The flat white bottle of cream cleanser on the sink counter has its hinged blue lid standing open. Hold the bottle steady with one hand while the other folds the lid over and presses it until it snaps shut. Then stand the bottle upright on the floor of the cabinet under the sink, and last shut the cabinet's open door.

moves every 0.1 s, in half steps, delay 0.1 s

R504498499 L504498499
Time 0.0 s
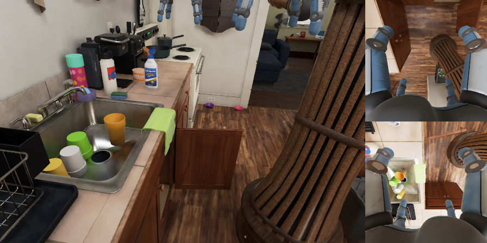C530 R500519512500600500560500420195t500390679i609500679m500609679r391500679e566467592 L557511396500600500440500580195t500610679i610500679m500390679r390500679e636461331

Lt500491504i495500502m500505502r505500502
Lt500455512i483498507m500517507r517499507
Lt500417508i445496512m499555512r555498512
Lt500394487i434496509m499566509r566497509
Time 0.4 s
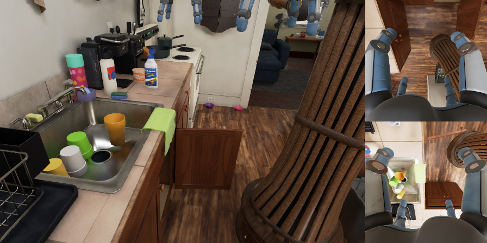C530 R500519512500600500560500420195t500390679i609500679m500609679r391500679e566467592 L557511396500600500440500580132t500563691i589498687m500411687r411499687e636461331

Lt500412471i440497502m499560502r560497502
Lt500451476i468498498m500532498r532498498
Li492499499m500508499r508499499
Lt500495496i500500499m500500499r500500499
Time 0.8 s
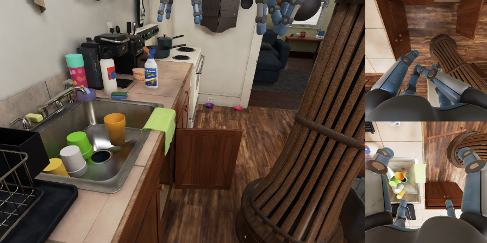C530 R500519512500600500560500420195t500390679i609500679m500609679r391500679e566467592 L557511396500600500440500580000t500478665i534495690m499466690r466496690e636461331

Lt500504503i496502490m500504490r504502490
Lt500513509i493504470m501507470r507503470
Lt500519512i501504450m501499450r499503450
Lt500516510i508503457m501499457r492502457
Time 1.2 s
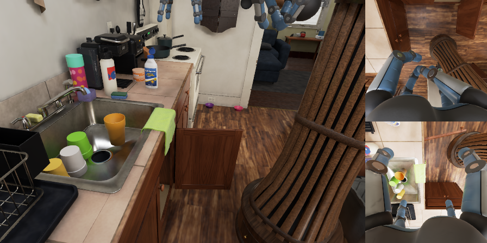C530 R500519512500600500560500420195t500390679i609500679m500609679r391500679e566467592 L557511396500600500440500580000t500478665i524498668m499468674r476499668e636461331

Lt500513509m501500468
Lt500508504m500496490
Li502500497m500496496r498500497
Lt500504502i501500498r499500498
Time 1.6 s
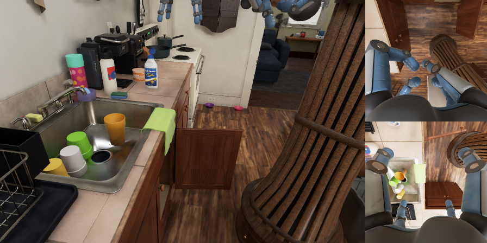C530 R500519512500600500560500420195t500390679i609500679m500609679r391500679e566467592 L557511396500600500440500580012t500498678i533500633m500466633r467500633e636461331

R501502496499496504500t500506500i494500500m500494500r506500500 L501500502501506502500m500499499
R496512489499490509500t500512500i489500500m500489500r511500500 L496502508503512501500
R492522482496484514500t500511500i489500500m500489500r511500500 L491502511505522503500
R488530475495478518500t500508500i489500500m500489500r511500500 L485502513505530503500
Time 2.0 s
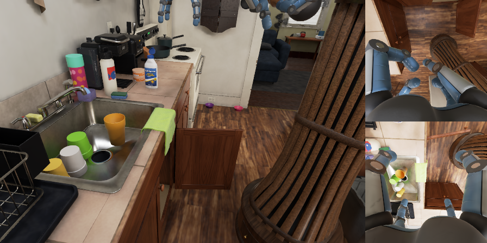C530 R499522510495600499565502424177t500402679i599500679m500599679r401500679e566470593 L556512397499600502448498586015t500500679i534500632m500466632r466500632e635463331

R487534471495476523500t500505500i489500500m500489500r511500500 L482504516505534503500
R484536469493474523500t500505500i489500500m500489500r511500500 L481506519508534504500
R484536469493472523500t500506500i489500500m500489500r511500500 L481504519508534504500
R484536469493472525500t500507500i489500500m500489500r511500500 L483504518506536505500
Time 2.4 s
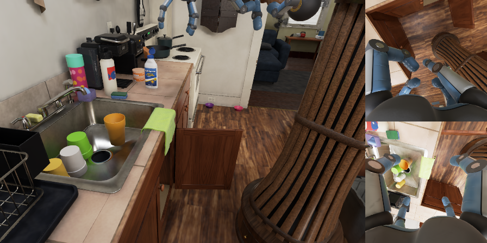C530 R494529504481598493577510437159t500408679i587500679m500587679r413500679e565476595 L551513401498600506469493595015t500500679i534500632m500466632r466500632e631467332

R484536469493474525500t500508500i489500500m500489500r511500500 L481504519506536505500
R485536471493474525500t500509500i489500500m500489500r511500500 L479504519508536504500
R484538469493474523500t500509500i489500500m500489500r511500500 L479506519508536504500
R484538469493474523500t500509500i490500500m500490500r510500500 L479506519508534504500
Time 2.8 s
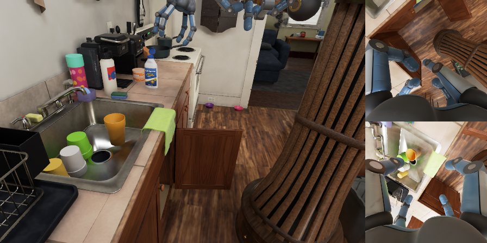C530 R490538497467593483585522453135t500419679i573500679m500573679r427500679e566486597 L546514405499599512497488599015t500500679i534500632m500466632r466500632e627472335

R484536469493472525500t500509500i495500500m500495500r505500500 L478504522508534504500
R485538471491472526500t500509500i496500500m500496500r504500500 L478506522508536504500
R483538472491474524500t500504500i499500500m500499500r501500500 L476506524506536505500
R482538470493474523500t500505499i489500498m500489498r511500498 L476506524506534506500
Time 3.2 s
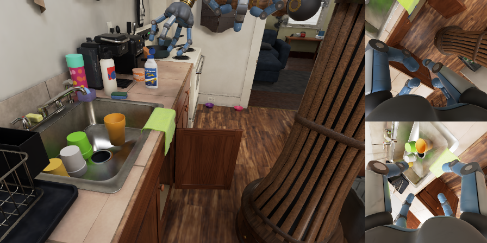C530 R484548489455584469589537472115t500431679i566500679m500566679r434500679e568503600 L539516411501598518527483595015t500500679i534500632m500466632r466500632e620477340

R482538470493474525500t500503500i499500500m500499500r501500500 L475506527508534506500
R482538470493474525500t500504499i496500499m500496499r504500499 L472506526508534504500
R483538472493474525500t500502500i504500500m500504500r496500500 L471506528508536504500
R481538473493474525500i503500500m500503500r497500500 L470506531508536504500
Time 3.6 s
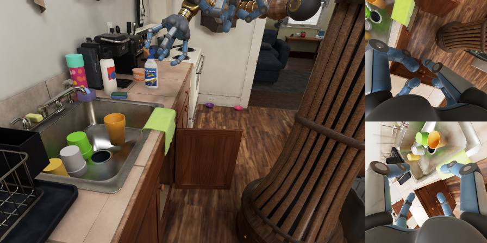C530 R479556482449574456585552488107t500435678i561500678m500561678r439500678e571517601 L532517417504597523552478583015t500500679i534500632m500466632r466500632e613481347

R481538473493472523500 L469506533506534505500
R483538472493472523500 L467506534506534506500
R481538473491474524500 L463508537508534506500
R480538471491474524500 L461508542508534506500
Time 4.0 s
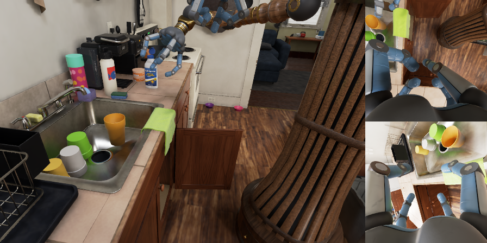C530 R474564475448562441576565502110t500435679i564500679m500564679r436500679e574530600 L524519425508596527573476564015t500500679i534500632m500466632r466500632e606484358

R480540471493474523500 L456510547508536506500
R481540473493474525500 L452512553508536506500
R481536474495476523500 L450512554508530506500
R483528480495480518500 L453510551506526506500
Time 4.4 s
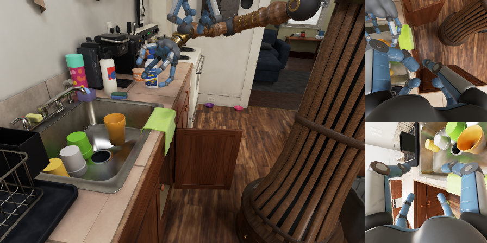C530 R470573468452550428562578513110t500435679i564500679m500564679r436500679e573536597 L513522436513594531588474541015t500500679i534500632m500466632r466500632e598484377

R488524481495482516500e483506486 L458508547504522505500
R491520486495486512500 L468506539504518505500
R493512490497490509500 L476504531504512505500
R497508490498492507500 L485502519501508504500
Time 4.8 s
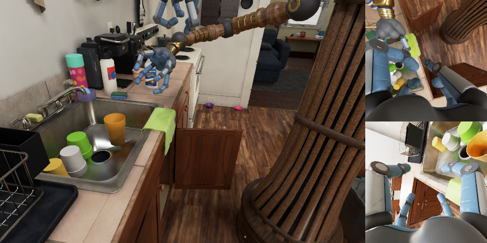C530 R467577465455544422553583516110t500435679i564500679m500564679r436500679e571537595 L505524445515593533593475528015t500500679i534500632m500466632r466500632e594483395

R499504492499496504500 L497500509499506503500
R503500497 L505498503499502503500
hold
hold
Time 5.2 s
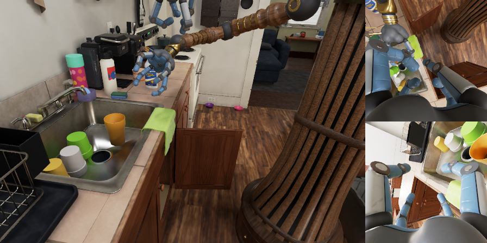C530 R466578464456542421551585517110t500435679i564500679m500564679r436500679e571540594 L502524447516593533594476524015t500500679i534500632m500466632r466500632e593480410

hold
hold
hold
R504496501e495498497
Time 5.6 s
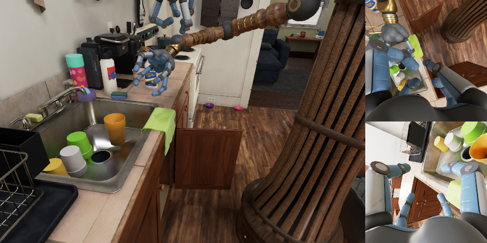C530 R466578463456543421551584517110t500435679i564500679m500564679r436500679e571540594 L502524447515593533594476524015t500500679i534500632m500466632r466500632e593480409

R506494498
hold
R506496498
hold
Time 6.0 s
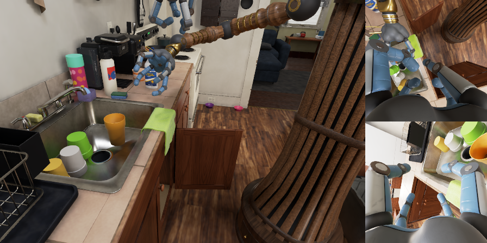C530 R467578463456543421551584517110t500435679i564500679m500564679r436500679e571539594 L502524447515593533594476524015t500500679i534500632m500466632r466500632e593480409

L513500500
hold
hold
R507494496499500503500e494500495
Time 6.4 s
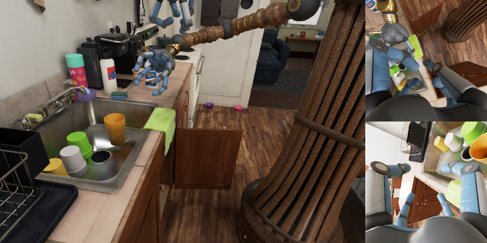C530 R467578463456543421551584517110t500435679i564500679m500564679r436500679e571539594 L502524447515593533594476524015t500500679i534500632m500466632r466500632e593480409

R510488493497498505500e496494499
R514482491496496508500e494486502
R516478491494496508500e495480506
R518476492495496510500e495476506
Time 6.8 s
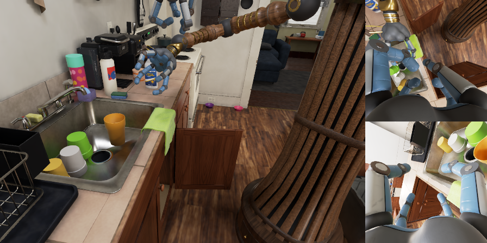C530 R468575462456539419547587516110t500435679i564500679m500564679r436500679e570536595 L502524447515593533594476524015t500500679i534500632m500466632r466500632e593480409

R521472493493496513500e498474507
R520472496493498513500e499466511
R517474501494502514500e499464509
R513474508494506514500e501462510
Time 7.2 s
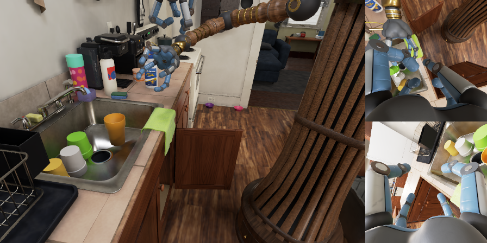C530 R472569461453530417537592512110t500435679i564500679m500564679r436500679e570523599 L502524447515593533594476524015t500500679i534500632m500466632r466500632e593480409

R510478520497510516500
R506484532500514515500e508460512
R499492544504518513500e508452512
R495502558511524513500e507448510
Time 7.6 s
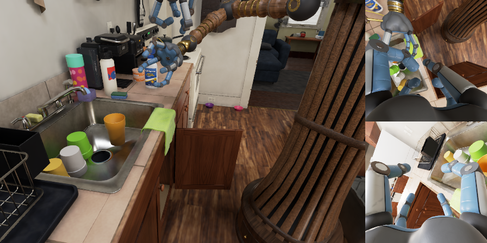C530 R472566467444524421529595509110t500435679i564500679m500564679r436500679e570513601 L502524447515593533594476524015t500500679i534500632m500466632r466500632e593480409

R492510574514528512500e507442508
R491518591520532510500e509434508
R495524604528534508500e507434502
R500528618533536506500e506432498
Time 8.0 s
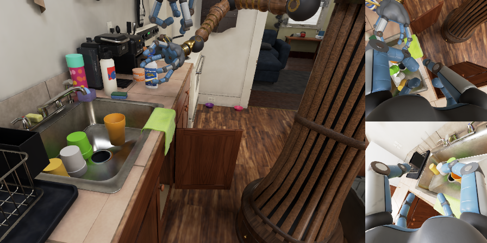C530 R469570489424529442523596517110t500435679i564500679m500564679r436500679e574496604 L502524447515593533594476524015t500500679i534500632m500466632r466500632e593480409

R507532628537536503500e505432494
R515532634540536500500e507432496
R522528636543536497500e503434491
R530524635544534494500e503440489
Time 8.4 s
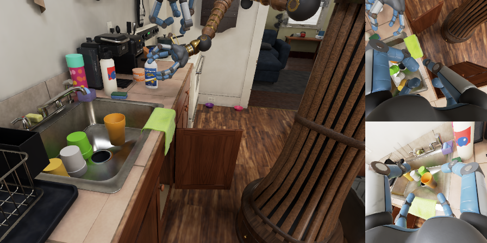C530 R471578519413541474529588537110t500435679i564500679m500564679r436500679e578482604 L502524447515593533594476524015t500500679i534500632m500466632r466500632e593480409

R539520628542530493500e503444489
R542514619539528492500e500448487
R542508606537524490500e498456486
R539504590531522490500e499464490
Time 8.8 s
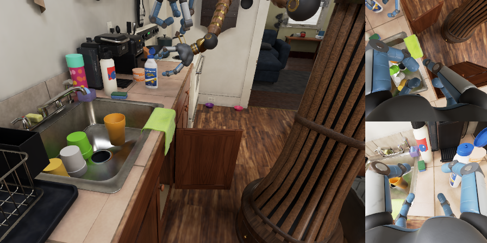C530 R479582547413549504543572554110t500435679i564500679m500564679r436500679e580471603 L502524447515593533594476524015t500500679i534500632m500466632r466500632e593480409

R536500573525518492500e497472490
R530498554518512492500e494480487
R519496532513508494500e493488492
R511498513e492498494
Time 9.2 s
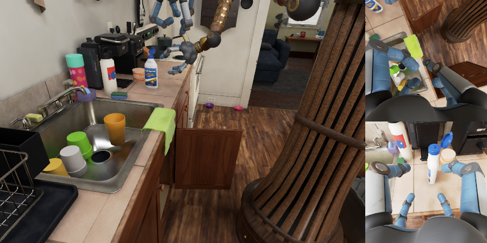C530 R485583560417552520552561560110t500435679i564500679m500564679r436500679e582466602 L502524447515593533594476524015t500500679i534500632m500466632r466500632e593480409

R505498503502502499500
hold
R501496497
hold
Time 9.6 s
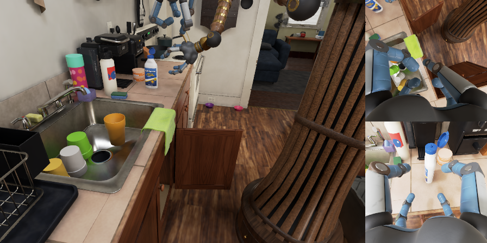C530 R485583560417552521553560560110t500435679i564500679m500564679r436500679e581465601 L502524447515593533594476524015t500500679i534500632m500466632r466500632e593480409

R495506506t500501500i498500500m500498500r502500500
R485522517501498502500t500505499i493500499m500493499r507500499
R469534529501494502500t500501500i498500500m500498500r502500500
R458542534500494500500t500505499i493500499m500493499r507500499
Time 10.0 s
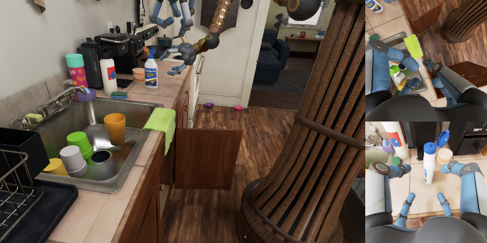C530 R481587564416551519551560561103t500438678i560500678m500560678r440500678e580470602 L502524447515593533594476524015t500500679i534500632m500466632r466500632e593480408

R457538530500496500500t500499501i503500501m500503501r497500501
R460528519r497500501
R461518510
R460516506
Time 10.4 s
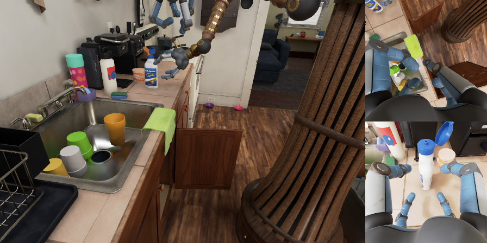C530 R472594569416551518550560562105t500437679i562500679m500562679r438500679e578475603 L502524447515593532594476524015t500500679i534500632m500466632r466500632e593480408

R461516508
R461516508
R463516508t500506500i495500500m500495500r505500500
R464514507
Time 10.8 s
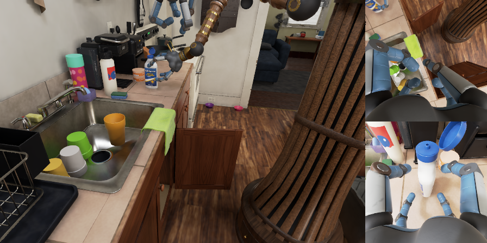C530 R461599570416552518550560562104t500438679i562500679m500562679r438500679e571481600 L502524447515593533594476524015t500500679i534500632m500466632r466500632e593480408

R475508506t500506500i495500500m500495500r505500500
R490502503t500502500i498500500m500498500r502500500
Rt500506498i492500498m500492498r508500498
Rt500502500i497500500m500497500r503500500
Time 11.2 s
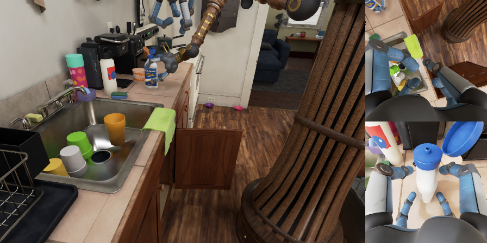C530 R457601571416552518550560562094t500444679i557500679m500557679r443500679e570483599 L502524447515593533594476524015t500500679i534500632m500466632r466500632e593480408

Rt500505500i495500500m500495500r505500500
Ri496500501m500496501r504500501
Rt500505500i495500500m500495500r505500500
Rt500505500i495500500m500495500r505500500
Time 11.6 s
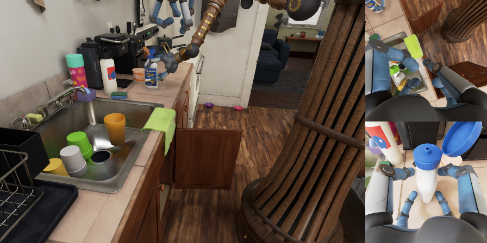C530 R458601571416552518550560562080t500450679i550500679m500550679r450500679e569483599 L502524447515593533594476524015t500500679i534500632m500466632r466500632e593480408

Rt500505500i495500500m500495500r505500500
Rt500505500i495500500m500495500r505500500
Rt500505500i495500500m500495500r505500500
Rt500505500i499500500m500495500r505500500
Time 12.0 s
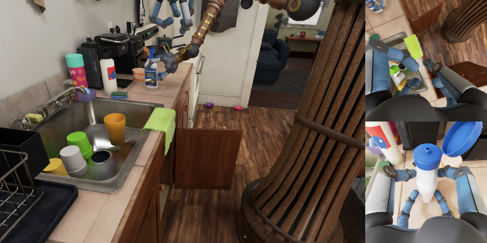C530 R458601571416551518550560562068t500457679i546500679m500545679r456500679e570483599 L502524447515593533594476524015t500500679i534500632m500466632r466500632e593480408

Rt500505500m500495500r505500500
Rt500499500i501500500m500500499r505500500
Rr505500500
Rt500506498i492500497m499491497r506500497
Rt500516495i479500493m499478493r518500492
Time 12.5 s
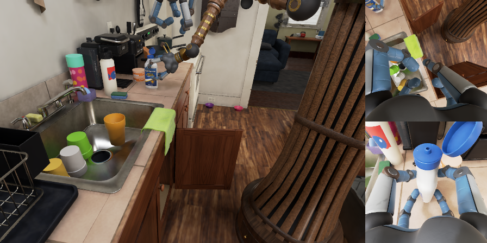C530 R458601571416552518550560562067t500457679i546500679m501544679r461500679e569483599 L502524447515593533594476524015t500500679i534500632m500466632r466500632e593480408

Rt500522491i469499487m499468487r529500486
Rt500522490i469498486m499467485r529502485
Rt500522490i472495487m496470486r526505487
Ri474493488m494471486
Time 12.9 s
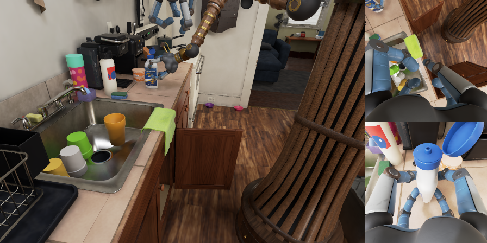C530 R458601571416552518550560562057t500462678i539505677m504538678r466496677e569483599 L502524447515593533594476524015t500500679i534500632m500466632r466500632e593480408

Ri474491488r525507488
Rm493471486
hold
Ri474489488m492471486r524508488
R504494499
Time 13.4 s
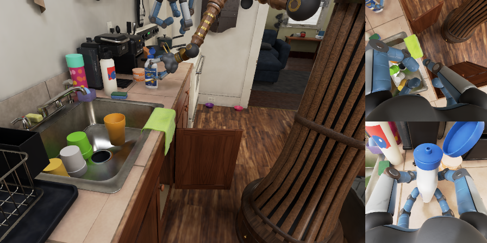C530 R458601571416552518550560562057t500462678i539505677m504538678r466496677e569482599 L502524447515593533594476524015t500500679i534500632m500466632r466500632e593480408

Ri474488488m491471486r524510488
hold
Ri474486488r524511488
hold
R504490499i474485488m490471486
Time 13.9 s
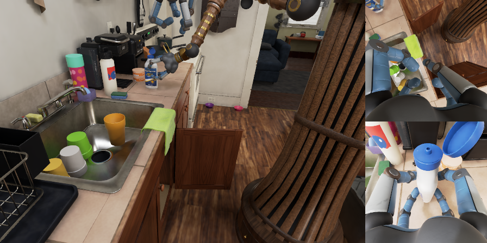C530 R458601571416552518551560562057t500462678i539504677m504539678r466497677e569482599 L502524447515593533594476524015t500500679i534500632m500466632r466500632e593480408

R506472500
R510452497t500522490i474484488m489470486r525512488
R515436489
R521430479500498500500t500521490i475482488m489470485r525514488
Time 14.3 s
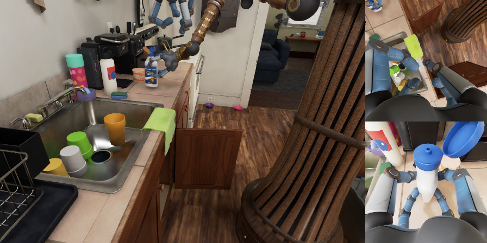C530 R458597571416552518550560562057t500462678i539504677m503539678r466497677e571478599 L502524447516593533594476524015t500500679i534500632m500466632r466500632e593480408

R525444452
R528464422501498502500e482490483
R530482402i475480488m488470485r525515487e482526497
R531492400500498500500e475536495
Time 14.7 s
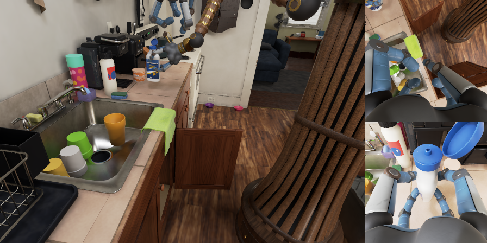C530 R464585558416552517550560563057t500462678i539504677m503539678r466497677e570470596 L502524447515593533594476524015t500500679i534500632m500466632r466500632e593480408

R531492398500496500500e462526480
R533490397m487470484r526516486e452518469
R532488397501496502500e449518464
R532490397e446522461
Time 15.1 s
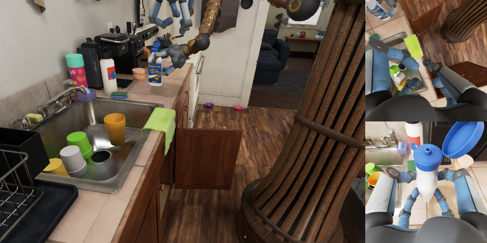C530 R469585539416552515549560563057t500462678i539504677m503539678r465497677e564473593 L502524447516593533594476524015t500500679i534500632m500466632r466500632e593480409

R532492397e442526457
R533492399500498500500m486470484r525518486e440524450
R532490397500496500500
R532490397
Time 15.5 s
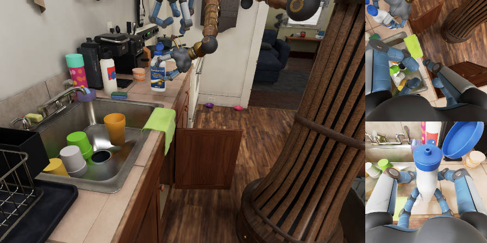C530 R476583514416552513547560564057t500462678i539504677m503539678r465497677e549478581 L502524447515593533594476524015t500500679i534500632m500466632r466500632e593480408

R533490399501498502500i476480488m485469484r525518487
R533490399499496503500
R533490399
R532490397500498500500t500522489m484469483
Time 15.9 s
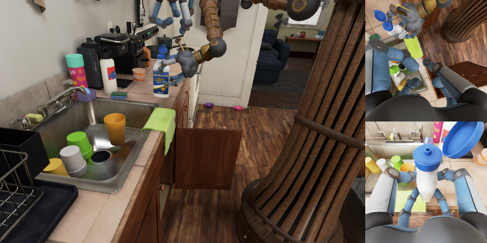C530 R482582495415552511546561565057t500462678i539504677m503539678r465497677e540483570 L502524447515593533594476524015t500500679i534500632m500466632r466500632e593480408

R533490397500496500500
R532490397
R533490399501498502500
R533490399501498502500e460518395
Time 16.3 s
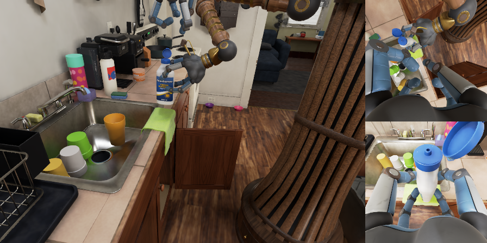C530 R489581470415552510545561566057t500462678i539504677m503539678r465497677e527492547 L502524447515593533594476524015t500500679i534500632m500466632r466500632e593480408

R533490399501496502500e467512395
R532488397
R533490399500498500500
R534490401500496500500
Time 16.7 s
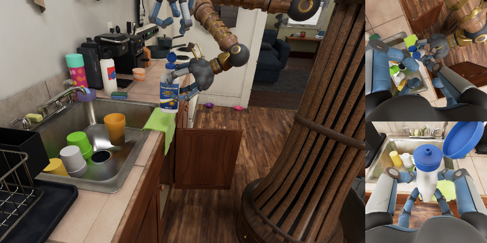C530 R495580450415552508543561567057t500462678i539504677m503539678r465497677e522495530 L502524447516593533594476524015t500500679i534500632m500466632r466500632e593480409

R532490404
R530490411501496502500
R526492429
R520492450
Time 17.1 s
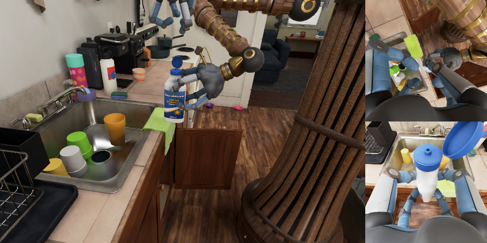C530 R501579429415552507542560568057t500462678i539504677m503539678r465497677e519500509 L502524447516593533594476524015t500500679i534500632m500466632r466500632e593480409

R511492475
R506494494498498501500
hold
hold
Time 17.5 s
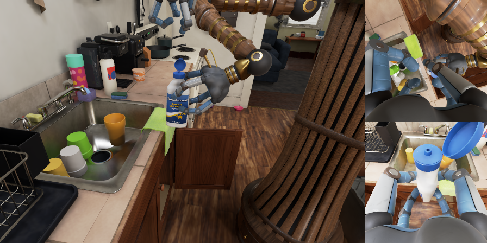C530 R503579422415552506541561568057t500462678i539504677m503539678r465497677e519501503 L502524447515593533594476524015t500500679i534500632m500466632r466500632e593480409

hold
hold
hold
R504496499
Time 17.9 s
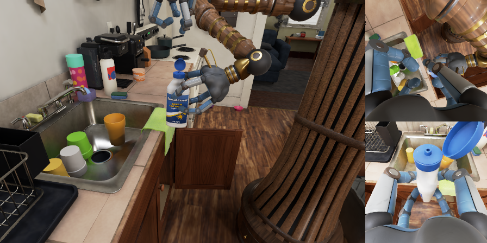C530 R503579422415552505541561568057t500462678i539504677m503539678r465497677e519501503 L502524447515593533594476524015t500500679i534500632m500466632r466500632e593480409

hold
hold
hold
hold
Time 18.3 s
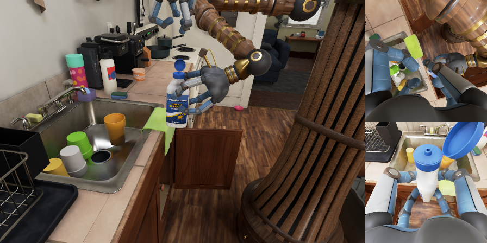C530 R503579422415552505541561568057t500462678i539504677m503539678r465497677e519501503 L502524447515593533594476524015t500500679i534500632m500466632r466500632e593480409

L512520492502500499500
L514542483504500501500
L514556477506500500500
L511558474506502498500
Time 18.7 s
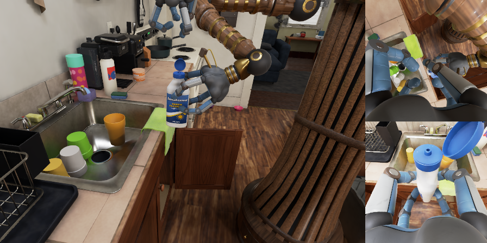C530 R503579423415552505541561568057t500462678i539504677m503539678r465497677e519501503 L502530445515593534594476524015t500500679i534500632m500466632r466500632e593486399

R504494499501502502500 L510560478508502498500
R505494503 L509560482
L508558479506500500500
L510554478506500500500
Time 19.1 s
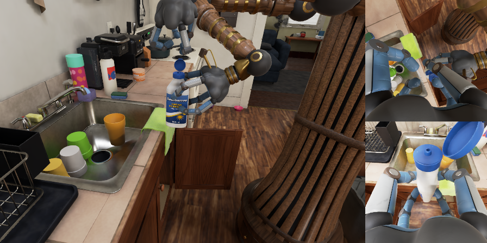C530 R503579422415552506541561568057t500462678i539504677m503539678r465497677e519501503 L503542441517591537594473522015t500500679i534500632m500466632r466500632e593493393

L508530472504500499500
L507504468504500499500
L505486471
L506480473
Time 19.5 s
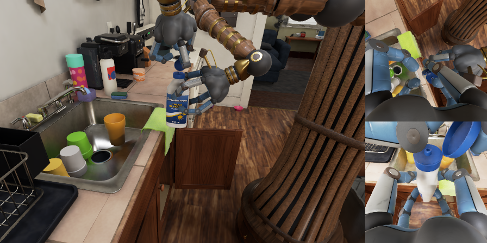C530 R503579422415552506541561568057t500462678i539504677m503539678r465497677e519501503 L503549435518590541594472521015t500500679i534500632m500466632r466500632e593498389

L507480475
L508484472
L507492468
L507498468
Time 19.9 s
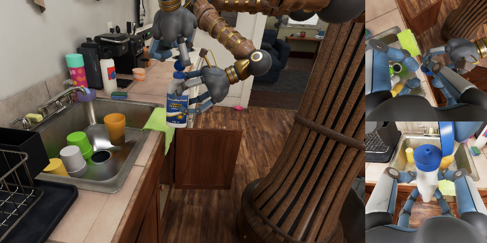C530 R503579422415551506541561568057t500462678i539504677m503539678r465497677e519501503 L502545429518589541594472521015t500500679i534500632m500466632r466500632e594495388

L507506470
L508510472498500501500
L508512479
L508514485
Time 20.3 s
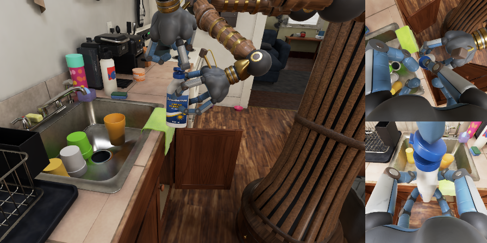C530 R503579422415552506541561568057t500462678i539504677m503539678r465497677e519501503 L502547422518590541594472521015t500500679i534500632m500466632r466500632e594495388

L510514491
L511512496
L512510498
L510506499
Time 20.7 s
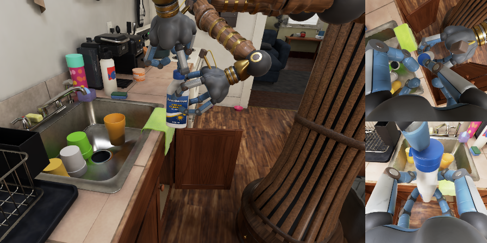C530 R503580422415552507542560568057t500463678i539505677m503539678r465498678e519502502 L501549420518590541594472521014t500500679i534500632m500466632r466500632e594496387

Ri477479489m483468483r526517485 L509494501
L510478505
R506492500r525518486 L511466509
L513460508
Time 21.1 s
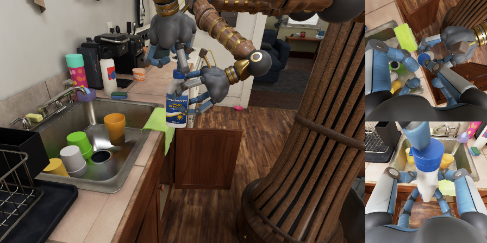C530 R503579422414551506541560568057t500462678i539504677m503539678r465498677e519501503 L501547420518590540594472521014t500500679i534500632m500466632r466500632e594495388

L512474505
hold
hold
L513498500
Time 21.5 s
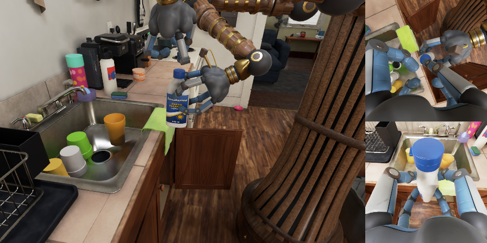C530 R503579422414551506541561568057t500462678i539504677m503539678r465498677e519501503 L501542422518590540594472521014t500500679i534500632m500466632r466500632e593492391

hold
R509506501500498500500
R513528508 L513500502501500502500
R519556515
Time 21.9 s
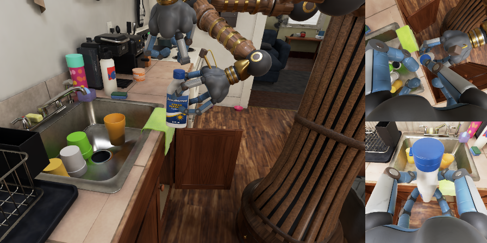C530 R503580422415552506541561568057t500462678i539504677m503539678r465498677e519502503 L501542421518590540594472521014t500500679i534500632m500466632r466500632e594492390

R523578518 L512500498
R524590524
R526594528501502502500 L511500501499500503500
R523594533500506500500
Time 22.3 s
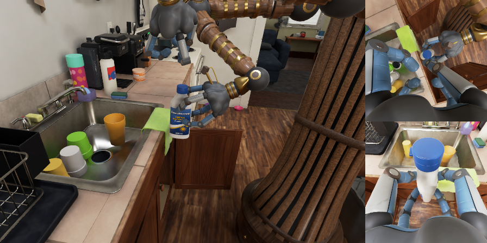C530 R507599427414552506541561568057t500462678i539504677m503539678r465498677e520516501 L502543422517590540594473521014t500500679i534500632m500466632r466500632e594493386

R519594534500510500500 L511498501498500501500
R517594539500512500500 L510498499498500501500
R515592541500514500500
R510590545500518500500 L508498499498500501500
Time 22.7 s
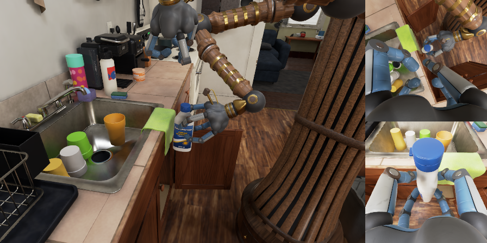C530 R511621435415551512546561564057t500463678i539504677m503539678r465498677e524532502 L502543422517591539594474521014t500500679i534500632m500466632r466500632e595493385

R508590546500522500500
R507588548500524500500
R507586548500524500500 L510498499499500503500
R505586549500522500500
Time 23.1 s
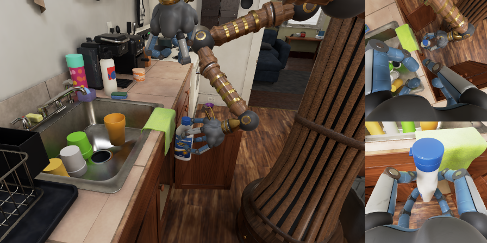C530 R511640445418551525555561557057t500462678i539504677m503539678r465498677e528544503 L502543422517591538594474521014t500500679i534500632m500466632r466500632e594493386

R507588548500522500500
R505588549500524500500
R505588549499524498500
R504584547499524498500
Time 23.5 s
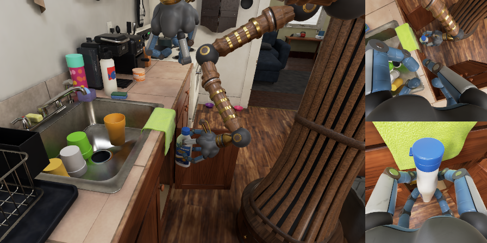C530 R512660456423551539564561546057t500463678i539504677m503539678r465498677e535559504 L502543422516591538594475521014t500500679i534500632m500466632r466500632e595493384

R504582545500522500500
R504570539500518500500
R505552528498514501500
R505528517498508501500
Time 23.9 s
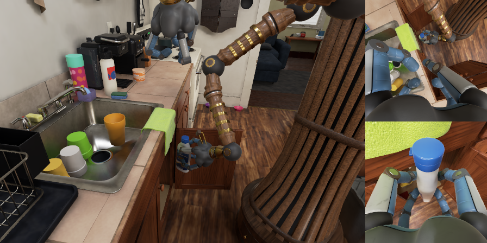C530 R512679467431551552572561535057t500463678i539504677m503539678r465498677e544571504 L502543422516591538594475521014t500500679i534500632m500466632r466500632e595493384

hold
hold
R502494499500500500500t501523489
hold
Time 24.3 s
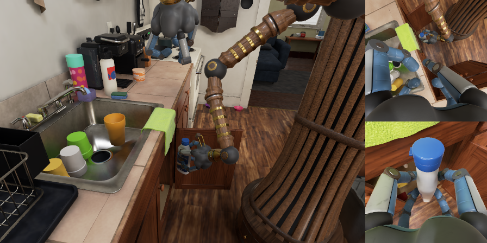C530 R512684469433551554573561532057t500463678i539504677m503539678r465498677e546574505 L502543422516591538594475521014t500500679i534500632m500466632r466500632e595493384

hold
L508500499
R504498499 L508502499
R504506499e501512496 L508510499e495510525
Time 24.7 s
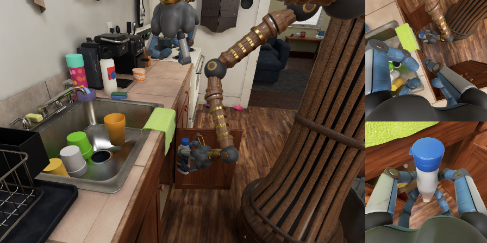C530 R512684469434552554573561532057t500463678i539504677m503539678r465498677e546574505 L502543422516591538594475521014t500500679i534500632m500466632r466500632e595493384

R504514499e499522496 L509518501e493520525
R502522499e499528498 L507526502e495528523
R502528499e501534496 L506530500e496532520
R504536499e503542495 L508540499e495538518
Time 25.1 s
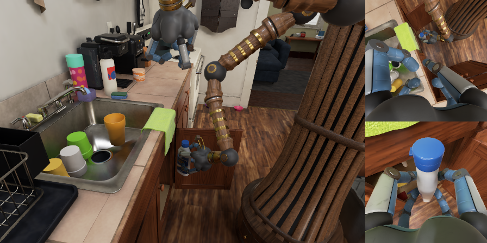C530 R512688469434552554573561532057t500463678i539504677m503539678r465498677e546578505 L502547422516591538594475521014t500500679i534500632m500466632r466500632e595498384

R504542499e505546494 L510546499e497544516
R502546499e504546492 L508548499e497546516
R502542499e502546493 L508546499e495544518
R502540499e501544497 L508544499e496544520
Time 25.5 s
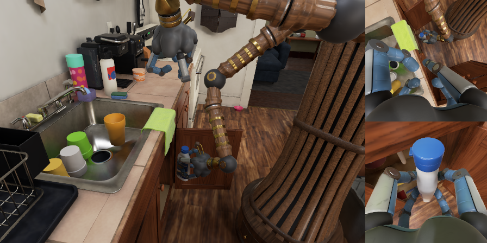C530 R512698469434552554573561532057t500463678i539504677m503539678r465498677e546588504 L502557422516591538594475521014t500500679i534500632m500466632r466500632e595507384

R502536499e501542497 L508540499e496542520
R502536499e501542497 L509540501e496540520
R504536499e501542497 L509540501e496540520
R504538499e501542496 L508540499e495542518
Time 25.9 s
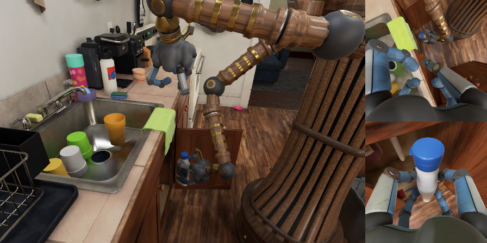C530 R512709469434552554573561532057t500463678i539504677m503539678r465498677e547600504 L502568422516591538594475521014t500500679i534500632m500466632r466500632e595519384

R502538499e501542496 L506542500e495542518
R502536499e501542497 L506540500e496540520
R502534499e499540498 L508536499e496538520
R502536499e499542498 L508538499e495540518
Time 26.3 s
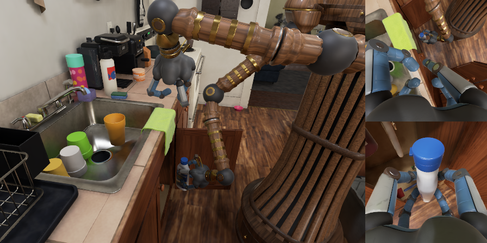C530 R512718469434552554573561532057t500463678i539504677m503539678r465498677e547609504 L502578422516591538594475521014t500500679i534500632m500466632r466500632e595528384

R502538499e501544497 L508542499e495544518
R504536499e501542497 L506540500e495542518
R502536499e501542496 L506540500e495540518
R502538499e501544496 L508542499e495542518
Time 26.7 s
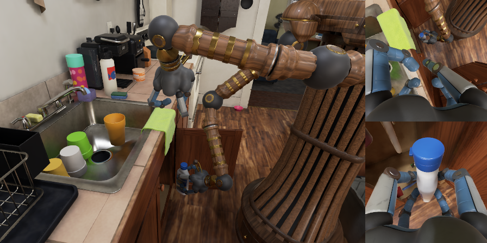C530 R512728469434552554573561532057t500463678i539504677m503539678r465498677e547618504 L502587422516591538594475521014t500500679i534500632m500466632r466500632e595538384

R503540501e501546497 L508542499e495544518
R504538499e501544497 L506542500e495542518
R504538499e501542496 L506540500e495540518
R502536499e501542496 L508538499e497540518
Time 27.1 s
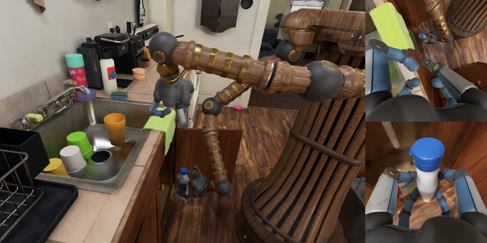C530 R512737469434552554573561532057t500463678i539504677m503539678r465498677e547628504 L502597422516591538594475521014t500500679i534500632m500466632r466500632e595547384

R502536499e501544497 L508540499e497542516
R502538499e501544497 L506542500e497542516
R502538499e501544497 L506540500e495542518
R502536499e501542497 L506540500e495542518
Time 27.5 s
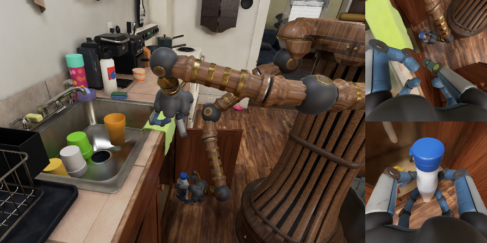C530 R513746469434552554573561532057t500463678i539504677m503539678r465498677e547635504 L502605422516591538594475521014t500500679i534500632m500466632r466500632e595555384

R502534499e501540497 L506540500e497540516
R502534499e501540496 L506538500e497538516
R502532499e499540498 L508534499e497538518
R502528499e496538501 L508530499e496536520
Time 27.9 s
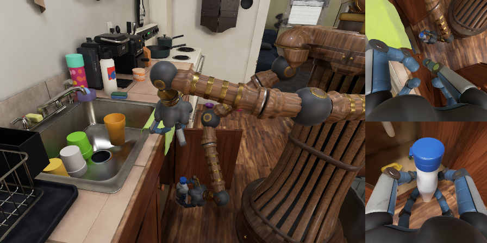C530 R512756469434552554573561532057t500463678i539504677m503539678r465498677e546646504 L502615422516591538594475521014t500500679i534500632m500466632r466500632e595566384

R502520499e496532501 L506524500e496530520
R502512499e499522498 L506514500e495520518
R502504499 L506506500
hold
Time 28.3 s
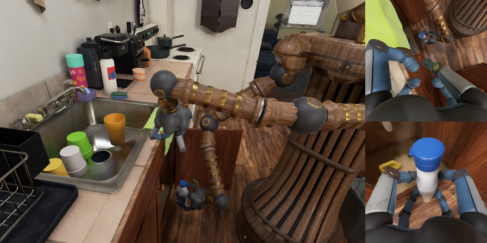C530 R512760469434552554573561532057t500463678i539504677m503539678r465498677e546651505 L502619422516591538594475521014t500500679i534500632m500466632r466500632e595570385

hold
hold
hold
hold
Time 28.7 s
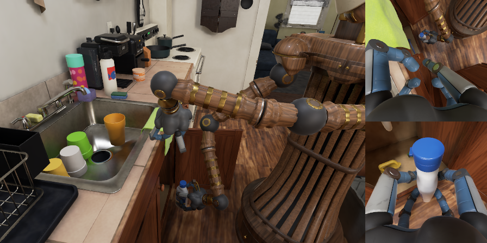C530 R512761469434552554573561532057t500463678i539504677m503539678r465498677e546651505 L502620422516591538594475521014t500500679i534500632m500466632r466500632e595570385

Re505508503
Re514518512
Re521524519
Rt501523488e523526520
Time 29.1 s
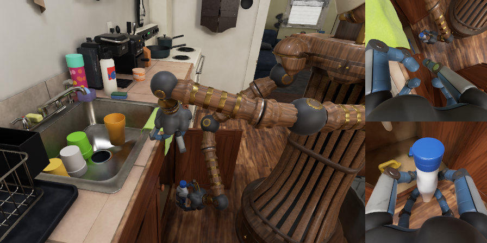C530 R512760469434552554573561532057t500463678i539504677m503539678r465498677e548654508 L502620422516591538594475521014t500500679i534500632m500466632r466500632e595570385

Re523526520
Re525526519
Re526526517
Re528526516
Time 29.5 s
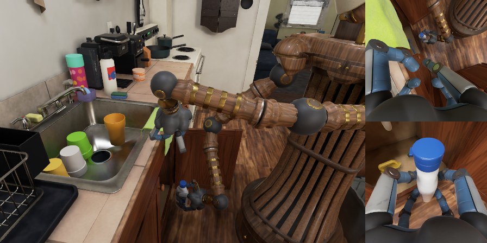C530 R512761469434552554573561531057t500463678i539504677m503539678r465498677e552658512 L502620422516591538594475521014t500500679i534500632m500466632r466500632e595571385

Re528526514
R504496499e528524514
Re529524512
Re531524511
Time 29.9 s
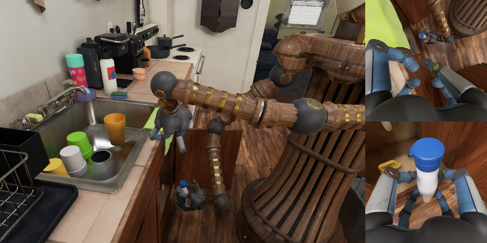C530 R512761469434552554573560531057t500463678i539504677m503539678r465498677e558663516 L502620422516591538594475521014t500500679i534500632m500466632r466500632e595571385

Re530524509
Re530524509
Re532522509
R503496501e532522507
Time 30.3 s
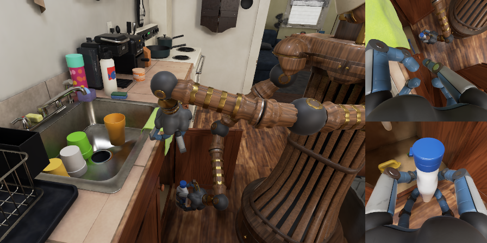C530 R512761469434552554573561531057t500463678i539504677m503539678r465498677e566669520 L502620422516591538594475521014t500500679i534500632m500466632r466500632e595571385

Re533522504
Re533522504
Re534522502
Re536522501
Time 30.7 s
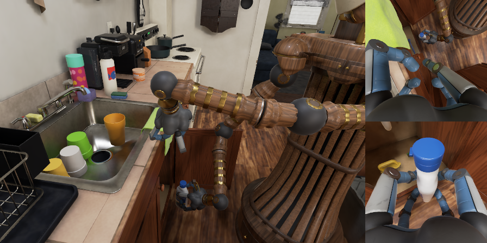C530 R512761469434552554573561532057t500463678i539504677m503539678r465498677e574674522 L502620422516591538594475521014t500500679i534500632m500466632r466500632e595571385

Re535520499
Re535520497
Re535520497
Re534520495
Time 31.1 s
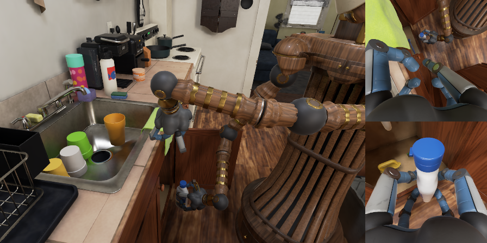C530 R512761469434552554573561532057t500463678i539504677m503539678r465498677e582678522 L502620422516591538594475521014t500500679i534500632m500466632r466500632e595571385

Re536518495
Re537518492
Re537516490
Re537516490
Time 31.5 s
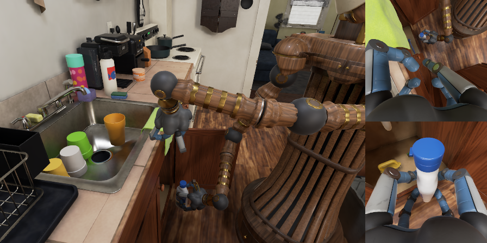C530 R512761469434552554573561532057t500463678i539504677m503539678r465498677e590682522 L502620422516591538594475521014t500500679i534500632m500466632r466500632e595571385

Re536516489 L506498500
Re536516489
Re538514486
R504496499500500500500e539514483
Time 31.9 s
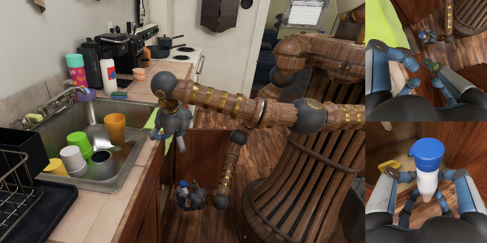C530 R512761469434552554573561532057t500463678i539504677m503539678r465498677e598685520 L502620422516591538594475521014t500500679i534500632m500466632r466500632e595571385

Re537514484
Re536512482
Re536510482
Re536510480
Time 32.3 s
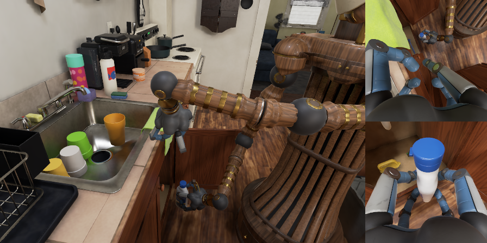C530 R512761469434552554573560531057t500463678i539504677m503539678r465498677e606688517 L502620422516591538594475521014t500500679i534500632m500466632r466500632e595571385

Re535510478
Re533508479
Re531506480
Re531506478
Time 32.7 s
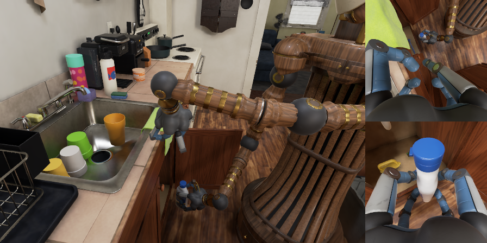C530 R512761469434552554573560531057t500463678i539504677m503539678r465498677e612689514 L502620422516591538594475521014t500500679i534500632m500466632r466500632e595571385

Re529506478
Re525504479
Re521502481
Re520502483
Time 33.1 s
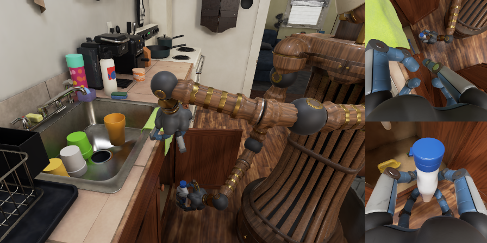C530 R512761469434552554573560531057t500463678i539504677m503539678r465498677e618690510 L502620422516591538594475521014t500500679i534500632m500466632r466500632e595571385

hold
R498498507e512502490
R484504522501498502500e501500502
R469512541e481498521
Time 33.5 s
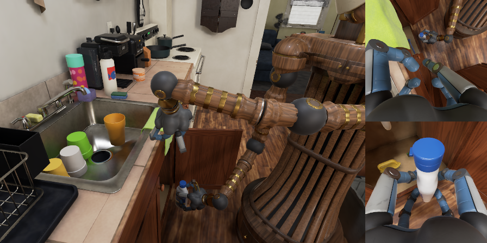C530 R511762471433552554573561532057t500463678i539504677m503539678r465498677e620690510 L502620422516591538594475521014t500500679i534500632m500466632r466500632e595571385

R454522561500496500500e456492541
R445526570e451490545
R439526574500496500500e461492535
R439526574500496500500e469492527
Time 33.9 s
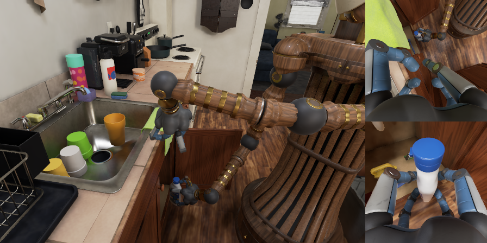C530 R499768486432552553572560534057t500463678i539504677m503539678r465498677e611689518 L502620422516591538594475521014t500500679i534500632m500466632r466500632e595571385

R440524576501496502500e466490525
R439526574501494502500e469490520
R440526576500494500500e466490517
R442526575498496501500e454486521
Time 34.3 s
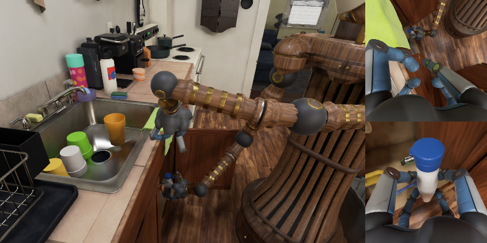C530 R486775500431551551571560536057t500463678i539504677m503539678r465498677e606687522 L502620422516591538594475521014t500500679i534500632m500466632r466500632e595571385

R441526573498496501500e444480522
R443530566500494500500e439478513
R455538556e435478500
R468542539
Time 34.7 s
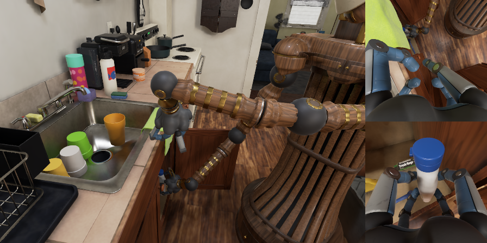C530 R473784517429551549570560538057t500463678i539504677m503539678r465498677e591682525 L502620422516591538594475521014t500500679i534500632m500466632r466500632e595571384

R481538521
R490536509
R495530504
R499524503
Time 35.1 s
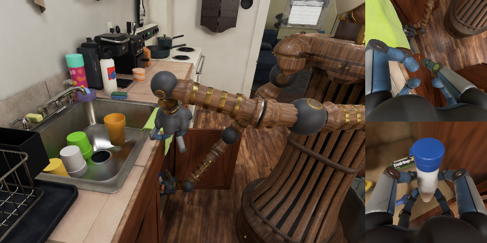C530 R469793520429551549570561539057t500463678i539504677m503539678r465498677e582679519 L502620422516591538594475521014t500500679i534500632m500466632r466500632e595571384

R501518502
R500512500
R500508500497500499500t501519491i480485492m489473487r521512490
Rt500507497i493496498m496490496r508504497
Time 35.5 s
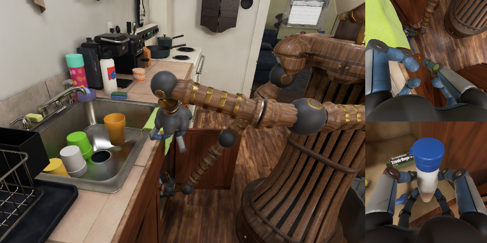C530 R468798520429551548570561539057t500463678i539504677m503539678r465498677e575676506 L502620422516591538594475521014t500500679i534500632m500466632r466500632e595571384

Rt500500499i500501500m499501500r499500500e497496476
R508498498500500500500t500499500i501500500r498501501
Rt500499499i501500499m498502500r497501500e499500492
Rt500499499i501500499m498503500r497501500
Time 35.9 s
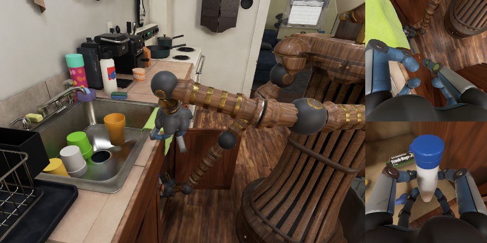C530 R469799520429552548570561538062t500459678i543505678m504541678r464497678e573674500 L502620422516591538594475521014t500500679i534500632m500466632r466500632e595571385

Rt500496500i504499500m498505500r493501500
Rt500491501i509497501m497510501r489502501
Ri508496501m497507501r490502501
Ri504497501
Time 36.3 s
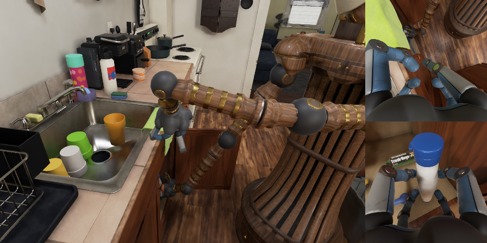C530 R469799520429552548570561538078t500451678i550502678m501549679r454499678e574675501 L502620422516591538594475521014t500500679i534500632m500466632r466500632e595571385

Rt500499500i500498500m499500500r497501500
Ri499499500
hold
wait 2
R513492494t500497500i503500500m500503500r496500500
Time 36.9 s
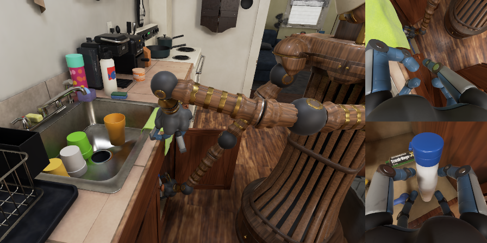C530 R469799520429552548570561538080t500450678i550500678m500550679r451500678e574675501 L502620422516591538594475521014t500500679i534500632m500466632r466500632e595571385

R527490485t500491500i508500500m500509500r491500500
R538486482t500489500i511500500m500512500r488500500e555530560
R541482477m500509500e566530542
R537480478e556524524
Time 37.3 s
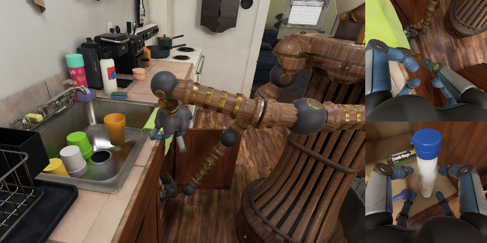C530 R474798516430552548570560538099t500441679i558500679m500559679r441500678e585681514 L502620422516591538594475521014t500500679i534500632m500466632r466500632e595571385

R530484482
R518490490
hold
hold
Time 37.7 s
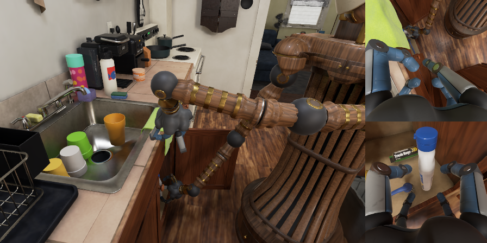C530 R479795513429552548570560538103t500439678i561500679m500562679r438500678e591683516 L502620422516591538594475521014t500500679i534500632m500466632r466500632e595571385

hold
hold
hold
R503496501
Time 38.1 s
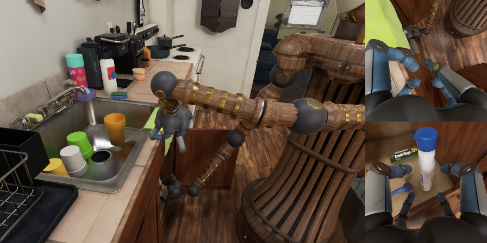C530 R479795513429552548570561538103t500439678i561500679m500562679r438500678e591683516 L502620422516591538594475521014t500500679i534500632m500466632r466500632e595571385

hold
R503494501
hold
hold
hold
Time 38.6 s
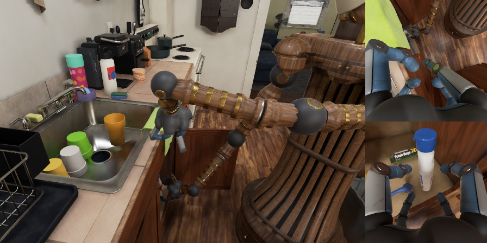C530 R479795513429552548570561538103t500439678i561500679m500562679r438500678e591683516 L502620422516591538594475521014t500500679i534500632m500466632r466500632e595571385

hold
Re478492505
Re468486512
R499496503e466484513
Re467484508
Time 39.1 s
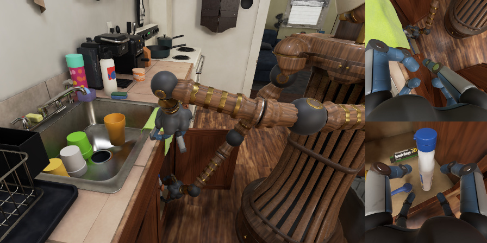C530 R479795513429551548569561538103t500439678i561500679m500562679r438500678e588682518 L502620422516591538594475521014t500500679i534500632m500466632r466500632e595571385

Re466484506
Re464482505
Re463482503
Re464482499
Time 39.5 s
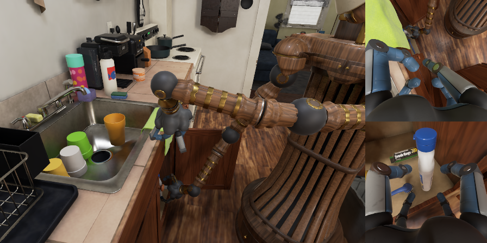C530 R479795513429551548569561538103t500439678i561500679m500562679r438500678e580678521 L502620422516591538594475521014t500500679i534500632m500466632r466500632e595571385

Re465482496
Re467480494
Re465480490
Re467480487
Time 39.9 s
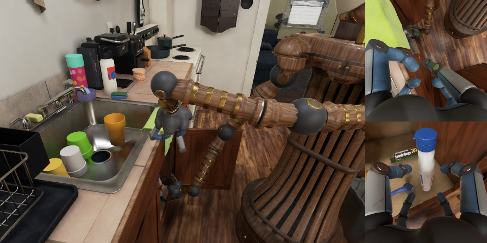C530 R479795513429551548569561538103t500439678i561500679m500562679r438500678e573673521 L502620422516591538594475521014t500500679i534500632m500466632r466500632e595571385

Re468480485
Re469480481
Re470482478
Re472482477
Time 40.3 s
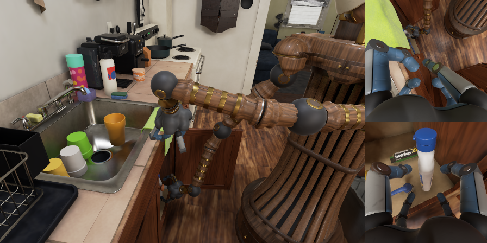C530 R479795513428551548569561538103t500439678i561500679m500562679r438500678e566669519 L502620422516591538594475521014t500500679i534500632m500466632r466500632e595571385

Re473482475
R502496499e476484472
Re478484469
R500496500
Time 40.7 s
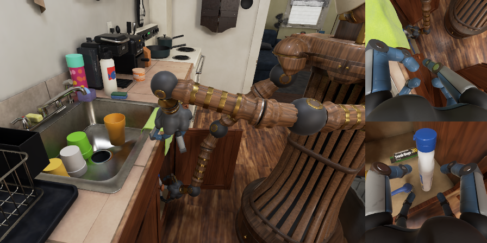C530 R479795513428551548569561538103t500439678i561500679m500562679r438500678e562666516 L502620422516591538594475521014t500500679i534500632m500466632r466500632e595571385

hold
hold
R518490490
R536484476e503502522
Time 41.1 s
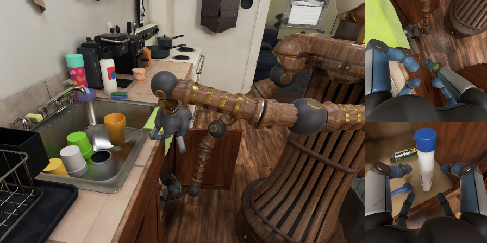C530 R479795513429552548570561538103t500439678i561500679m500562679r438500678e560665514 L502620422516591538594475521014t500500679i534500632m500466632r466500632e595571385

R555478462e518510538
R570476449502500499500t500502500i498500500m500497500r502500500e534522542
R569472434501500497500t500508500i492500500m500491500r508500500e540528527
R557470421503500495500t500511500i488500500m500488500r511500500e525520500
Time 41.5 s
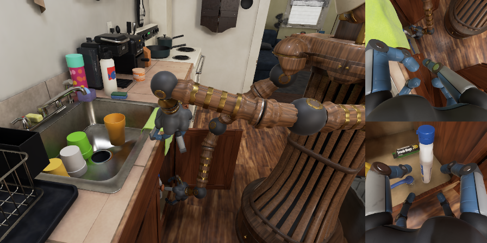C530 R492791503430553548571559538100t500440679i560500679m500560679r439500678e564667524 L502620422516591538594475521014t500500679i534500632m500466632r466500632e595571385

R527462414501498489500t500511500i488500500m500488500r511500500e496500482
R505458417498496482500t500511500i489500500m500488500r511500500
R506444446491492480500t500511500i489500500m500488500r511500500
R521434474486488481500t500511500i488500500m500488500r511500500
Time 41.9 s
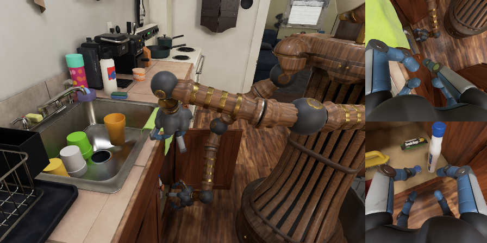C530 R497784488434559547575553539074t500453679i547500679m500547679r451500679e562665523 L502620422516591538594475521014t500500679i534500632m500466632r466500632e595571385

R530424497484488482500t500511500i488500500m500487500r511500500
R537418505481486481500t500511500i488500500m500487500r511500500
R541414510477486482500t500511500i488500500m500487499r512500500
R546410513477486480500t500511500i488500500m500487499r512500500
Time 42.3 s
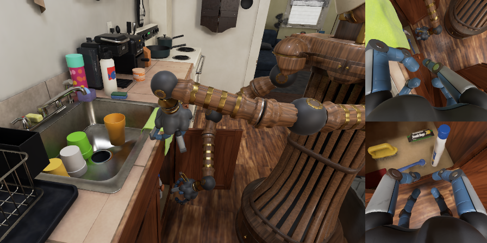C530 R504769484440573533579547540044t500468679i533500679m500532679r465500679e556654544 L502620422516591538594475521014t500500679i534500632m500466632r466500632e595571385

R548406514476486478500t500512500i487500500m500488500r512500500
R549404516474484479500t500507500i494500500m500495500r512500500e511416608
R551406515474484479500t500505500i494500500m500495500r506500500e518414603
R550406513474486477500t500501500i498500499m500498499r503500499e519408593
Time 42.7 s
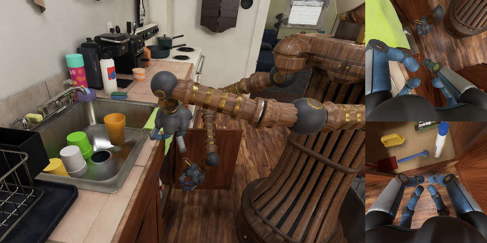C530 R516746486450586509581542542017t500482679i520500679m500518679r480500679e557631574 L502620422516591538594475521014t500500679i534500632m500466632r466500632e595571385

R548406514476484476500t500504498i492500497m500492497r505500497e521400586
R547404515474484479500t500501500i498500500m500499500r501500500e523392579
R548406514474484479500t500503499i495500498m500495498r505500498e522384571
R549406516476484476500t500506497i492500495m500492495r509500495e521376558
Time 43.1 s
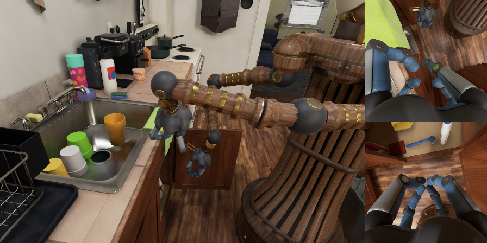C530 R525729488463592490582538544009t500485678i514500678m500514678r484500678e561615587 L502620422516591538594475521014t500500679i534500632m500466632r466500632e595571385

R548406518478486476500t500500501i501500501m500502501r500500501
R546408525484488476500e516362537
R544412534492490473500e522376529
R542418547502492472500t500499500e525390519 Le496498514
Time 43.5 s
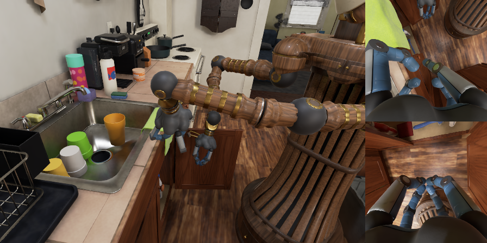C530 R536709492480594473583531547009t500485679i514500678m500514678r485500678e566588599 L502620422516591538594475521014t500500679i534500632m500466632r466500632e595571385

R541422556510494472500e508380499
R536432562518496471500e486374477
R529442564525498473500
R525450566528500474500
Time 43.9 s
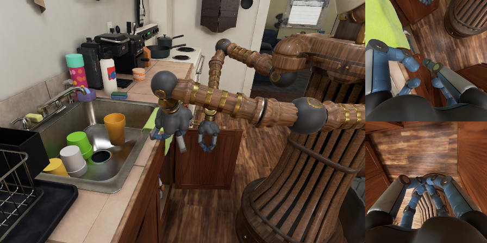C530 R546693504501598479585511552011t500484679i515500679m500515679r484500679e570562600 L502620422516591538594475521014t500500679i534500632m500466632r466500632e595571385

R523454566528500476500
R522456564531500478500e485450471
R521458567531500478500e493478485
R522460575530500476500e501490496
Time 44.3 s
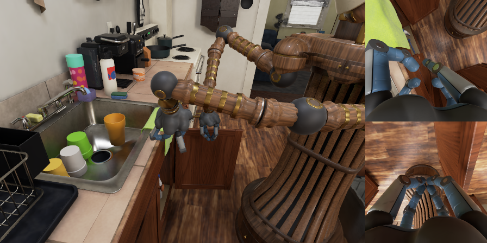C530 R552683519517599500584486552011t500484679i515500679m500515679r484500679e568545594 L502620422516591538594475521014t500500679i534500632m500466632r466500632e595571385

R520460584528500476500e511502509
R516466591522498478500e519502513
R512472599517498480500e525488511
R506480605510500484500e533486513
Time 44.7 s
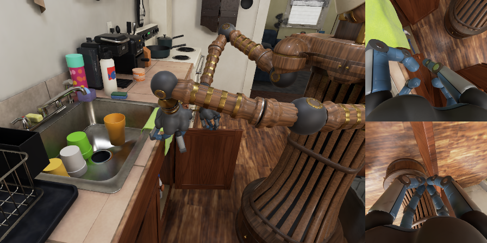C530 R557674541534592519579461547011t500484679i515500679m500515679r484500679e574541597 L502620422516591538594475521014t500500679i534500632m500466632r466500632e595571384

R500490605504500486500e540492521
R500510599501498489500e533512523
R499532584501498491500e515530520
R500558554e492550515
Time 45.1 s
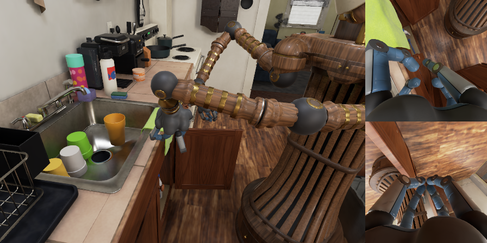C530 R557674563543588521575452547011t500484679i515500679m500515679r484500679e583542602 L502620422516591538594475521014t500500679i534500632m500466632r466500632e595571385

R499572523501500497500e478562511
R500566506e471558503
R502548499
R504522499
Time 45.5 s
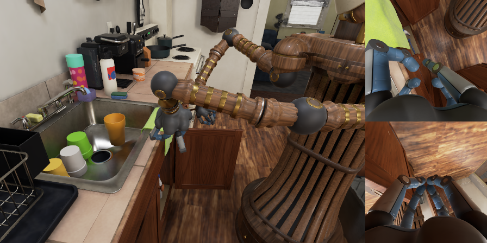C530 R556688568545587521573450546011t500484679i515500679m500515679r484500679e579554603 L502620422516591538594475521014t500500679i534500632m500466632r466500632e595571385

hold
R502498499
hold
hold
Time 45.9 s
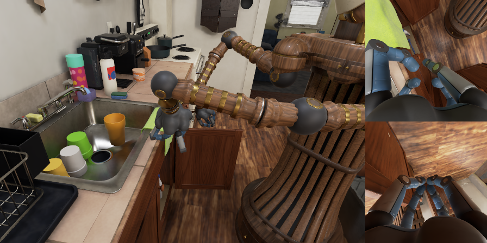C530 R557690568545587522573450546011t500484679i515500679m500515679r484500679e579554604 L502620422516591538594475521014t500500679i534500632m500466632r466500632e595571384

hold
R501500497
hold
hold
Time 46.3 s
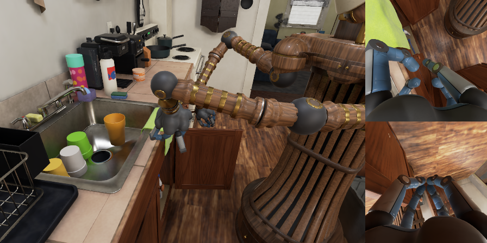C530 R556690568545587522574451546011t500484679i515500679m500515679r484500679e578554604 L502620422516591538594475521014t500500679i534500632m500466632r466500632e595571385

R503500495
R502506479
R501512458
R500516446501502502500
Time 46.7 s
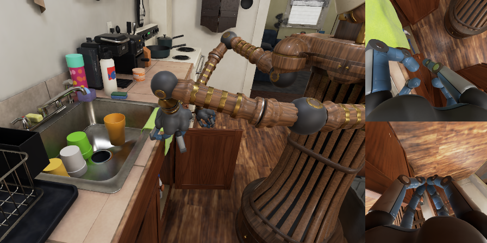C530 R556692564545587522574451546011t500484679i515500679m500515679r484500679e575557602 L502620422516591538594475521014t500500679i534500632m500466632r466500632e595571385

R500514441501508504500
R503512442500520506500e481522493
R503506451499530509500r498497501e499514503
R503500457497534509500r499499500e511510509
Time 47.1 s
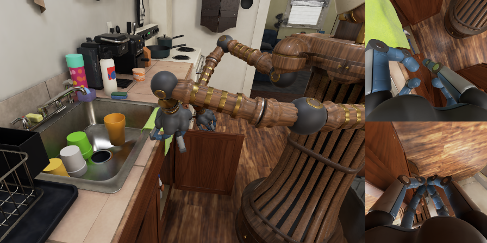C530 R556694554544588519578452541012t500484679i515500679m500516679r485500679e572560601 L502620422516591538594475521014t500500679i534500632m500466632r466500632e595571385

R504498459497534509500
R502496461497536509500
R500496460497536509500
R501498462497536509500
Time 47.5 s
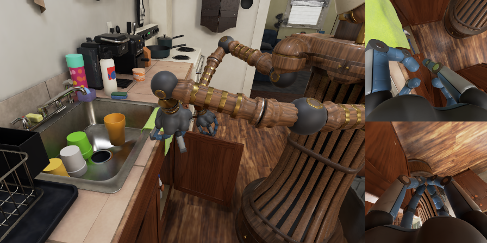C530 R556695544541591506589459520011t500484679i515500679m500516679r484499679e575562603 L502620422516591538594475521014t500500679i534500632m500466632r466500632e595571384

R500498460497536509500
R497498459497536509500e513508508
R495498458499534509500e506510505
R492498456499534509500e503512503
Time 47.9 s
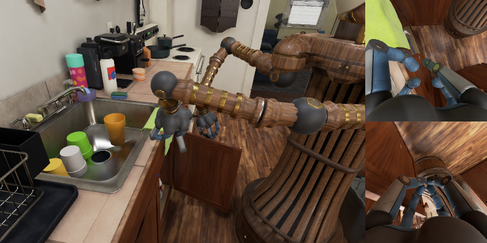C530 R555695533534594493594466492011t500484679i515500679m500516679r484499679e579564606 L502620422516591538594475521014t500500679i534500632m500466632r466500632e595571385

R491498457498536507500e504512505
R487498454496536508500e501516502
R484500450496536508500r499500501e499516503
R480500450496536508500
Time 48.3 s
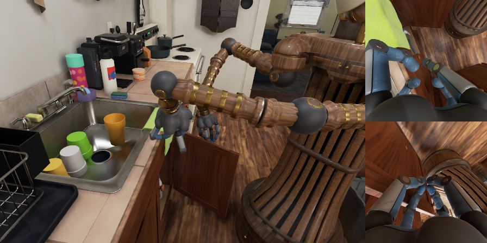C530 R553694524527595484590469470011t500484679i515500679m500516679r485500678e580565606 L502620422516591538594475521014t500500679i534500632m500466632r466500632e595570385

R476498451496536508500
R474498450496536508500
R470498446494536508500
R462498447493536511500
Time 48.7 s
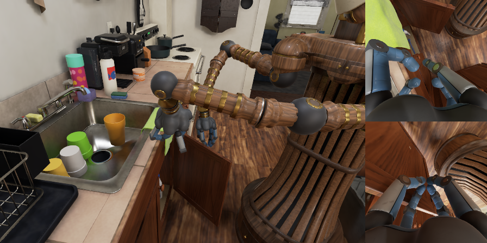C530 R546695512515596475579473445011t500484679i515500679m500516679r484500679e578571606 L502620422516591538594475521014t500500679i534500632m500466632r466500632e595571385

R458498446492534513500
R452498448492532515500
R448500449491532518500
R443500453490530522500
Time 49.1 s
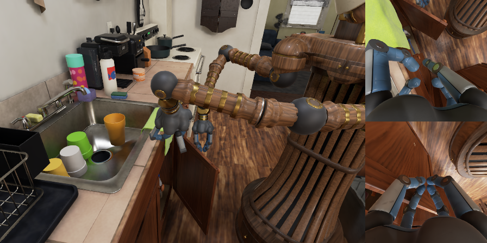C530 R535695500499595468565476428011t500484679i515500679m500516679r485500679e577580606 L502620422516591538594475521014t500500679i534500632m500466632r466500632e595571385

R441500458494526527500
R440500464497522530500
R440500469500520534500e497570490
R442500474505516534500e484556482
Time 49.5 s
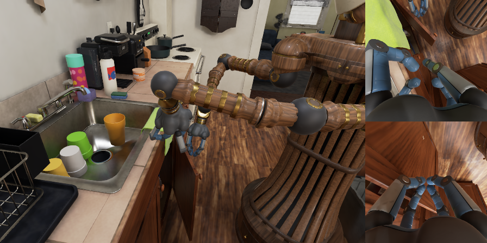C530 R521695491475591466554484417011t500484679i515500679m500516679r484500679e577595604 L502620422516591538594475521014t500500679i534500632m500466632r466500632e595571385

R445500478509514535500e481566474
R448500483515512535500
R453500485519512534500
R458500488522510531500
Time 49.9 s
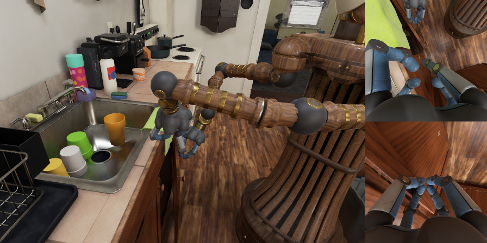C530 R509695487454585474548500412011t500484679i515500679m500516679r484500679e573605600 L502620422516591538594475521014t500500679i534500632m500466632r466500632e595571385

R463500491524510530500
R466500492527510527500
R470502493527510525500
R474500498518506517500
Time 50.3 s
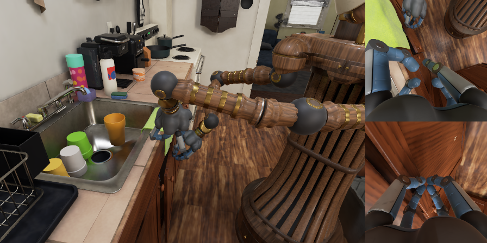C530 R498695485434575494538526411011t500484679i515500679m500516679r484500679e562617587 L502620422516591538594475521014t500500679i534500632m500466632r466500632e595571385

R478498503511502509500
R482498504
R486498502
hold
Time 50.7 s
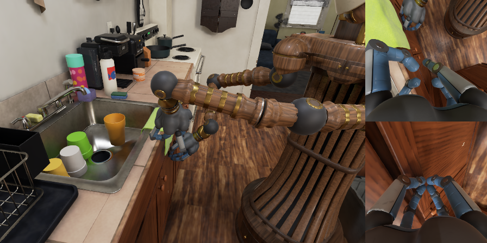C530 R494695485430571500535534413010t500486678i515500679m500516679r486501678e560618585 L502620422516591538594475521014t500500679i534500632m500466632r466500632e595571385

R496498501t500494502i503500500m500503500r494498502
R518490498t500486502i509500500m500508500r486498502
R547480496t500482501i514500500m500514500r478498501
R568474495t500483500i514500500m500513500r482499500
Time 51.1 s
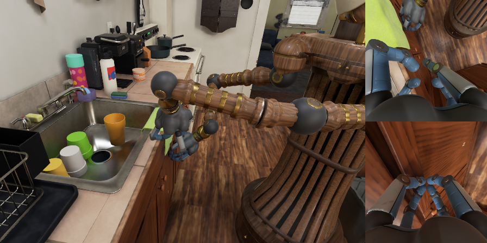C530 R495694485429571500535534413017t500481679i518500679m500518679r482500678e560618585 L502620422516591538594475521014t500500679i534500632m500466632r466500632e595571385

R573472493t500493500r492500500
R561476495
R545484496500502500500t500502500r501501500
R527492498m500501500
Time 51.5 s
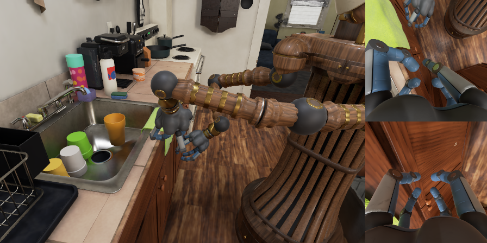C530 R509689484429571499535534413044t500467679i531500679m500531679r467500679e562619586 L502620422516591538594475521014t500500679i534500632m500466632r466500632e595571384

Rr501500500
hold
hold
hold
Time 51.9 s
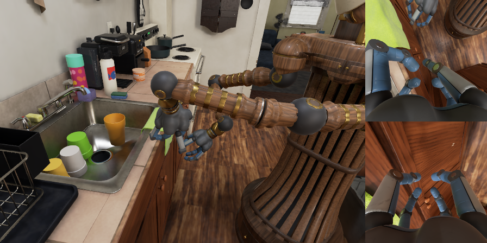C530 R512688483429571500534534413044t500468679i532500679m500531679r468500679e562620586 L502620422516591538594475521014t500500679i534500632m500466632r466500632e595571385

hold
hold
hold
hold
hold
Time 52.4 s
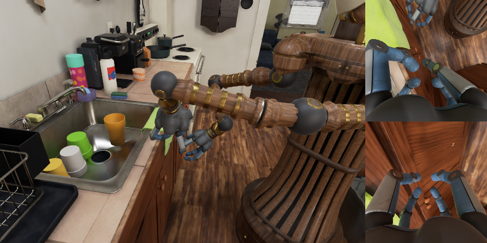C530 R512688483429571500534534413044t500468679i532500679m500532679r468500679e562620586 L502620422516591538594475521014t500500679i534500632m500466632r466500632e595571385

hold
hold
hold
hold
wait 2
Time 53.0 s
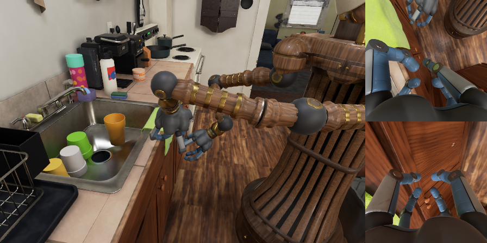C530 R512688483429571500534534413044t500468679i532500679m500532679r468500679e562620586 L502620422516591538594475521014t500500679i534500632m500466632r466500632e595571385

hold
hold
hold
hold
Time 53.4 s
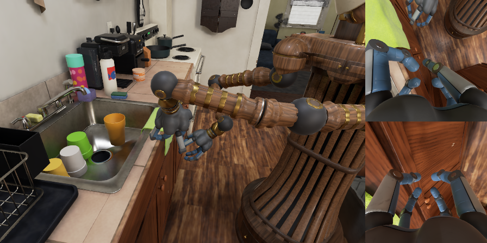C530 R512688483429571500534534413044t500468679i532500679m500532679r468500679e562620586 L502620422516591538594475521014t500500679i534500632m500466632r466500632e595571385

done
